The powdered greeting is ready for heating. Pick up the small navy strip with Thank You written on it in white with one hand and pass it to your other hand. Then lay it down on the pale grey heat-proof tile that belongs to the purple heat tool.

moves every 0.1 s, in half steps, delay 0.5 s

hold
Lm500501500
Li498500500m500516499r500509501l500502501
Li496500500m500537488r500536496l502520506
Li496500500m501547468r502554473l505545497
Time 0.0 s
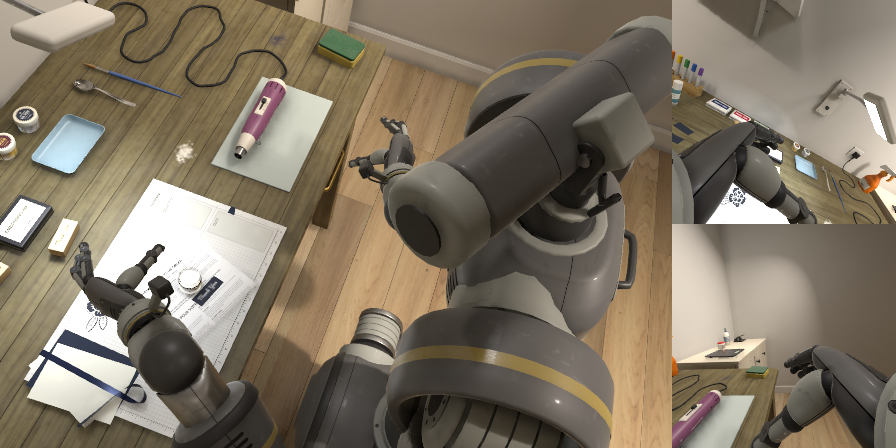C557 R549717430451561562557469576081t513490603i518589604m503590605r489590602l476588586e635709384 L457696355503529596599487501081t513510603i518411604m503411605r489410602l476412586e533717267

Li497500500m502535463r502544457l506552473
Lr502520462l504533460
hold
Lm500501494l500500488
Lt500497501i501500500m500502497r500500496l501500498
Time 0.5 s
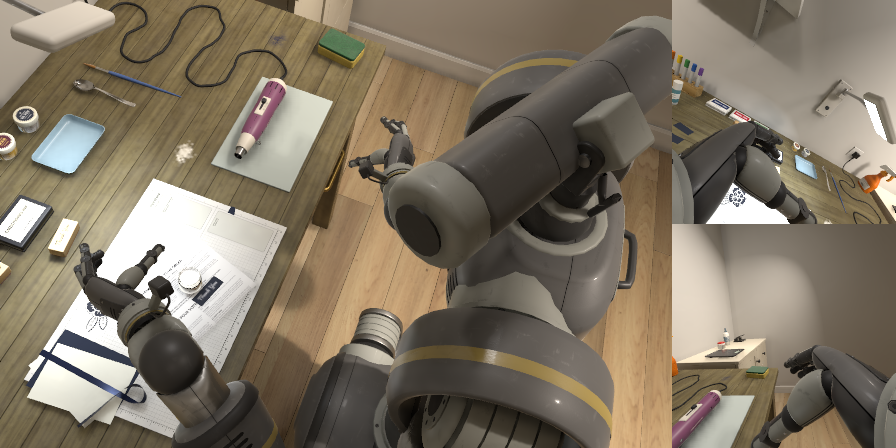C557 R549717430451561562557469576081t513490603i518589604m503590605r489590602l476588586e635709384 L457696355503529596599487501073t513510603i515411604m503438599r489434602l478424591e533717267

Lt502486502i505502501m500502504
Lt503477502i505507502m499497508
Lt504465501i504508502m499496509
Lt504465496i501508502m500495509
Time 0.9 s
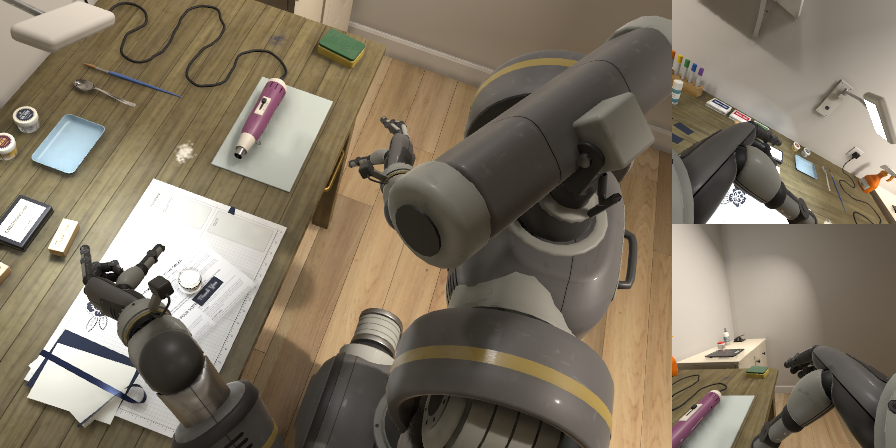C557 R549717430451561562557469576081t513490603i518589604m503590605r489590602l476588586e635709384 L457696355503529596599487501061t513511603i513411604m505464566r491467559l482468552e533717267

Lt504465490i500507501m500494508
Lt505467484i500506500m500493508
Lt504474485m499493508
Li500504499m500492508
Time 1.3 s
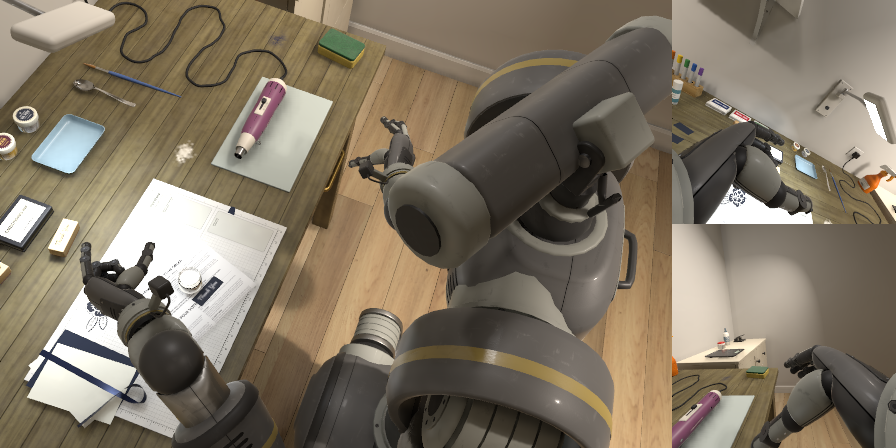C557 R549717430451561562557469576081t513490603i518589604m503590605r489590602l476588586e635709384 L457696355503529596599487501041t515493606i518416605m504463570r491467556l483468552e533717267

Li500505499m500491507
Li499505499m500492506
Lt500499499i500504500m500495505
Lm500497504
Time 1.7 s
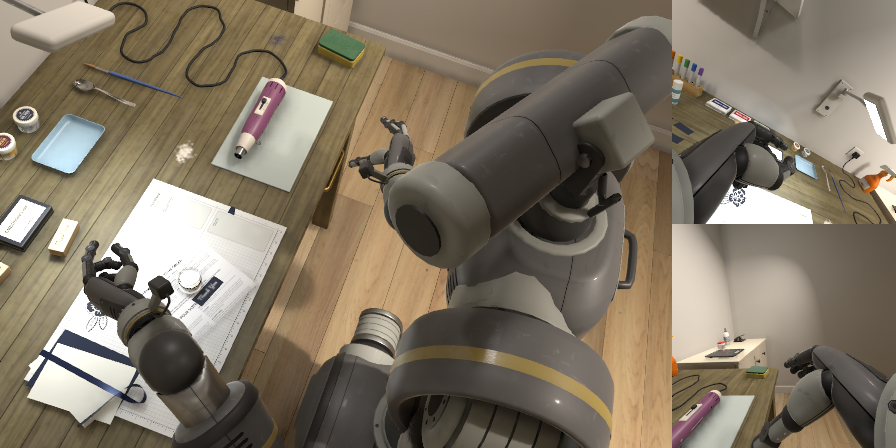C557 R549717430451561562557469576081t513490603i518589604m503590605r489590602l476588586e635709384 L457696355503529596599487501000t521447592i518425606m504455582r491467556l483468552e533717267

Li500501500m500497504
Rt506503501i500503499m500501500 Lm500497504
Rt531522501i501508497m500508499r500503499 Lm500497504
Rt549548489i503521488m500521494r499511496l498504498 Lm500497504
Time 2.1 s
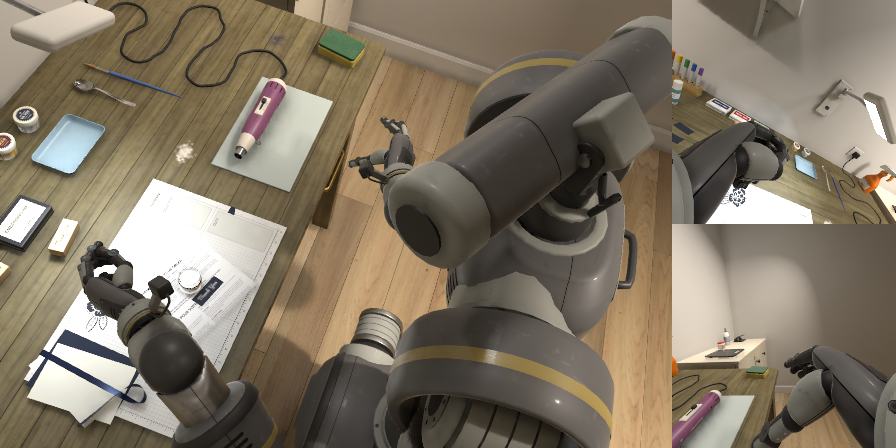C557 R549717430451561562557469576081t513490603i518589604m503590605r489590602l476588586e635709384 L457696355503529596599487501000t522440588i518431605m504445591r491467556l483468552e533717267

Rt543569472i504526481m500528489r497523487l495508494 Lm500497504
Rt509575460i504523481m500525486r496526483l492513488 Lm500497503
Rt488553469m500518487l492512488 Lm500497503
Rt483528483i501504496m501508493r499508493l495506494 Lm499497503
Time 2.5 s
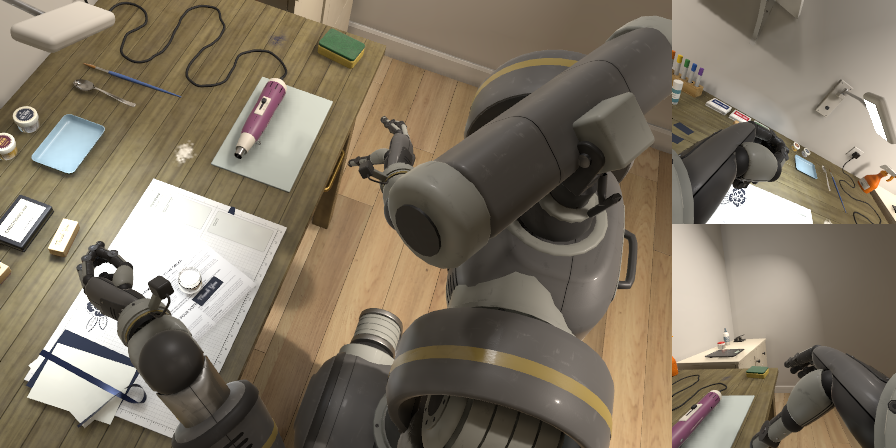C557 R549717430451561562557469576081t516491604i518591604m503590605r489590602l476588586e635709384 L457696355503529596599487501000t522439587i518432606m504442595r492467556l483468552e533717267

Rt493509494i499500501m500501499r500503497l498503497 Lm499497503
Rt496496504i494480516m500481512r500492507l499499501 Lm500497503
Rt492482510i492451523m500437512r502458517l501481510 Lm500497503
Rt482470509i494433517m501417482r505423500l509447506
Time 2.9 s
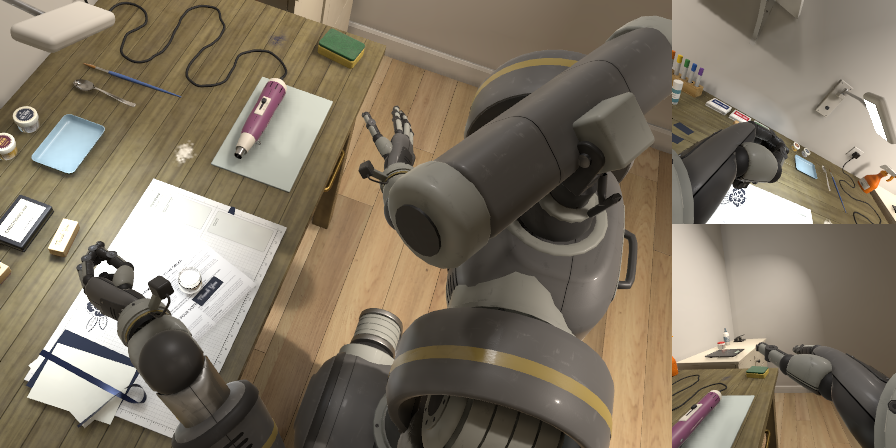C557 R549717430451561562557469576038t564568574i522616587m503621593r486615588l471596580e635709384 L457696355503529596599487501000t522439587i518432605m504439600r492467556l483468552e533717267

Rt472464500i497447506m502437464r505427467l513437481
Rt474464497i500470498m501473465r503458455l510456464
Rt477463496i500487498l507484471
Rt478463493i500492498
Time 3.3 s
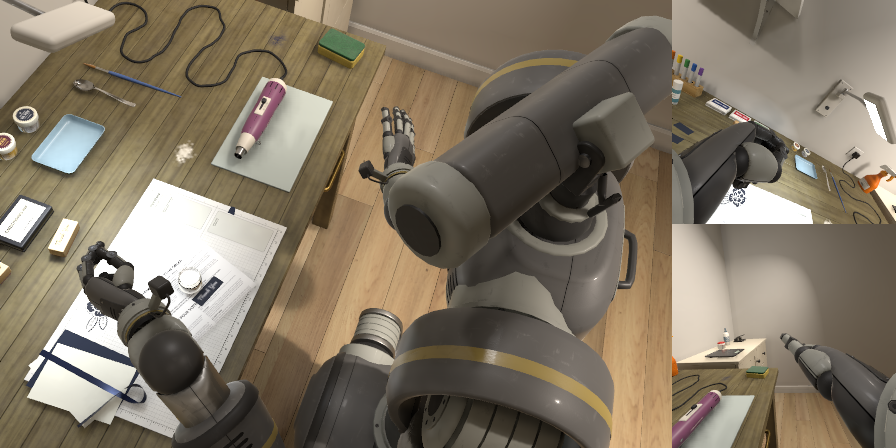C557 R549717430451561562557469576017t551581567i519607594m503614597r486615589l468599577e635709384 L457696355503529596599487501000t522439587i518432605m503434604r492467556l483468552e533717267

Rt479463492i499493498m500500498l501500495
R494502498500496498500t481465493m500500498 L502502500500502504500
R486504495500488494500i498495499 L506508500498504508500
R476508493501480490500t494472495i498497499m500499498 L512514503495506514500
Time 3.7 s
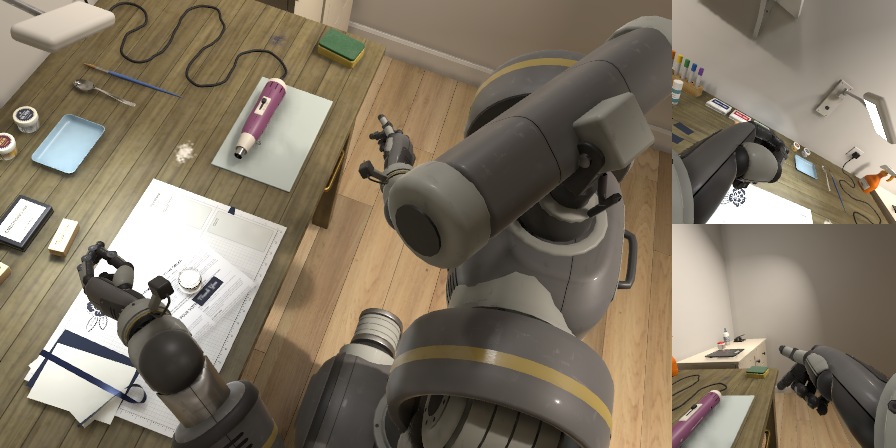C557 R549717430451561562557469576000t542574575i512552607m505538566r491534558l481532555e635709384 L457696355503529596599487501000t522439587i518432605m503433606r492467556l483468552e533717267

R466510492501472488500t496489499 L516518503493510522500
R460512490501468486500t497495498i498500500 L518520503493512526500
R459512488503468486500t497497499i498500500 L520522503493510526500
R459512486503466486500i499499500 L520522503493510526500
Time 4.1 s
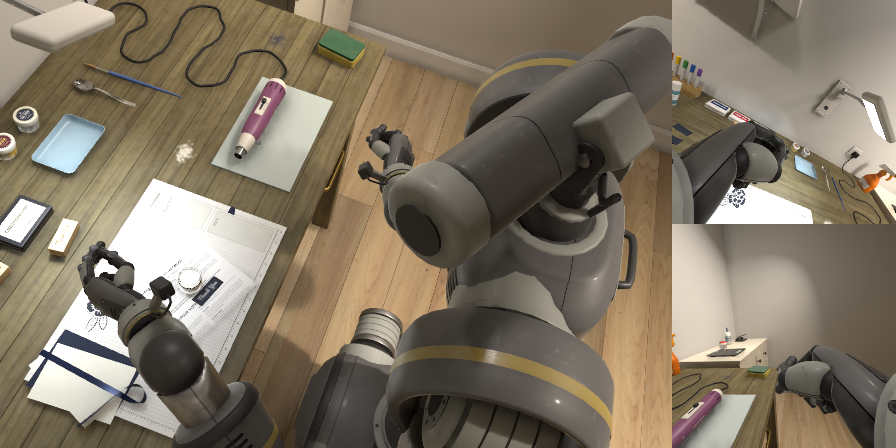C557 R548718429450562561554468578000t527555570i513546606m505537564r491534556l481532550e635709384 L457696355503529596599489500000t522439587i518432605m503433606r492467556l483468552e533717267

R461512486503466486500i500495498 L520522503493510526500
R461512486505466488500 L520522501493508526500
R459512486505466488500t499500500i500497499 L520522501493506526500
R459512486507466488500i500497499 L520522501493504526500
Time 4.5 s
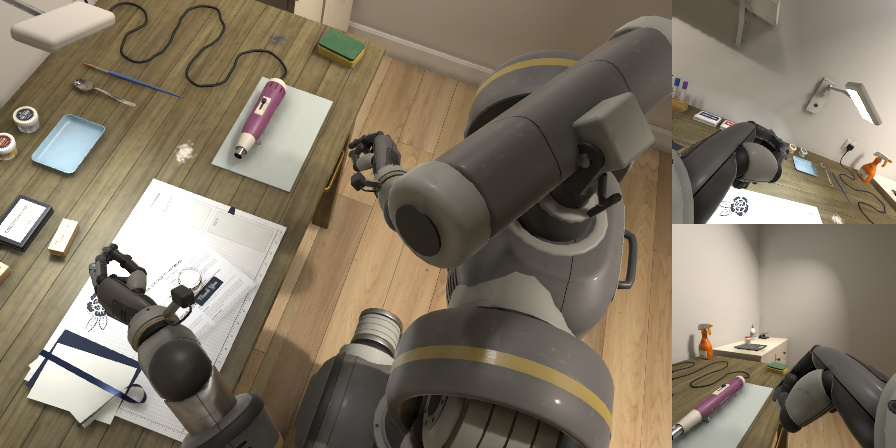C557 R540720427444567550534463587000t521537567i513546606m505536563r491534556l482532550e635708390 L461701356505535594600505493000t522439587i518432605m503433606r492467556l483468552e534716262

R461512484507466490500t499501500 L520524501490504528500
R461510484509466490500i500499500 L520524501490504528500
R461510484509466490500i500499500 L520522501493502526500
R459510482508466492500i500501500 L520524499493500526500
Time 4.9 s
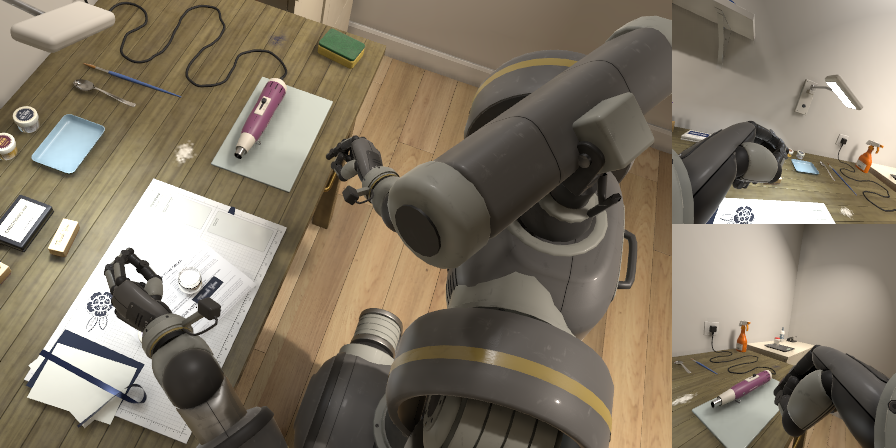C557 R531723423440571537506458591000t519537568i514541604m505536562r491534556l482532550e634707399 L465706356503541591596524486000t522439587i518432605m503433606r492467556l483468552e536714256

R461510482510466495500 L520522499490500528500
R461510482512466495500 L520524499490500528500
R461510482512466497500 L520522501491498526500
R461512480512466497500 L520522499489496525500
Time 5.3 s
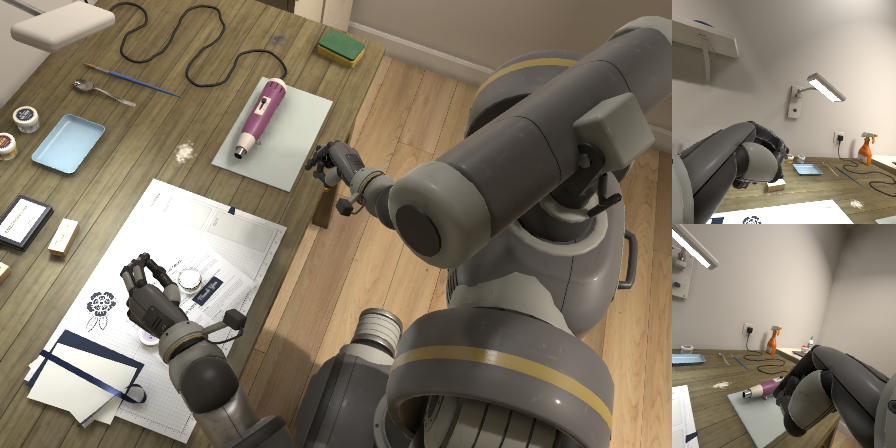C557 R522726419438574526480453586000t518537568i515539604m505536562r491534556l482532550e631705409 L469711357496547588589542481000t522439587i518432605m503433606r492467556l483468552e538713253

R461510480514466499500 L520522499489494525500
R461508480514468501500 L520524497489494525500
R461508480514468503500 L520524497489494525500
R461506480516468503500 L518524497487492523500
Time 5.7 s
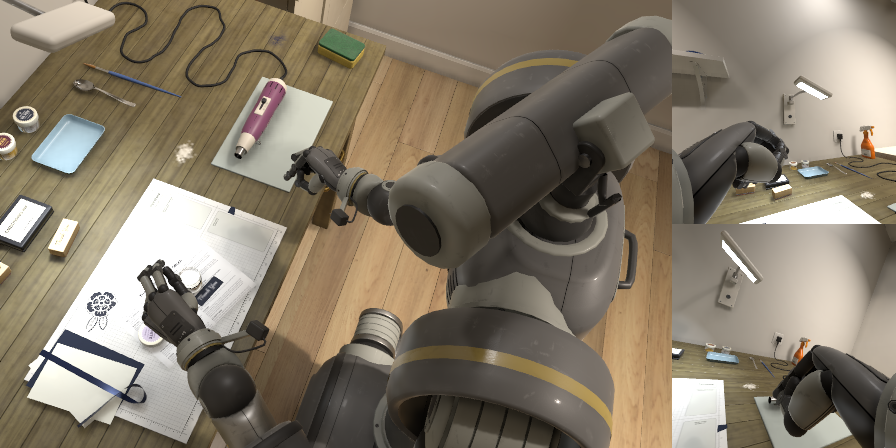C557 R513728415436575516457448573000t518537567i515538604m505536562r491534556l482532550e626703418 L474716356486551585578558478000t522439587i518432605m503433606r492467556l483468552e543714251

R461506482518468505500 L520524499487490523500
R461506482518468507500 L520522499485490523500
R463506480516470509500 L518522497485490521500
R463506480517470511500 L518522495485490519500
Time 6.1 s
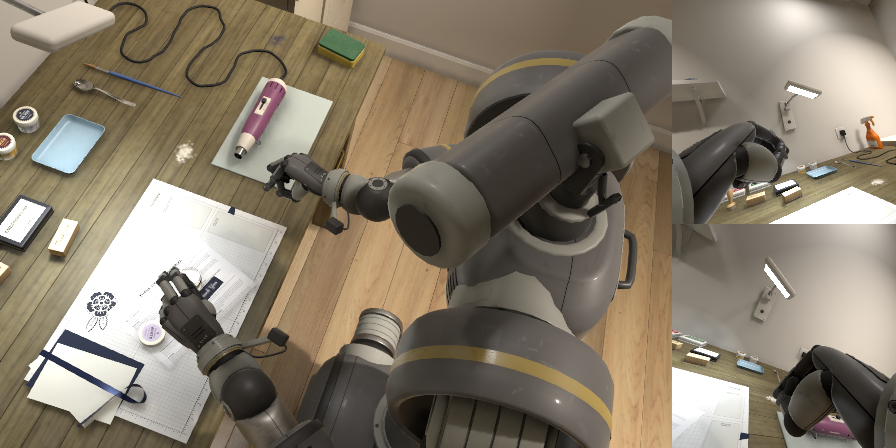C557 R504730410433574507440441554000t518537567i515538604m505536562r491534556l482532550e620702425 L478721356472555579566571475000t522439587i518432605m503433606r492467556l483468552e552716254

R463504480517472513500 L518522495483488519500
R463502482517472517500 L518522497483488519500
R463504482519474517500e473518484 L520524497481488519500
R469506484517480515500 L516520495483490515500
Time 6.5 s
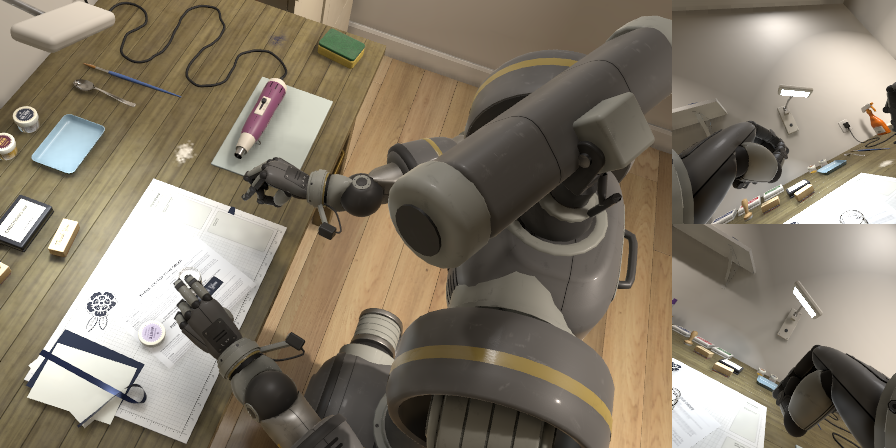C557 R495732406429571500433432530000t518537567i515538604m505536562r491534556l482532550e614701429 L481727355456556570555578471000t522439587i518432605m503433606r492467556l483468552e563718259

R477502489511484513500 L512514497487492511500
R488500493508490506500 L506508498
R496498498504496502500 L502504500498498502500
R500500498500498502500
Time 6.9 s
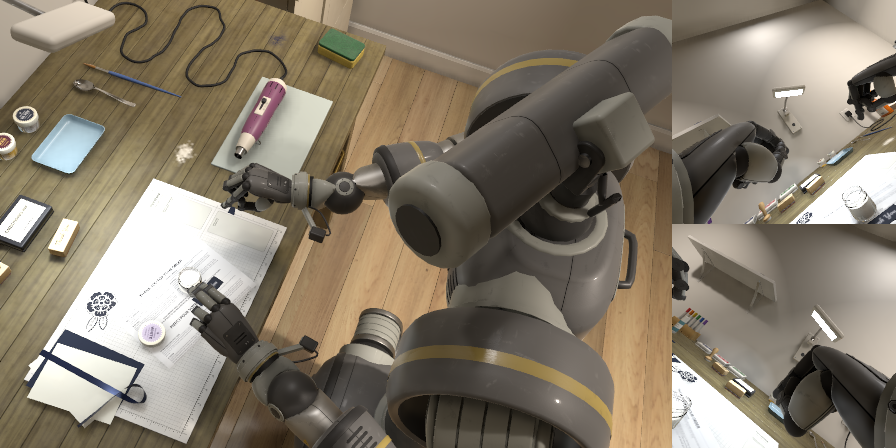C557 R485733400422562493438422503000t518537567i515538604m505536562r491534556l482532550e607706426 L486732353441557556545582464000t522439587i518432605m503433606r492467556l483468552e578718267

hold
hold
R498502500500500498500
R492510496502494494500 L500508506494500496500
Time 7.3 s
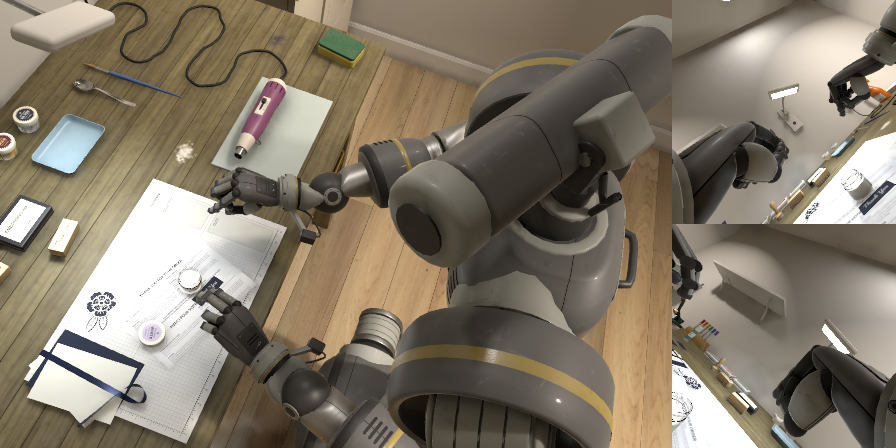C557 R482733399419558491443418493000t518537567i515538604m505536562r491534556l482532550e602704429 L487734353436557551542582461000t522439587i518432605m503433606r492467556l483468552e582717270

R486520491503488490500 L499522514489500489500
R477532489505482486500 L497536522483500483500
R471542482507476480500 L496544528479500477500
R467544482507472478500 L496546532477502475500
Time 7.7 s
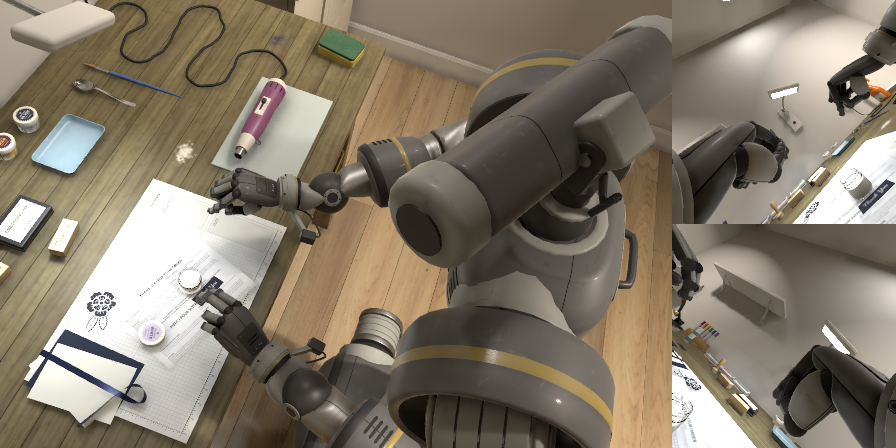C557 R482733399419557490443418493000t518537567i515538604m505536562r491534556l482532550e601704430 L487734353435557550542582461000t522439587i518432605m503433606r492467556l483468552e583717271

R469546482507472478500 L498550532475502475500
R469546482507474476500 L498550530475500475500
R469544482507474478500 L496546530477500477500
R475536487505478482500 L497538526483500481500
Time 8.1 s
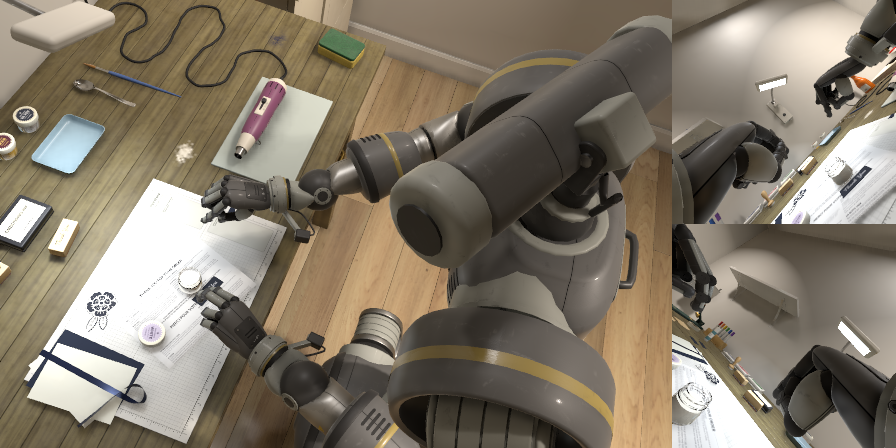C557 R478739396425564484438424484000t518537567i515538604m505536562r491534556l482532550e596703433 L487741356441568544549573453000t522439587i518432605m503433606r492467556l483468552e581718272

R482526491505484486500 L497528516487500485500
R492512494502492492500 L502514508
R498502498 L500502502498500498500
L502500500
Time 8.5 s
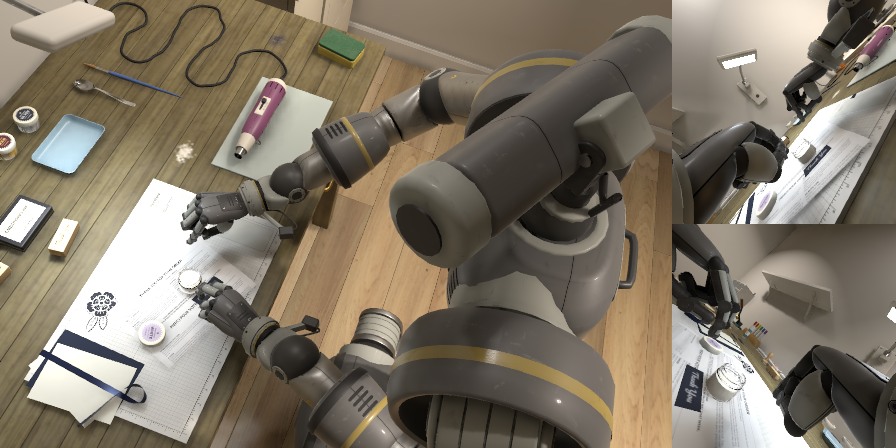C557 R472749392442577474431436467000t518537567i515538604m505536562r491534556l482532550e578695440 L487752363456585531561553441000t522439587i518432605m503433606r492467556l483468552e575720279

hold
R500502498 L500502500
R498508496 L496508502
R496516494 L492514502
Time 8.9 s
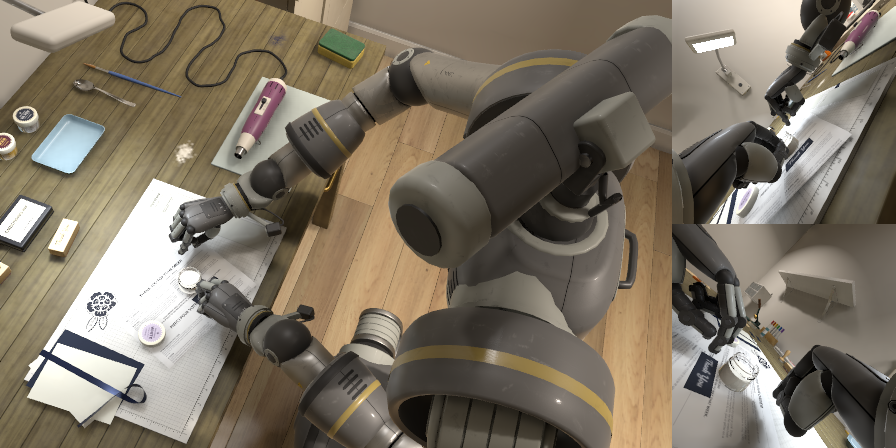C557 R469754390451582471430443458000t518537567i515538604m505536562r491534556l482532550e563687442 L487757366464590524565543437000t522439587i518432605m503433606r492467556l483468552e571721284

R494522494 L492518502
R496522492 L494520502
R498516496 L496514502
R500512500 L498508500
L500504500
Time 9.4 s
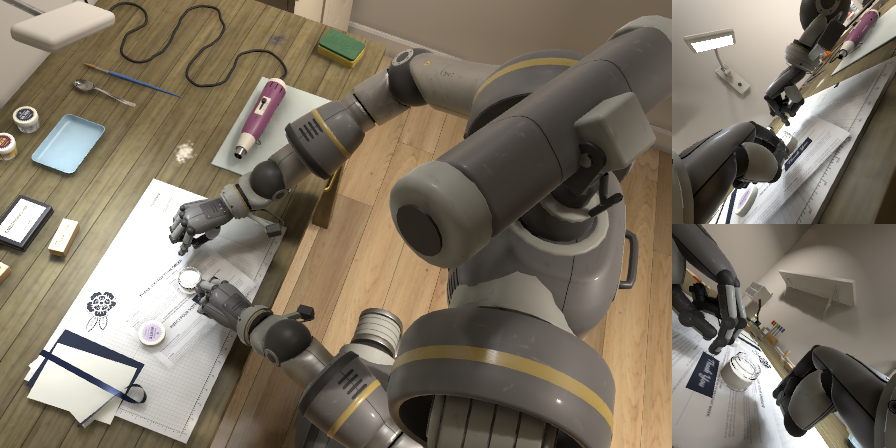C557 R469755390451582471430443458000t518537567i515538604m505536562r491534556l482532550e563688441 L486758366464590523565542437000t522439587i518432605m503433606r492467556l483468552e571721284

hold
hold
hold
L500502496500506500500
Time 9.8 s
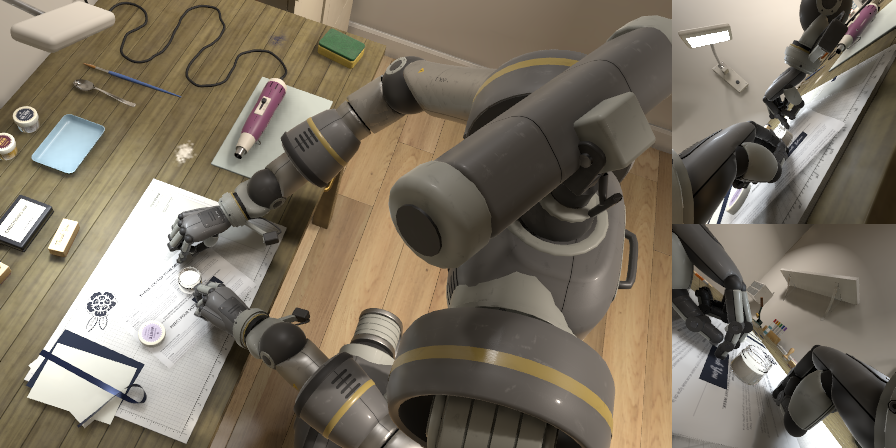C557 R468759388451582471430443458000t518537567i515538604m505536562r491534556l482532550e561690439 L485762366464590524565542437000t522439587i518432605m503433605r492467556l483468552e570722285

L500500492500516500500
Ri499502501 L499500484498526500500i500501500
L499500480500532498500
Ri499503501 L499500478500536498500
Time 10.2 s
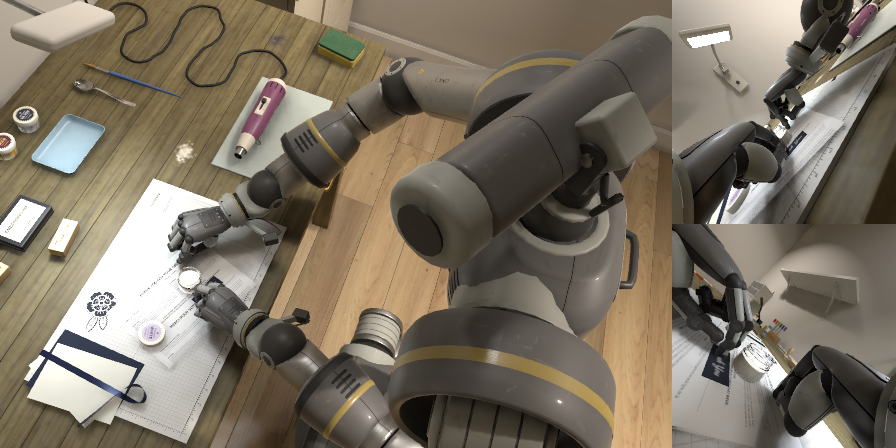C557 R468759388451582471430442458000t518537567i515538604m505536562r491534556l482532550e560690439 L485762366464590524565543437000t522439587i518432605m503432605r492467556l483468552e570722285

L499500478500538500500
L499500480500538500500
L499502480500538498500
L499502480500538498500
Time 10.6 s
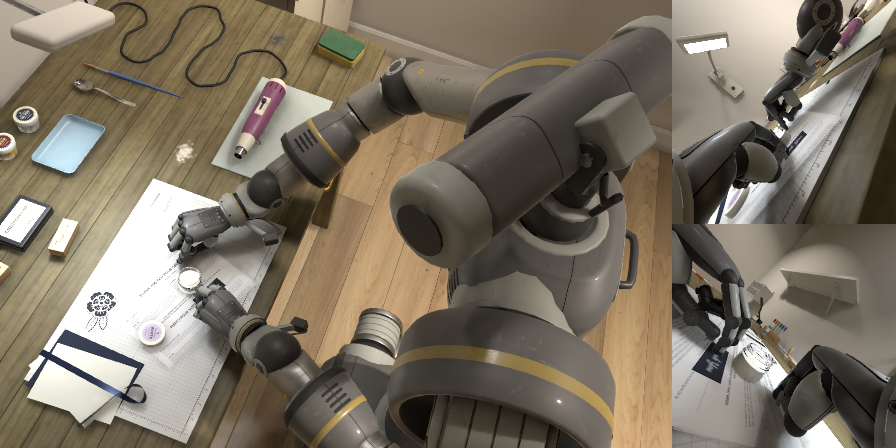C557 R468759388451582470430442458000t518537567i515538604m505536562r491534556l482532550e561690439 L485762364466590527558543430000t522439587i518432605m503432606r492467556l483468552e562722276

L499500482500538500500
L499500484500534498500
L497500484500530498500
L497502486500530500500
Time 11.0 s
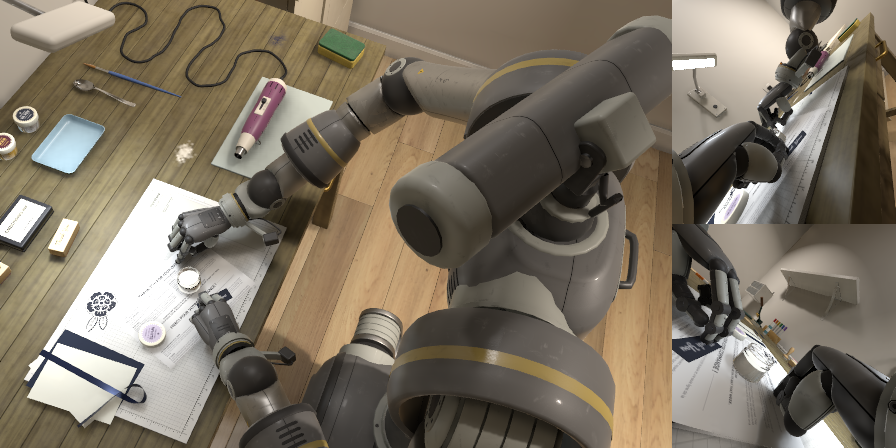C557 R468760388451582471430442458000t518537568i514541605m505536562r491534556l482532550e561690439 L486762360476590536533542416000t522439587i518432605m503433606r492467556l483468552e532711254

L497502486500530500500e402412537
L497500486500532498500e417420546
Ri500499500 L499502484498536498500
L499502484498538500500
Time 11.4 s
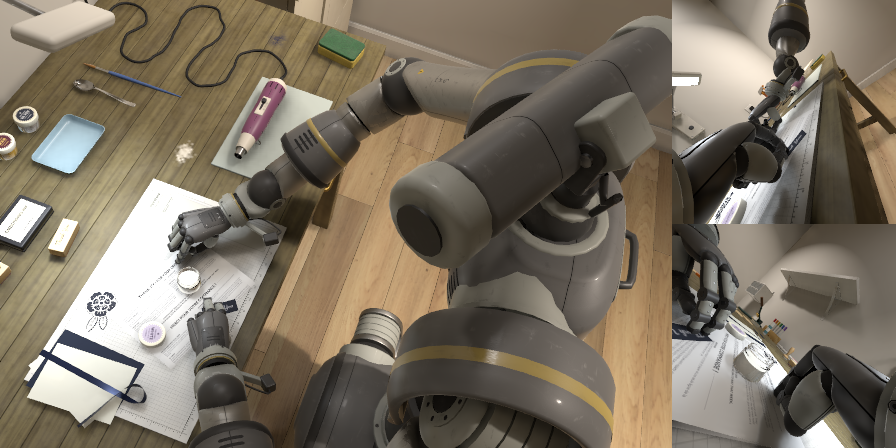C557 R468760388451582471430442458000t518537568i514541605m505536562r491534556l482532550e561690439 L486762357486590541513542410000t522439587i518432605m503432606r492467556l483468552e512698250

L499502486498538500500
L499500486498536500500
L503500488500534500500e484482535
Ri500499499 L507502488500528498500e495496522
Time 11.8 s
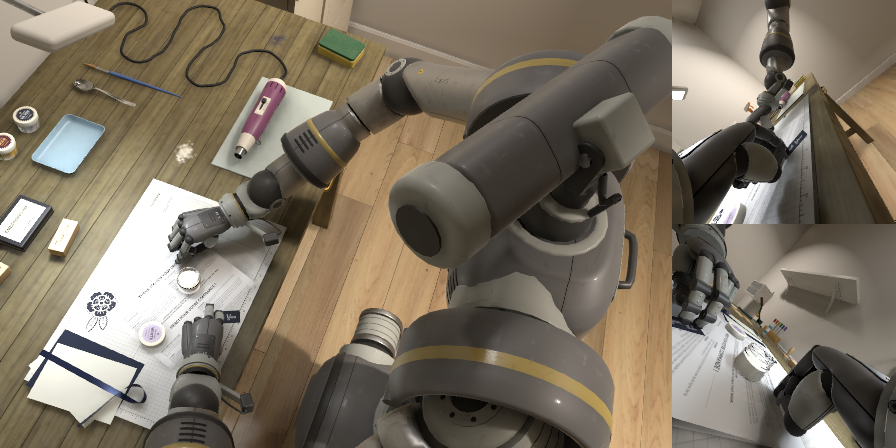C557 R468760388451582471430442458000t518537568i514541605m505536562r491534556l482532550e561690439 L485762353497590544489543410000t522439587i518432605m503432606r492467556l483468552e487676260

L517502489498516498500e500500504
Ri500498499 L523500491498508498500e503502490
L525500491498502494500e505504488
L520500493496500492500e505504490
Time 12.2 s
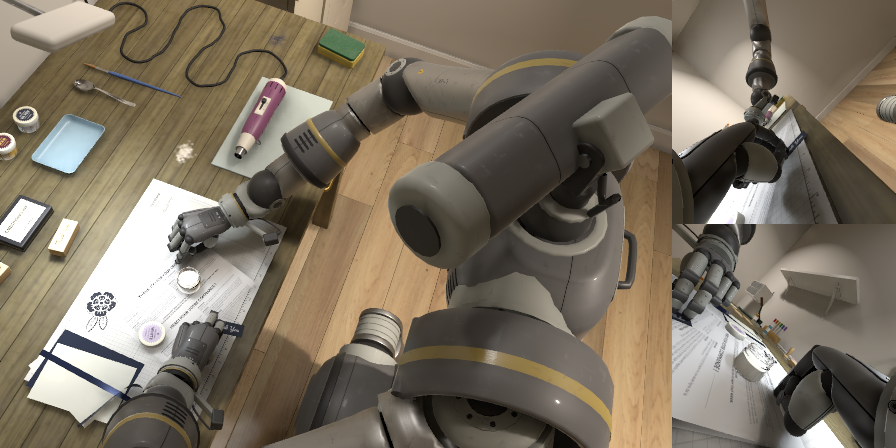C557 R468760388451582471430442458000t518537568i514541605m505536562r491534556l482532550e561690439 L485762350507590542467542415000t522439587i518432605m503432606r492467556l483468552e481669269

Ri500497499 L518500495496500492500e502504492
R500498500 L516500495496500492500e502504494
R498492500i500496499 L510500497498500494500e504504494
R498484500 Le504504494
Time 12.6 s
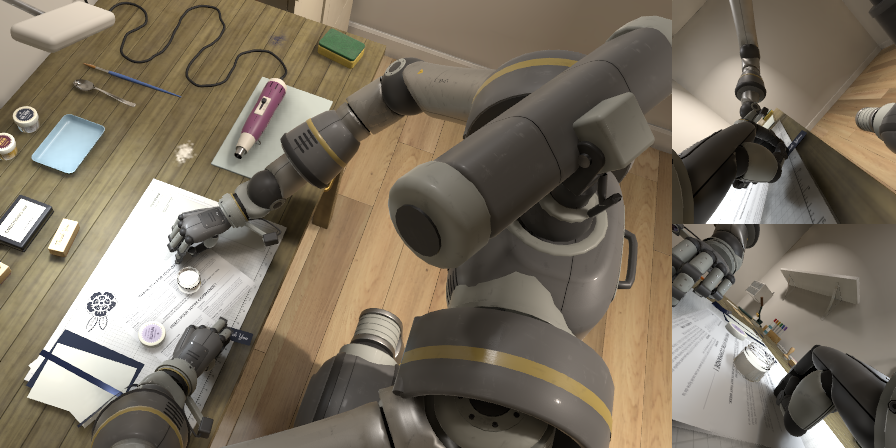C557 R468760388451582471430443458000t518537568i514542605m505536562r491534556l482532550e561690439 L489762347514590541456542421000t522439587i518432605m503433606r492467556l483468552e481669270

R500474500i500501500 L502498500
R500468500 L500494500
R500462500 L500482500
R500462500 L500474500
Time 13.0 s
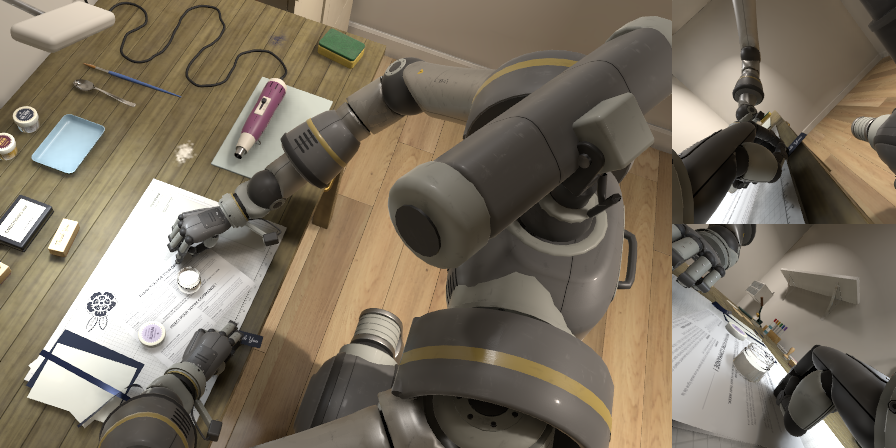C557 R468760388451582471430443458000t518537568i514540604m505536562r491534556l482532550e561690439 L493762346520590538459543420000t522439587i518432605m503432606r492467556l483468552e482669268

R500470500 L500472500
R500480500 L502480500
R500490500 L500490500
hold
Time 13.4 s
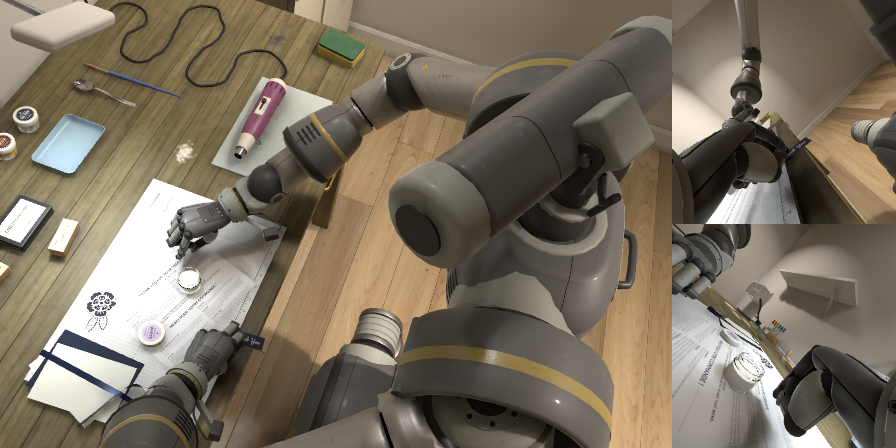C557 R468754388451582471430443458000t518537567i515538604m505536562r491534556l482532550e563689441 L494761346521590538459543420000t522439587i518432605m503433606r492467556l483468552e482670267

hold
R502498498498500502500 L506500500506496502500t496519512i497509500m501519488l500500499
R504494496494500504500 L514500499512490507500t491539517m502531460
R508488494488500505500 L524502497518484509500i497507500m502526460
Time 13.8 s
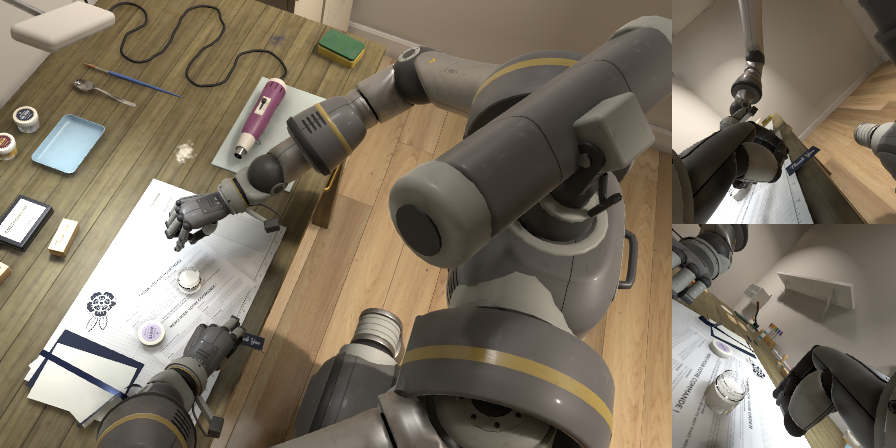C557 R468748388451582471430443458000t518537567i515538604m505536562r491534556l482532550e565687443 L494756346520590538459543420000t522439587i518432605m503433606r492467556l483468552e481665265

R508484492486500505500 L528502500521480513500t494525507i497503500m501510473
R510484493486502505500 L532502500523480515500i498501500l500499499
R510484493484502507500 L532502498523480515500m500500497
R510486493484500507500 L530504498523478515500
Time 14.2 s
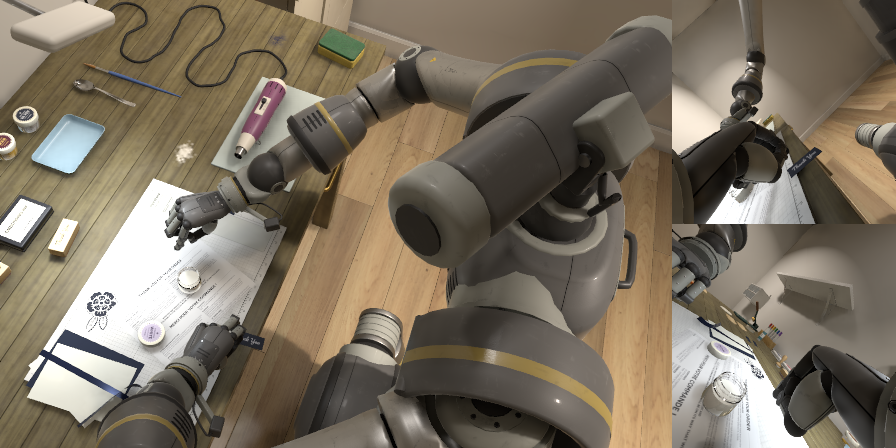C557 R468747388450581470430442459000t518537567i515538604m505536562r491534556l482532550e566687443 L494755346519590540460544420000t521442590i517434606m504438603r492467556l483468552e482666264

R508484494486500507500e500494506 L530504500525478515500
R508484494486500505500 L532504500525478515500
R510486495484500505500 L532504500523478515500
R510484495484500507500 L530504500523478515500
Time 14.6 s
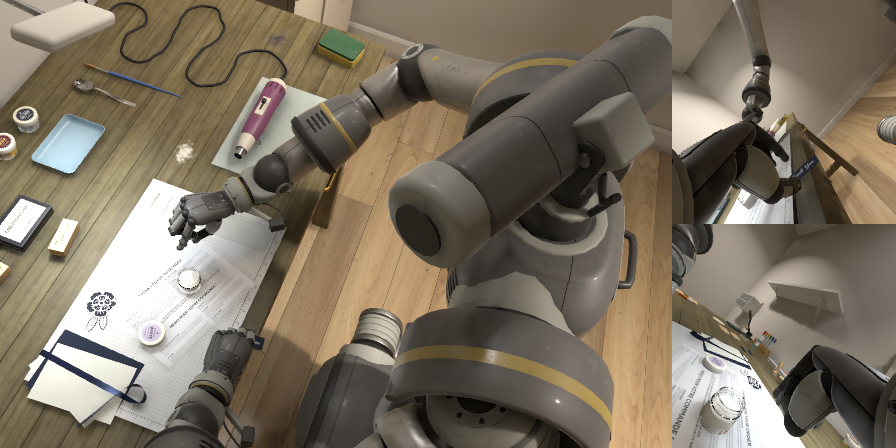C557 R470743386446575462432435466000t518537567i515538604m505536562r491534556l482532550e568687444 L500755346503582557467554423014t513479605i513441606m505464564r492467556l482468551e496679247

R512484495484500507500 L530506502525480515500
R512486495484500505500 L526512501525480515500
R512486495486500505500 L518516503523478515500
R510484495486500507500 L506526504523478515500
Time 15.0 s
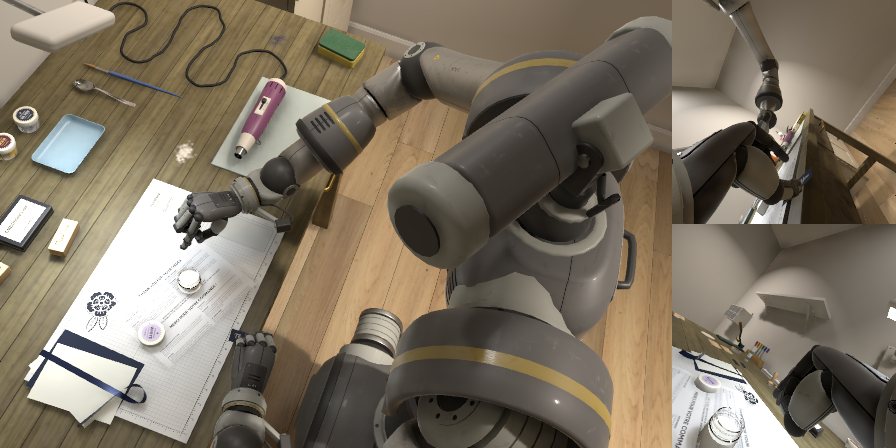C557 R472740385443568453436428474000t518537567i515538604m505536562r491534556l482532550e568686445 L507756347484570569472564428015t513480605i513441606m505463562r492467556l482467550e513692239

R512484497484500507500 L498532506521480513500
R512486497484498505500 L492524508516486509500
R512484497486498505500 L487512509508492504500
R512484497486500507500 L483506511502498502500
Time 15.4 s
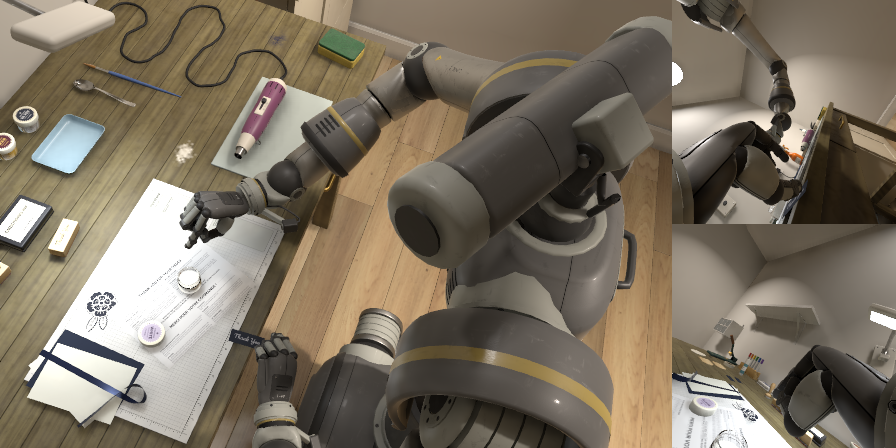C557 R474736383440560446439423483000t518537567i515538604m505536562r491534556l482532550e569686445 L511757347467556576475572436015t513480605i513441606m505463562r492467556l482467550e525700239

R514486499484500507500 L483504511
R512488499486500505500 L487502509500500500500
R508492498492500504500 L492500508
L494500504
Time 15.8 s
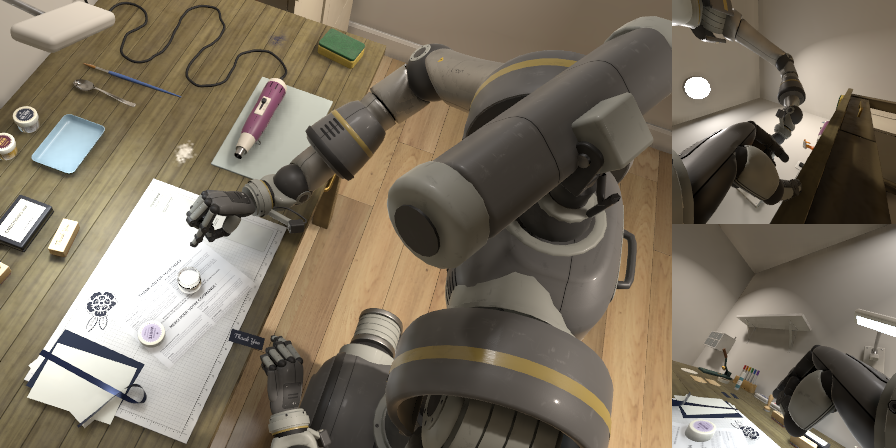C557 R477732382438550440443419492000t518537567i515538604m505536562r491534556l482532550e571687445 L511762348452540578476579444015t513480605i513441606m505463562r492467556l482467550e534708245

R500498500
hold
hold
Lt500498500i500503500
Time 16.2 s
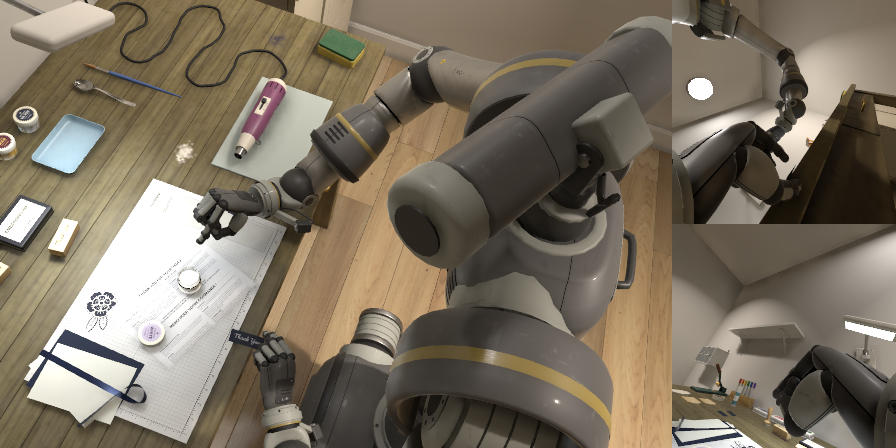C557 R479729382436540435446416501000t518537567i515538604m505536562r491534556l482532550e573688445 L507763350450539578476580445015t513480605i513441606m505463562r492467556l482467550e533709248

Lt500494500i500506500
Li500506500
Lt499495500i500506500
Lt500495500i501506500
Lt500495500i501506500
Lt500495500i501506500
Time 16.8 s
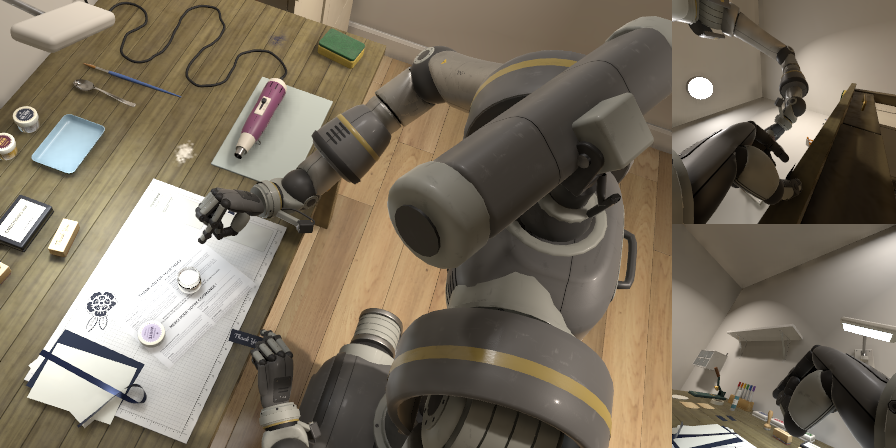C557 R480728381436539434447415502000t518537567i515538604m505536562r491534556l482532550e573688445 L507763351450539577476580445014t513479605i513442606m505463562r492467556l482467550e533709249

Lt499495500i500506500
Lt499495500i500506499
Lt499495500i501507498
Lt500494499i501506498
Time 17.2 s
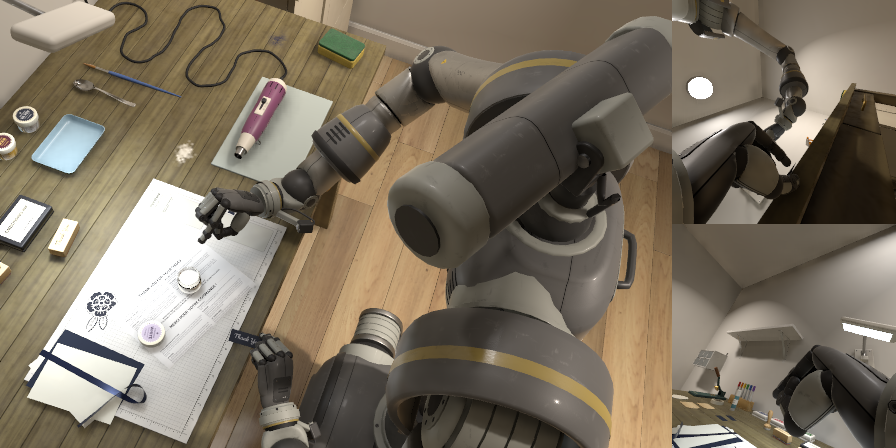C557 R480728381436539434447415502000t518537567i515538604m505536562r491534556l482532550e573688445 L507763351450539577476580445004t513473605i513449606m505463562r492467556l482467550e533710249

Lt500492499
Lt500493498
Ri500501500 Lt500492497i501507498m500500498r500500498l500500498
Rt500501506i499508503 Lm500500497
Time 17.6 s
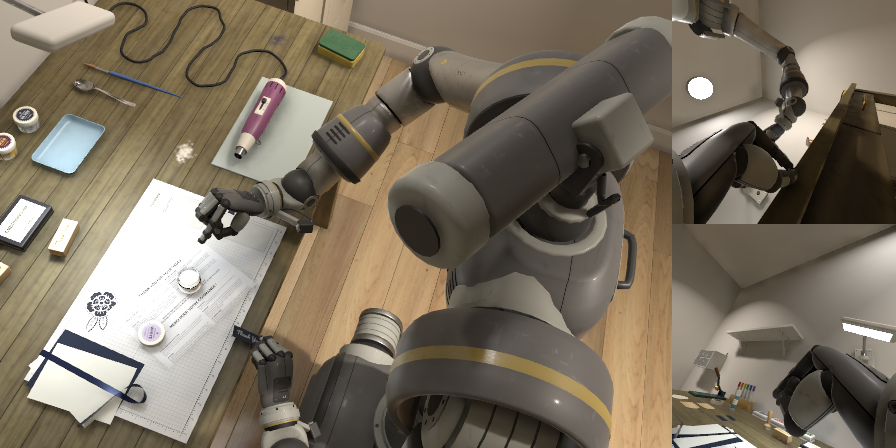C557 R480728381436539434447415502000t518537567i515538604m505536562r491534556l482532550e573688445 L507763351450539578476580445000t513468605i514455606m505463562r492467556l482467550e533710249

Rt498494523i497524505 Lr500500497
Rt496475535i497536503 Lm500500497l501500498
Rt495455529i499542498 Lr500499498
Ri500531496
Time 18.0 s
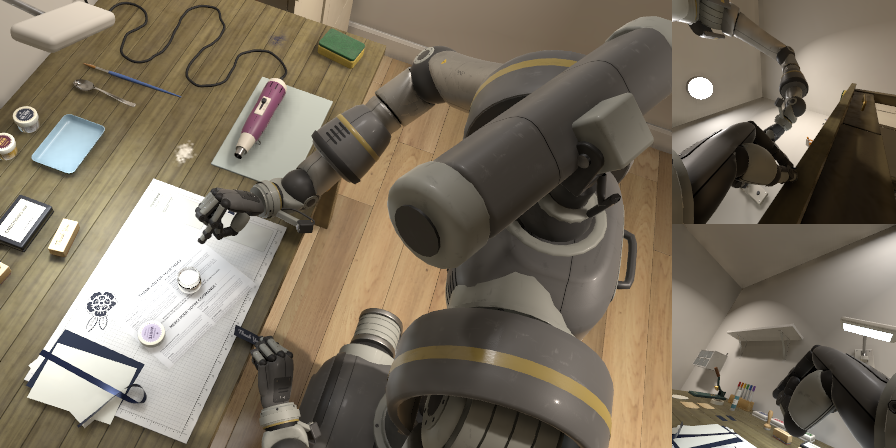C557 R480728381436539434447415502000t518537567i515538604m505536562r491534556l482532550e573688445 L507763351450539578476580445000t513466606i514455606m505463562r492467556l482467550e533709249

Rt499475501l501500500 Lr500499499l500499499
Rt500490498 Lr500499499
hold
hold
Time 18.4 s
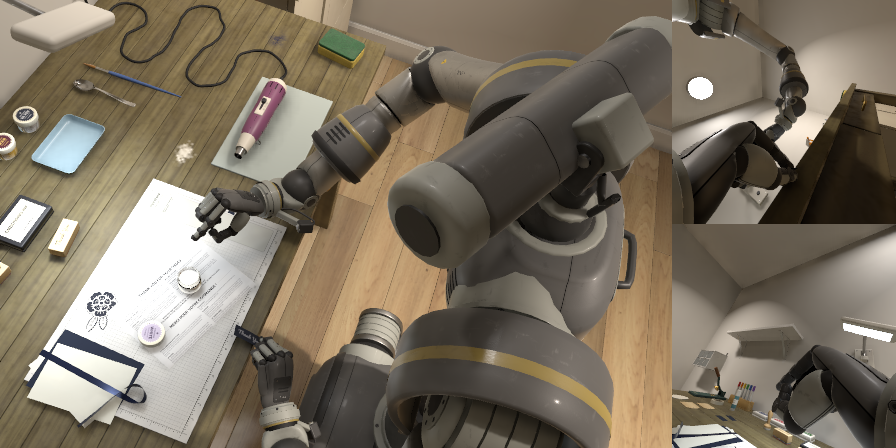C557 R480728381436539434447415502003t516532590i513558608m505536562r491534556l482532550e573688445 L507763351450539578476580445000t513467605i514457606m505463559r492467553l482467548e533709249

R500498498498498502500t500505501i500498501 L500492500
R502494494494496502500t500509501i500495501 L502484498
R505492490492496504500t500512501i500492501 L502476498
R505490486492496506500t500511500i500490501 L502468500500502498500
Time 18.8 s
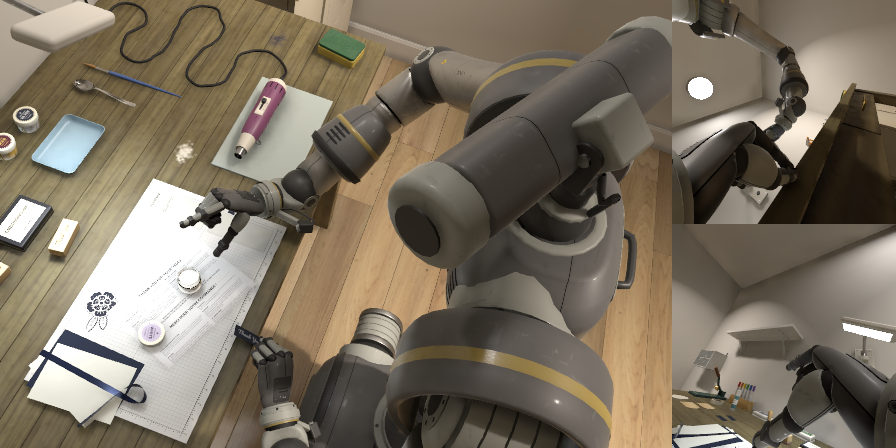C557 R480728381436539434447415502058t513492604i513588604m505536562r491534556l482532550e573688445 L507763351450539578476580445000t513467605i514457606m505463558r492466551l482466547e533709249

R505490486492494504500t500511500i500490500 L496462500503508490500
R505488488492494504500t500511500i500490500 L488462499507512480500
R505488488490494505500t500511500i500489500 L482460501509516474500
R507488486490494505500t500511500i500489500 L482458501510518472500
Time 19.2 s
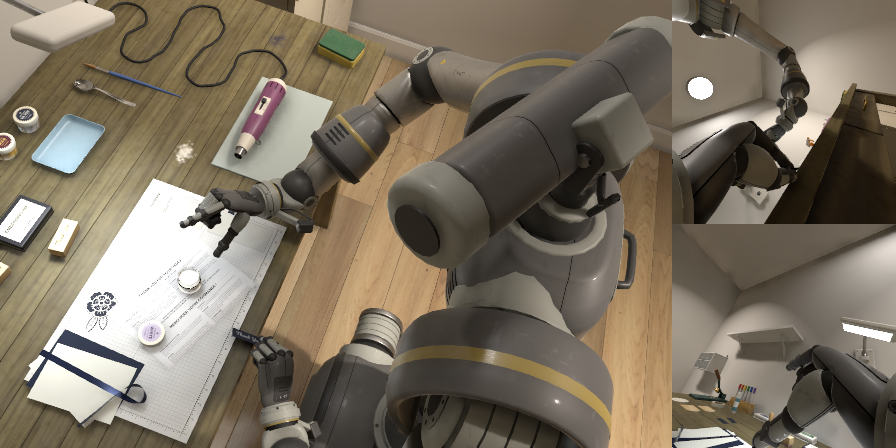C557 R480727381436537432448415503054t513495604i513586605m505536562r491534556l482532550e572688445 L507761351450539577476580444000t513468605i514457605m505463558r492465551l482466547e533709247

R507490488490496503500t500504500 L478458501510520470500
R507488488490496503500t500507499i501492499m500500499r500500499l500501499 L478460503510520470500
R507488488490496505500t500498500i500499500m501500500l500501500 L480460503508520470500
R507488488490496505500t500501500i500497500 L480460501508520470500
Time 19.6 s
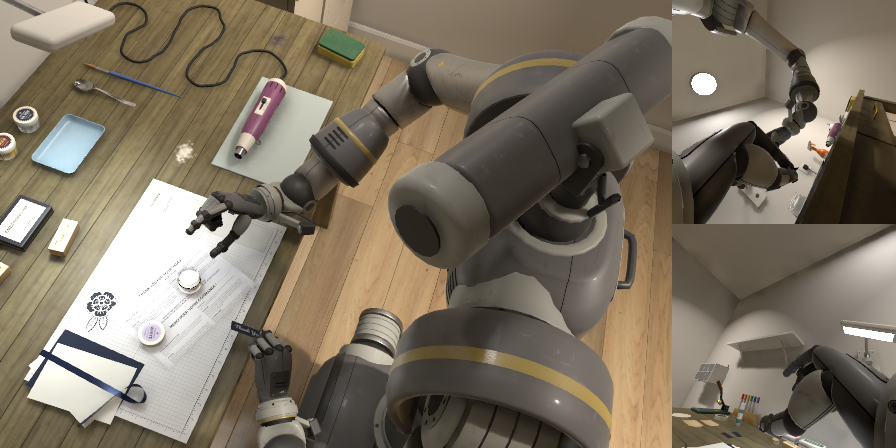C557 R481725378438530428450414507034t513508605i513573605m505536562r491534556l482532550e571689444 L506753351457541581480583448000t513468605i514457605m505463558r492465551l482466547e529705243

R507488488490496505500t500509498i500490498m500500499l501500500 L478460501510518470500
R507488488490496505500t502524493i503477493m500500498r500500498l500500498 L480460503510518470500
R509488488490496505500t500501500i500499500m500500501r500500501l500499500e492500496 L480460503510520470500
R511488491490496503500t500492502i499509502r500500501 L480460503510520470500
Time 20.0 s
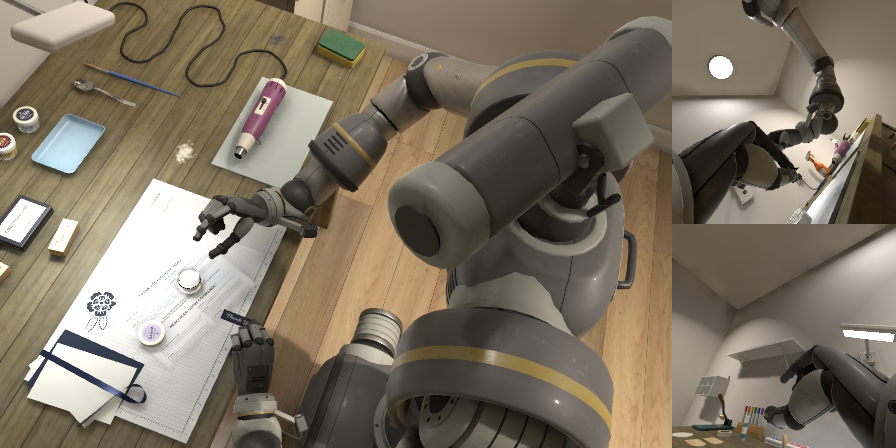C557 R483722375440522423453413512019t513518605i513562605m505536562r491534556l482533550e571690443 L502744351479542588492589456000t513468605i514457606m505463558r492465551l482466547e520699242

R511488491490498503500l500500501 L478460503508518470500
R515488489490500503500t499493501i499506501 L480460503508518470500
R517488489490500503500 L480462503510520470500
R519492489490502501500 L480462505510520470500
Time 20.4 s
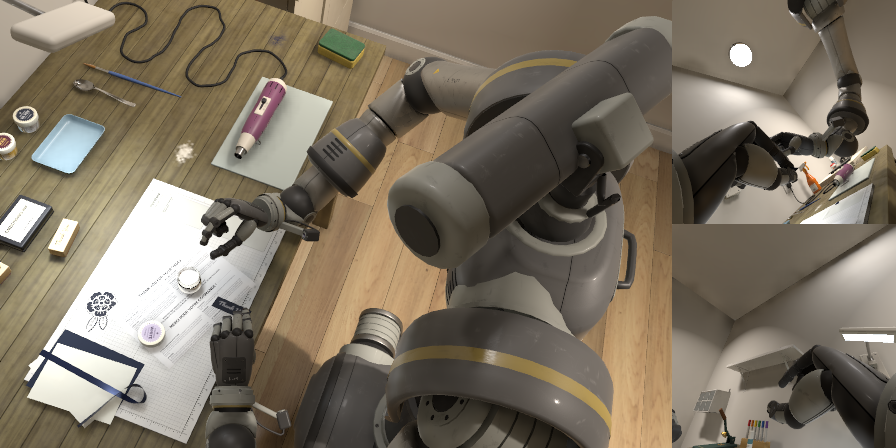C557 R484719372441514420456412517003t513527603i514551603m505536561r492534555l482533549e570691442 L499735352501538592506592462000t512467605i514457606m505463558r492465551l482466547e512694243

R519498491490504499500 L480462505510518472500
R518504493492504498500 L482462503510518472500m500500499
R514510495496504496500 L484470503507514476500i501507498l500500499
R508512498 L488478503505510484500r500500499
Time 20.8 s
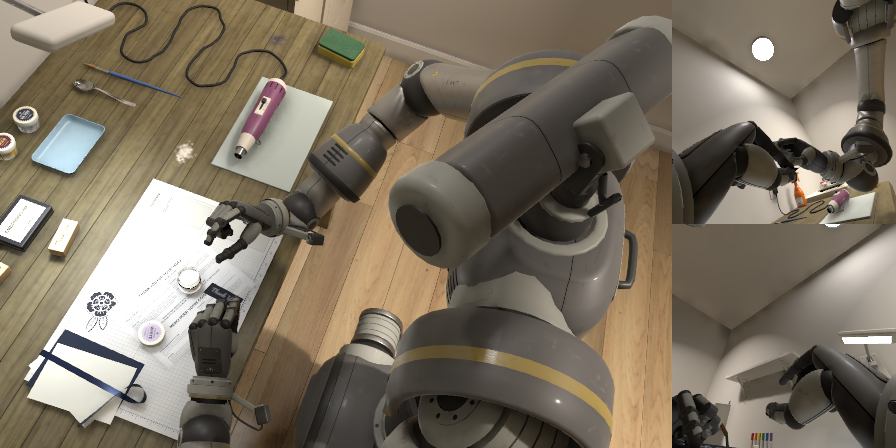C557 R487716370442506418458412524015t513520604i513559605m506536563r492534555l482533550e570692441 L495726352522529593522591466000t512467605i514457606m505463558r492465551l482466547e505689245

R504508498498500498500 L494488502502506492500
R502502500498500500500 L498496500t501491497
R500500500
hold
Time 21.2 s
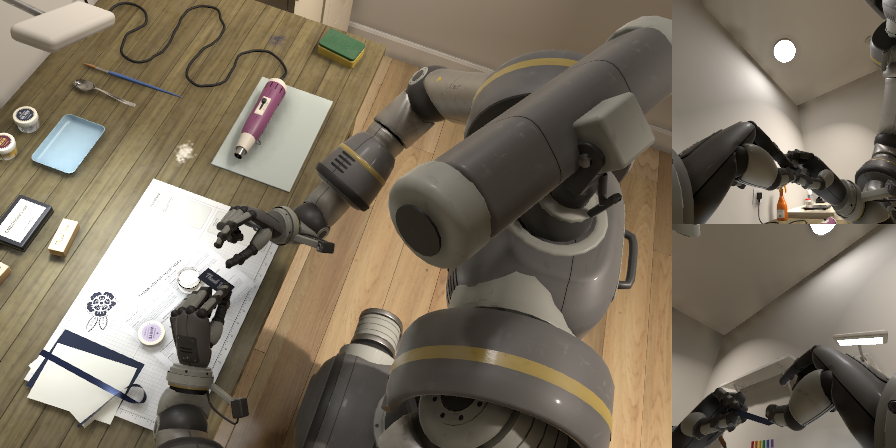C557 R491715368441500420459414531016t512519604i513560605m506536563r492534555l482533550e573694440 L491717353541515590537587468000t512467605i514457606m505463558r492465551l482466547e500687248

R500500500502500500500 Lt501490497m500500499
R498498498506502502500 Li501508497
R496496494512506507500
R497494490519510511500
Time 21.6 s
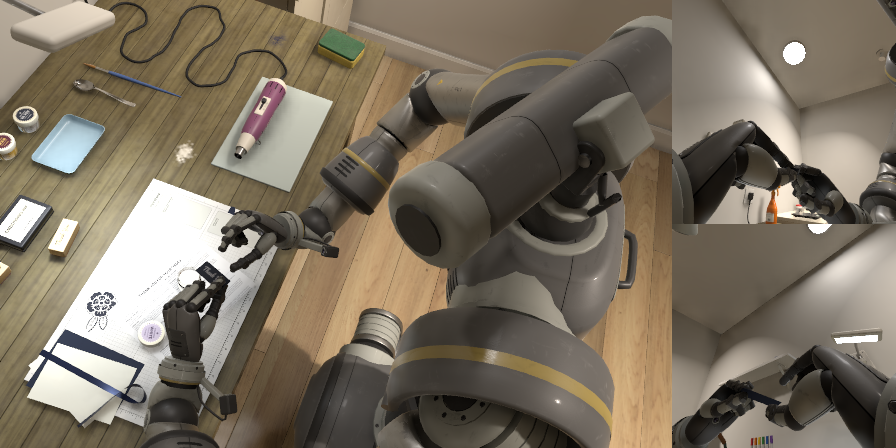C557 R492717368440500420458415532016t512519604i513560605m506536563r492534555l482533550e574695439 L490714353547510588542585468000t512467605i514457606m505463557r492465550l482466546e499686250

R495494488523512511500 Lr500499499
R493494486523512511500 Ll500500499
R491496485519510511500
R489498485512506507500
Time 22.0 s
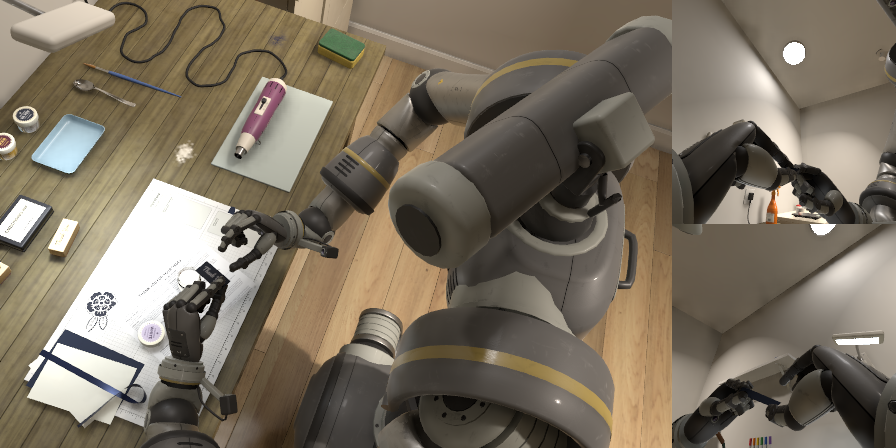C557 R492717367439501421460414530016t512519604i513560605m506536563r492534555l482533550e574695439 L490714353546510588542585468000t512467605i514457606m505463556r492465550l482466546e499686250

R487502485
R487502487
R491500489
hold
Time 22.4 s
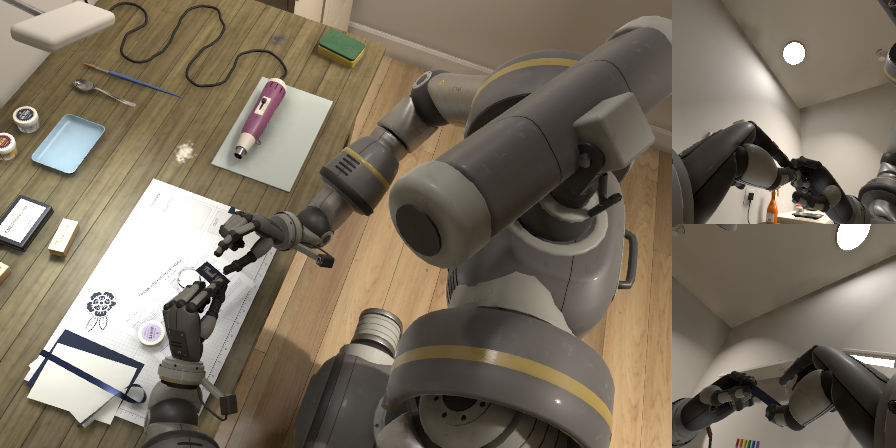C557 R490716364431509428471406517016t512519604i513560605m506536563r492534555l482533550e574696439 L490714353546510588542585468000t512467605i514456606m505463556r492465549l482466545e499686250

R498500500
hold
hold
Rt500502500i500499500
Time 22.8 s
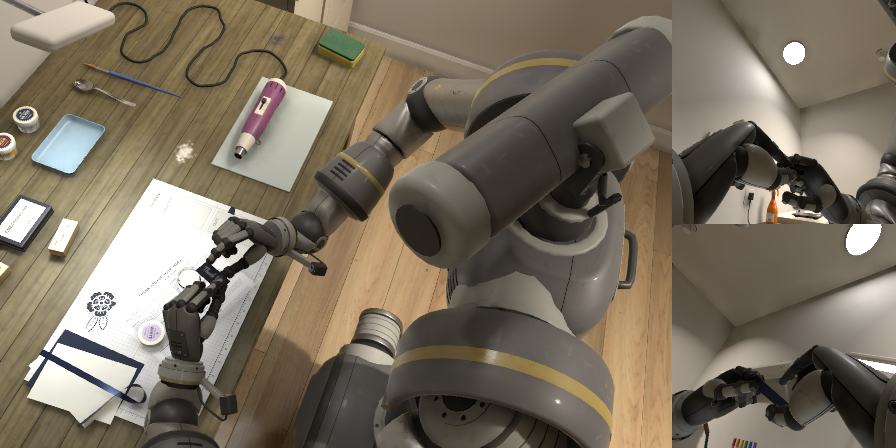C557 R488716362430509429472405515016t512519604i513560605m506536563r492534555l482533550e573697437 L490714353546510588542585468000t512467605i514456606m505463556r492464549l482466545e499686250

Rt500505500i500496500
hold
Rt500504500i500496500
Rt500504500i500496500
Ri500496500
Rt500504500i500496500
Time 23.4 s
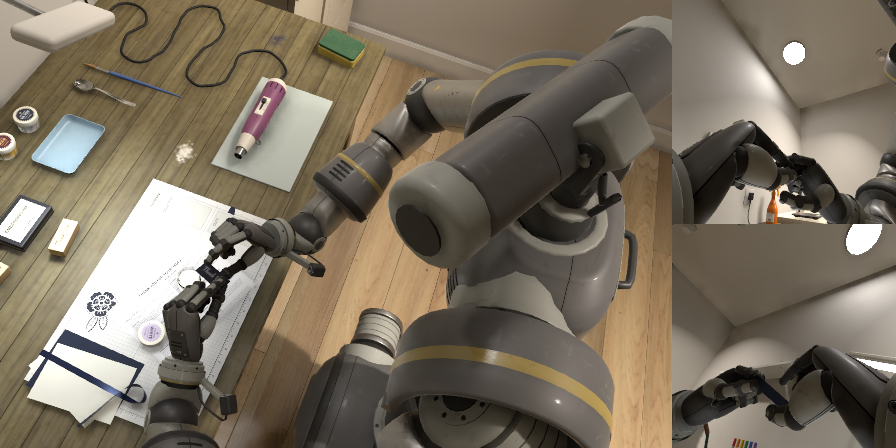C557 R487716362430510429472405515015t513520604i513559605m506536563r492534555l482533550e572697436 L490714353546510588542585468000t512467605i514456606m505463556r492464549l482466545e499686250

Rt500504500i500496500
Rt500504500i500495500
Rt500504500i501495500
Rt500504500i501495500
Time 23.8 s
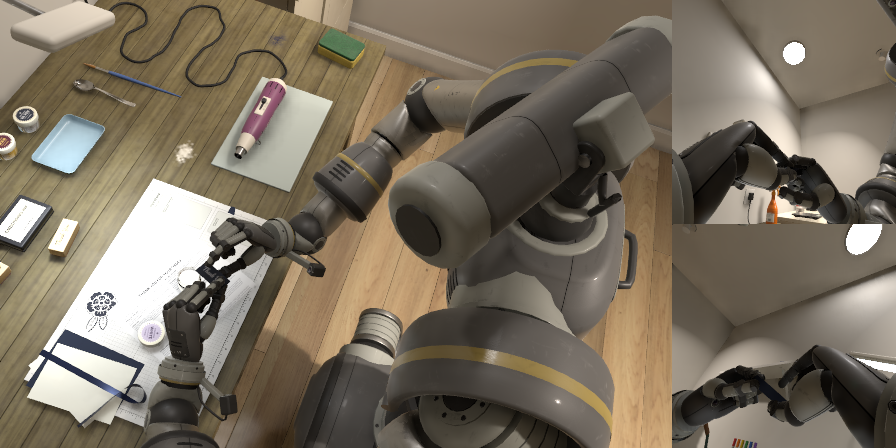C557 R487716362430510429472405515008t513525604i513555605m506536563r492534555l482533550e572697436 L490714353546510588542585468000t512467605i514456606m505463556r492464549l482466545e499686250

Rt500504500i501495500
Rt500504500i501495500
Rt500504500i501495499
Rt500505500i501494498
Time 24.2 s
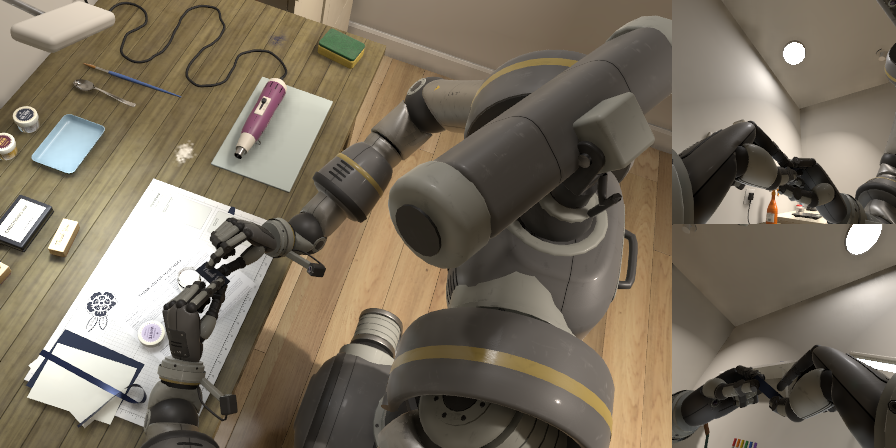C557 R487716362430510429472405515001t513529604i513550605m506536563r492534555l482533550e572697436 L490714353546510588542585468000t512467605i514456606m505463556r492464549l482466545e499686250

Rt500507499
Rt500506499i500496499m500500499
Rt501512497i501491497m500500498r500500498l501500499
Rm500500497l501500498
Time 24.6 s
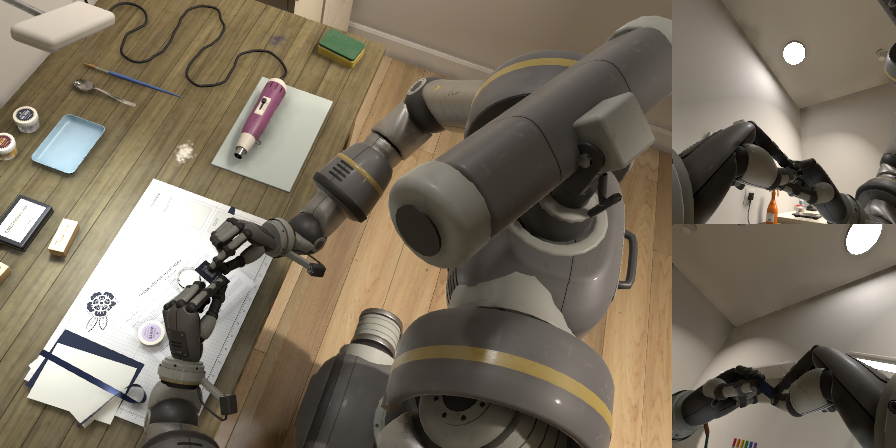C557 R487716362430510429472405515000t513533605i514545606m506536563r492534555l482533550e572697436 L490714353546510588542585468000t512467605i514456606m505463556r492464549l482466545e499686250

Rm500500497r500500497
Rm500500497l500500498
Rm500500497r500500498l500500498
Rr500500498
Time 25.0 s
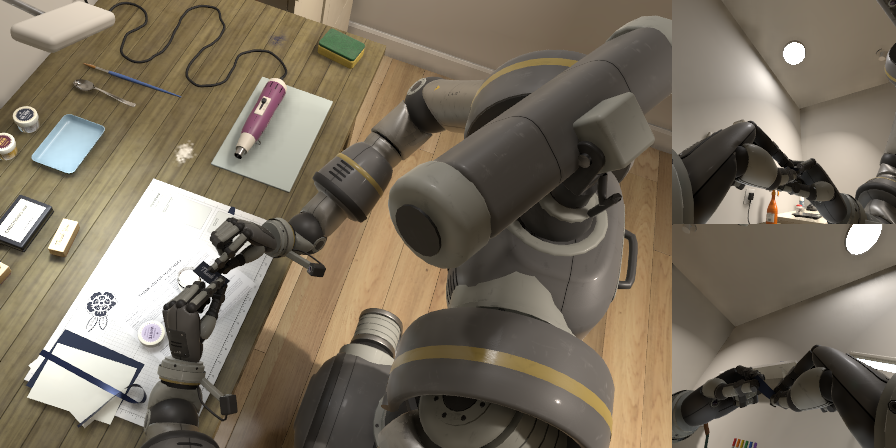C557 R487716362430510429472405515000t513533606i514543606m506536562r492534555l482533550e572697436 L489714353546510588542585468000t512467605i514456606m505463556r492464549l482466545e499686250

Rm500500498r500500498l500501498
Rm500501498r500501498 Lt501496499i501503499m500500501r500501501l501500501
Lt501505499i500494500m500500504r500502503l501501503
Lt501512500i499487500m500500505r500501503l500501503
Lt501513499i499486499m500500505
Lt500509500i499491500r500500502l500500501
Ll500500501
Lr500500502l501500501
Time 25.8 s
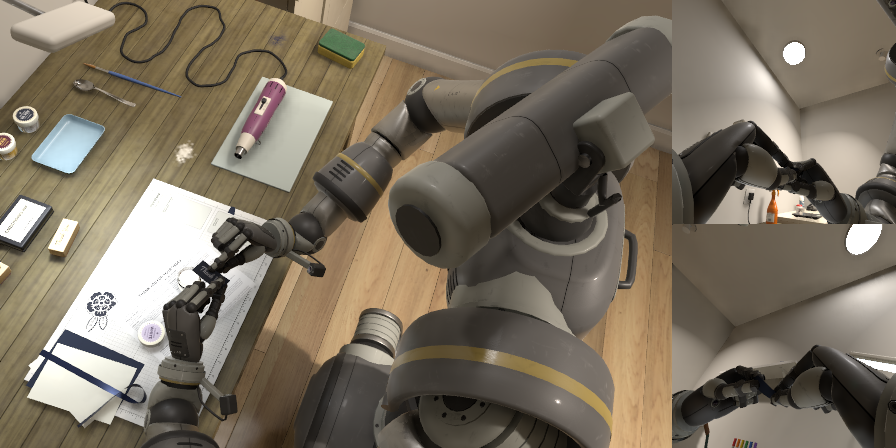C557 R487716362430510429472405515000t512534606i514544606m506537556r492534550l482534545e572697436 L489714353546510588542585468000t512467605i514456606m505463556r492465550l482466545e499686250

Lr500500502l500500501
Ll500500502
hold
hold
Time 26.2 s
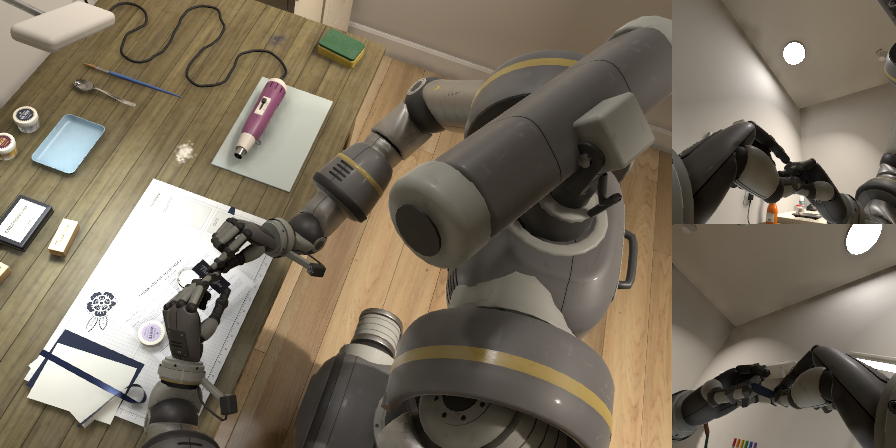C557 R487716362430510429472405515000t512534606i514544606m506537555r492535550l482534545e572697436 L490714353546510588542585468013t513479604i513443605m505463562r492466553l482467548e499686250

R503500516500508498500 L493500486e494490494
R506500534500514494500e523492515 L486498471
R511504553500522492500e535486520 L476494455
R512510567501528490500 L471492444
R516516575503530488500 L473492442
R516520577503530488500 L475492447
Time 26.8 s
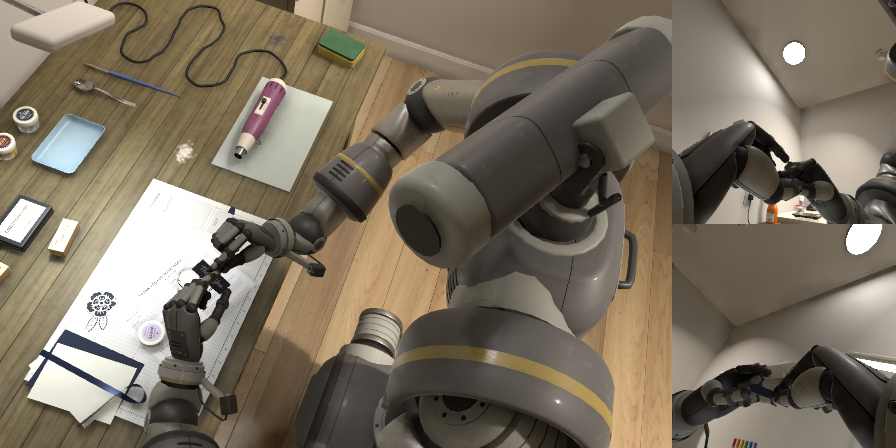C557 R487716362430510429472405515000t512534606i514544606m506537555r492535550l482534545e572697436 L490714353546510588542585468014t513480605i513442606m505463562r492466555l482467550e499686250

R518524579503530486500 L475490449
R520526579505530484500 L477490449
R522526579505530484500e537478518 L479492449
R524528581505528484500e531476518 L477492451
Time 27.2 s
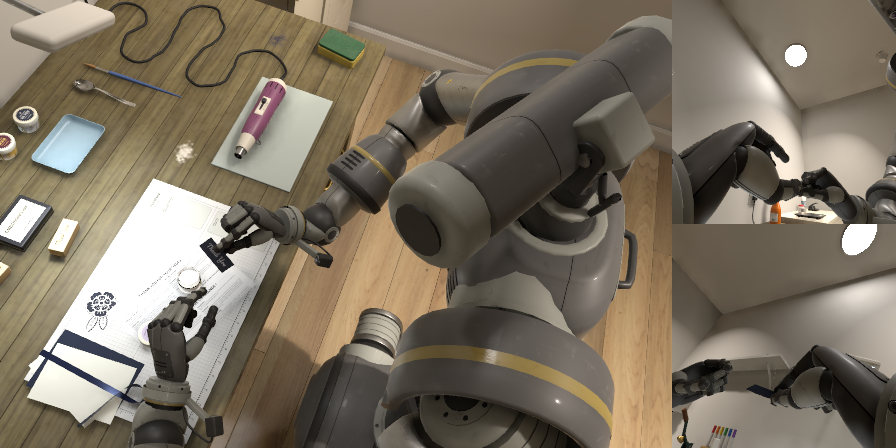C557 R489717373420514441469407520000t512534606i514544606m506537555r492535550l482534545e580695440 L485713344546510588542585468014t513480605i513442606m505463562r492466555l482467550e499682245

R526528582507526484500e531476516 L477492453
R528528580507526484500e531476514 L480492457
R528528580507526484500e527476514 L488494469
R528528580509524482500 L493496486
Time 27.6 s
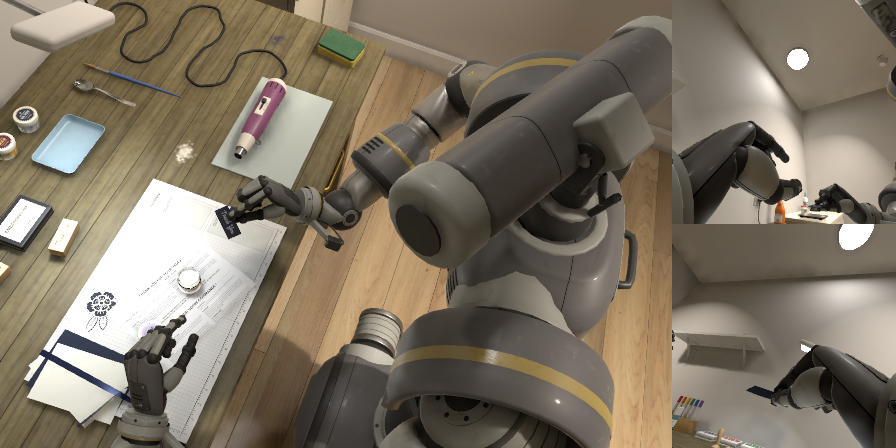C557 R492722391411525461464410524000t512534606i514543606m506537555r492535550l482534545e591692444 L479711332546510588542585468014t513480605i513442606m505463562r492466555l482467550e500677239

R530530580509522482500 L496500496
R532528580509522482500
R534528578509522482500
R534528578509522482500 L500500500
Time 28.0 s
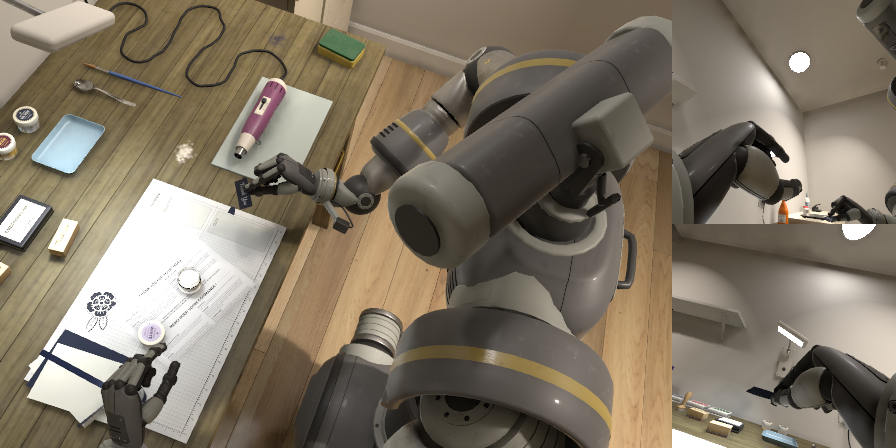C557 R498729410409537481459413528000t512534606i514543606m506537555r492535550l482534545e598686448 L474709322546510588542585468014t513480605i513442606m505463562r492466555l482467550e501674236

R534530576509520482500
R532532572509516482500
R527530558507512486500
R520524539506510492500
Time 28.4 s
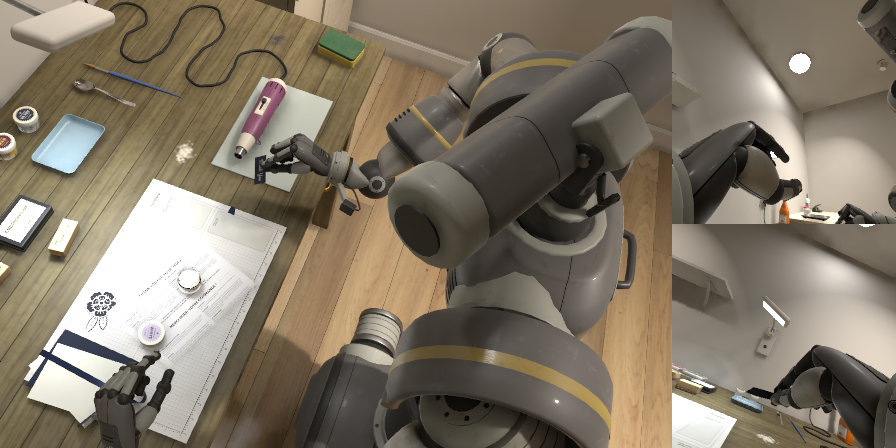C557 R505736428413550499453417531000t512534606i514543606m506537555r492535550l482534545e603680450 L473709320546510588542585468014t513480605i513442606m505463562r492466555l482467550e501674235

R511514521504506496500
R502504506500502498500
hold
hold
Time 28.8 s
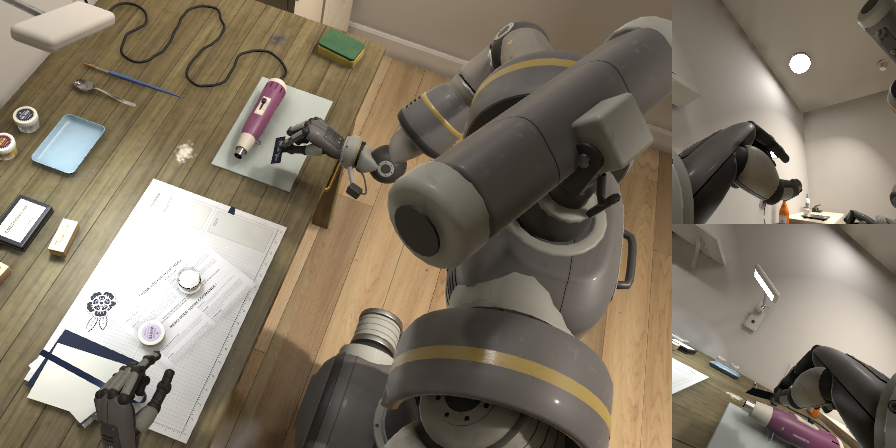C557 R513744447423561517446422532000t512534606i514543606m506537555r492535550l482534545e607676452 L474708320546510588542585468014t513480605i513442606m505463562r492466555l482467550e501674235

R498506502496498496500
R498512508491496489500
R495518512483496483500
R493522516479494479500
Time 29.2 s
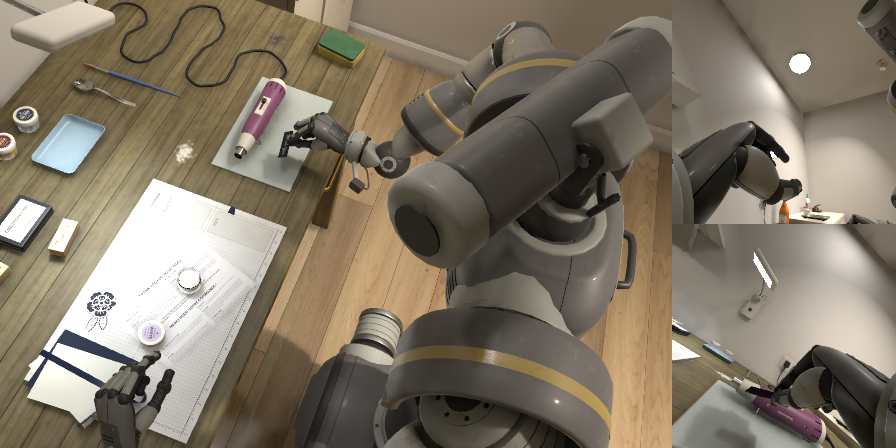C557 R515746451425563520445423533000t512534606i514543606m506537555r492535550l482534545e607676452 L474709320546510588542585468014t513480605i513442606m505463562r492466555l482467550e501674235

R491524518479494479500
R493526516481494479500
R495522512487496485500e488492505
R498518508492498492500
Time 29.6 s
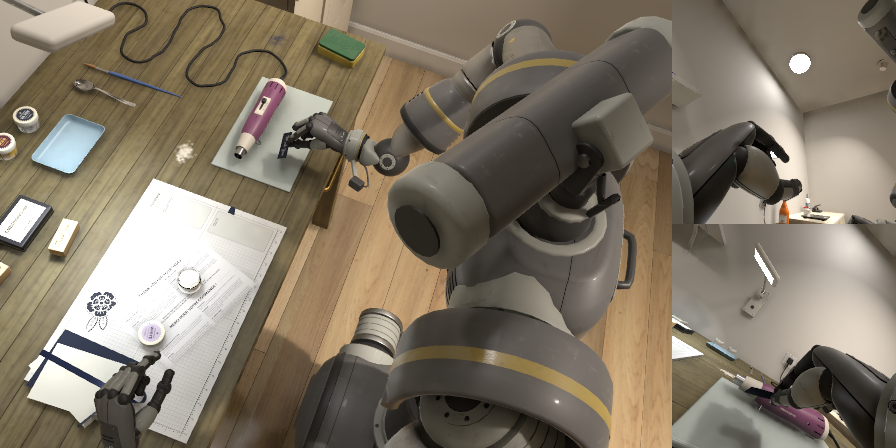C557 R515748452427566517442427535000t512534606i514543606m506537555r492535550l482534545e607675453 L473709320546510588542585468014t513480605i513442606m505463562r492466555l482467550e501674235

R498512502
R500510500
hold
hold
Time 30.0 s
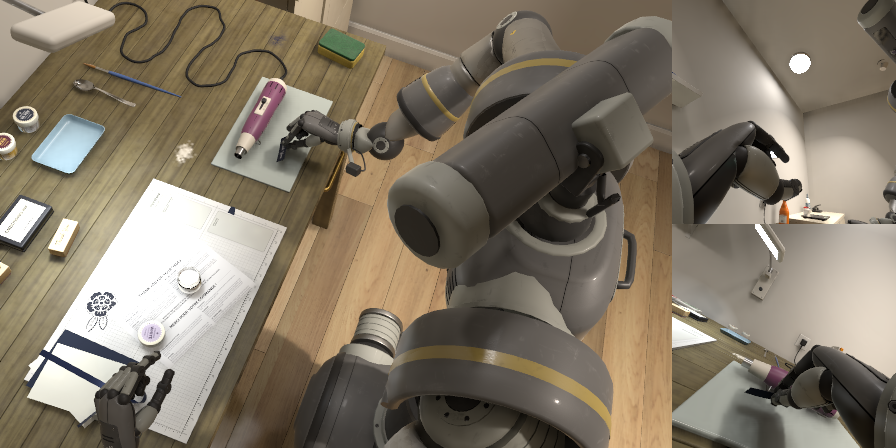C557 R514753455438578503430443542000t512534606i514543606m506537555r492535550l482534545e605672454 L473709320546510588542585468014t513480605i513442606m505463562r492466555l482467550e501674235

R500500498
hold
hold
Rt501506497i501495498m500499502r500500501l500500501
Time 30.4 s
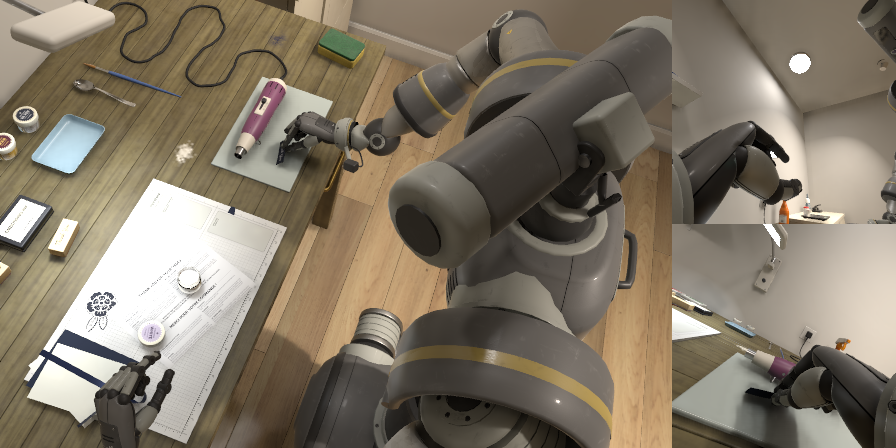C557 R513756456441581500427447543000t512534606i514543606m506537555r492535550l482534545e604673454 L474709320546510588542585468014t513480605i513442606m505463562r492466555l482467550e501674235

Rt500498499i499503500m500499504r500499502l500500502
Rt500493499i498511501m500499506r500498503l500500503
Rt501493499i498515501m500500505r500498503
Rt501494499r500500502
Ri500504498r500500502l500500501
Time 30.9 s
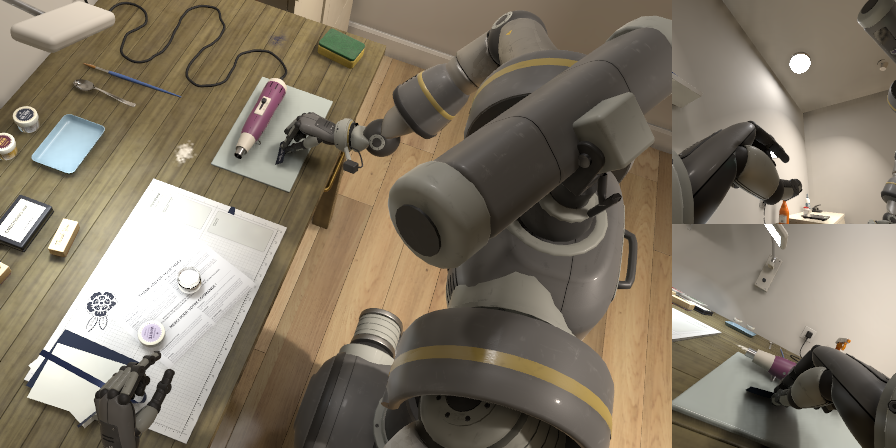C557 R513757455441581500427447543000t512534606i514543606m506537556r492535550l482534545e604673454 L474709320546510588542585468014t513480605i513442606m505463562r492466555l482467550e501674235

Rt500499500
Rr500500501
Rr500501501l501499501
hold
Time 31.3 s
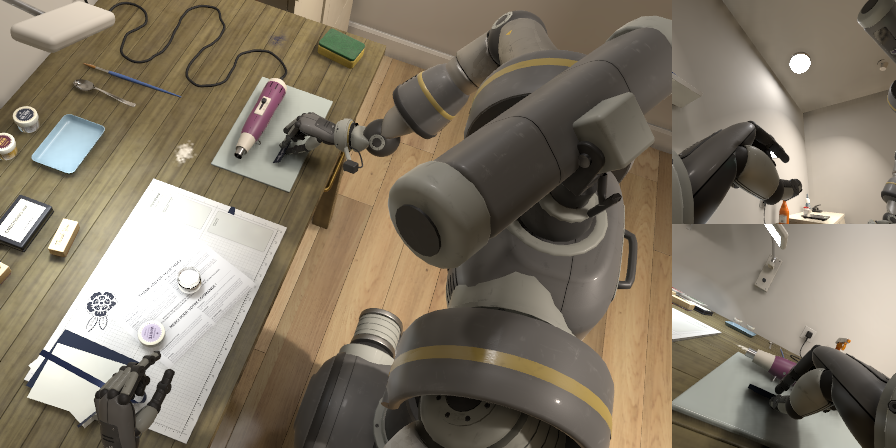C557 R513757455441581500427447543002t512528605i513550607m506536561r492533553l482534548e604673454 L473709320546510588542585468014t513480605i513442606m505463562r492466555l482467550e501674235

hold
R504500498
R510498495
R517494491500500502500
R521486487502500506500
R531466482507500514500
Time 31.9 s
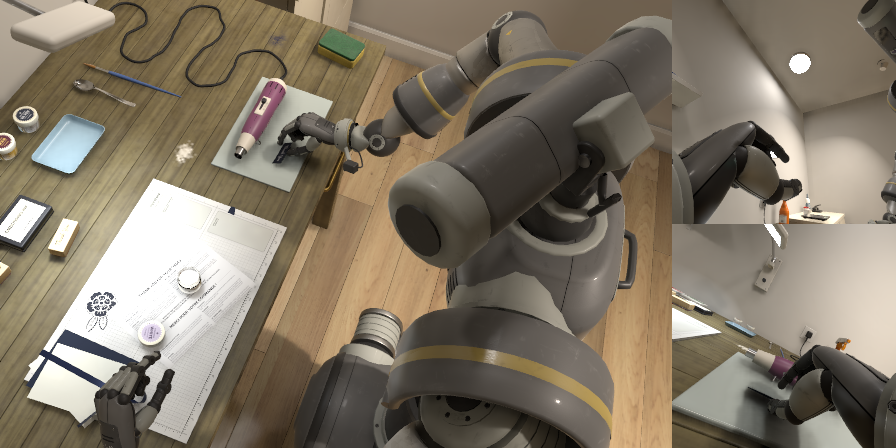C557 R513757455441581500427447543007t513525605i513553605m506537562r492534555l482533550e604673454 L473709320546510588542585468014t513480605i513442606m505463562r492466555l482467550e501674235

R539444478513500521500
R543434474515500525500
R541434474517500527500
R533446478513500523500
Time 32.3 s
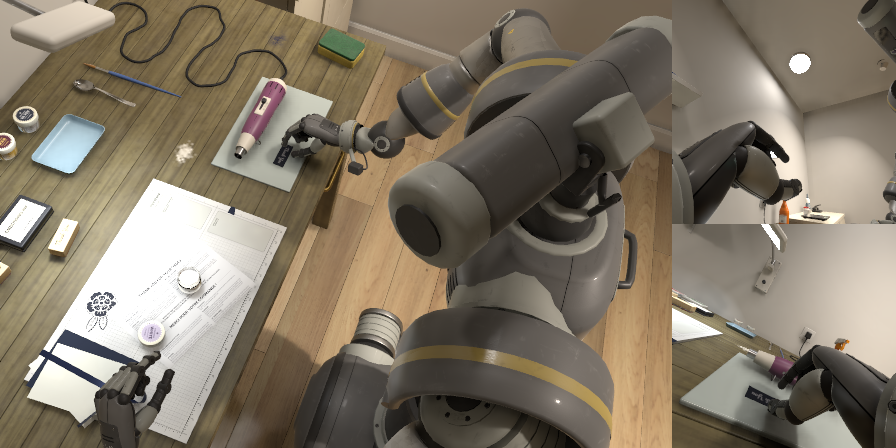C557 R516755453439579500428445543007t513525605i513553605m506537562r492534555l482533550e606671454 L473709320546510588542585468014t513480605i513442606m505463562r492466555l482467550e501674235

R525460485509500517500
R512480493
R504494498
hold
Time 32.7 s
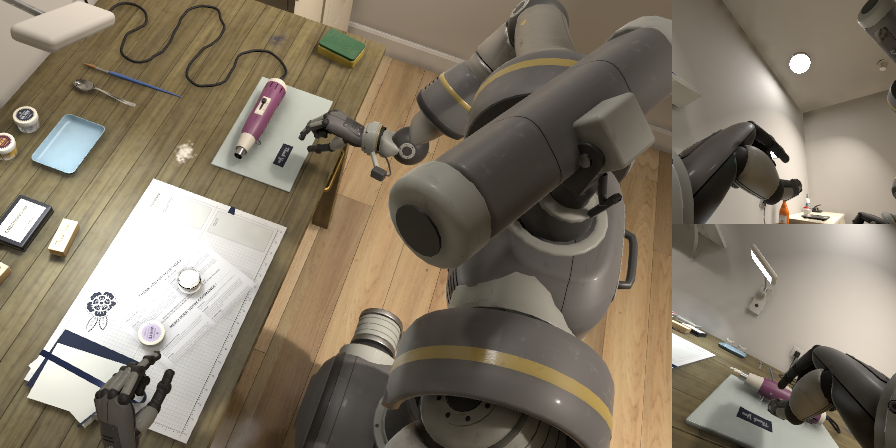C557 R525741448426567508439429536007t513525605i513553605m506537562r492534555l482533550e611664456 L474708320546510588542585468014t513480605i513442606m505463562r492466555l482467550e501674235

hold
hold
hold
hold
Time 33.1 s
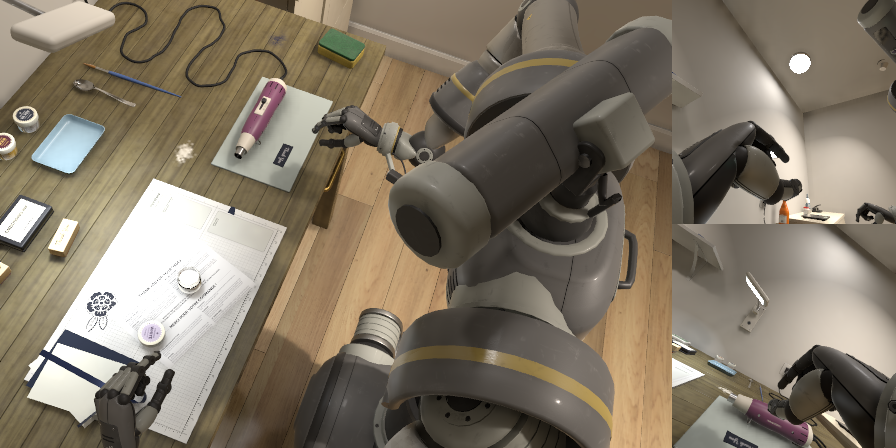C557 R528735446422561511445424533007t513525605i513553605m506537562r492534555l482533550e612662456 L474709320546510588542585468014t513480605i513442606m505463562r492466555l482467550e501674235

hold
hold
hold
hold
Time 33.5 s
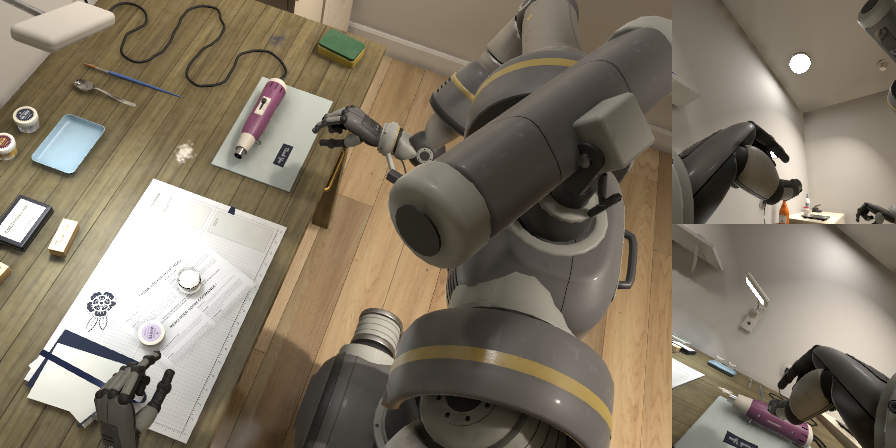C557 R529735446422561511445424533007t513525605i513553605m506537562r492534555l482533550e612662456 L474709320546510588542585468014t513480605i513442606m505463562r492466555l482467550e501674235

hold
hold
hold
hold
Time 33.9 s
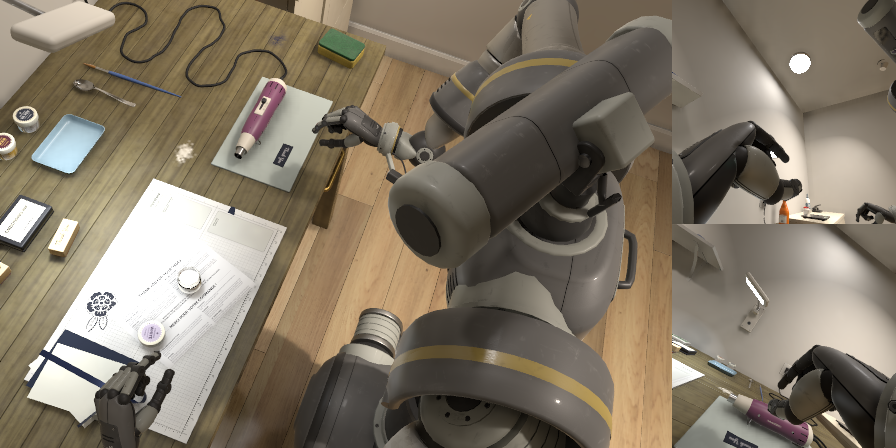C557 R529735446422561511445424533007t513525605i513553605m506537562r492534555l482533550e612662456 L474709320546510588542585468014t513480605i513442606m505463562r492466555l482467550e501674235

done
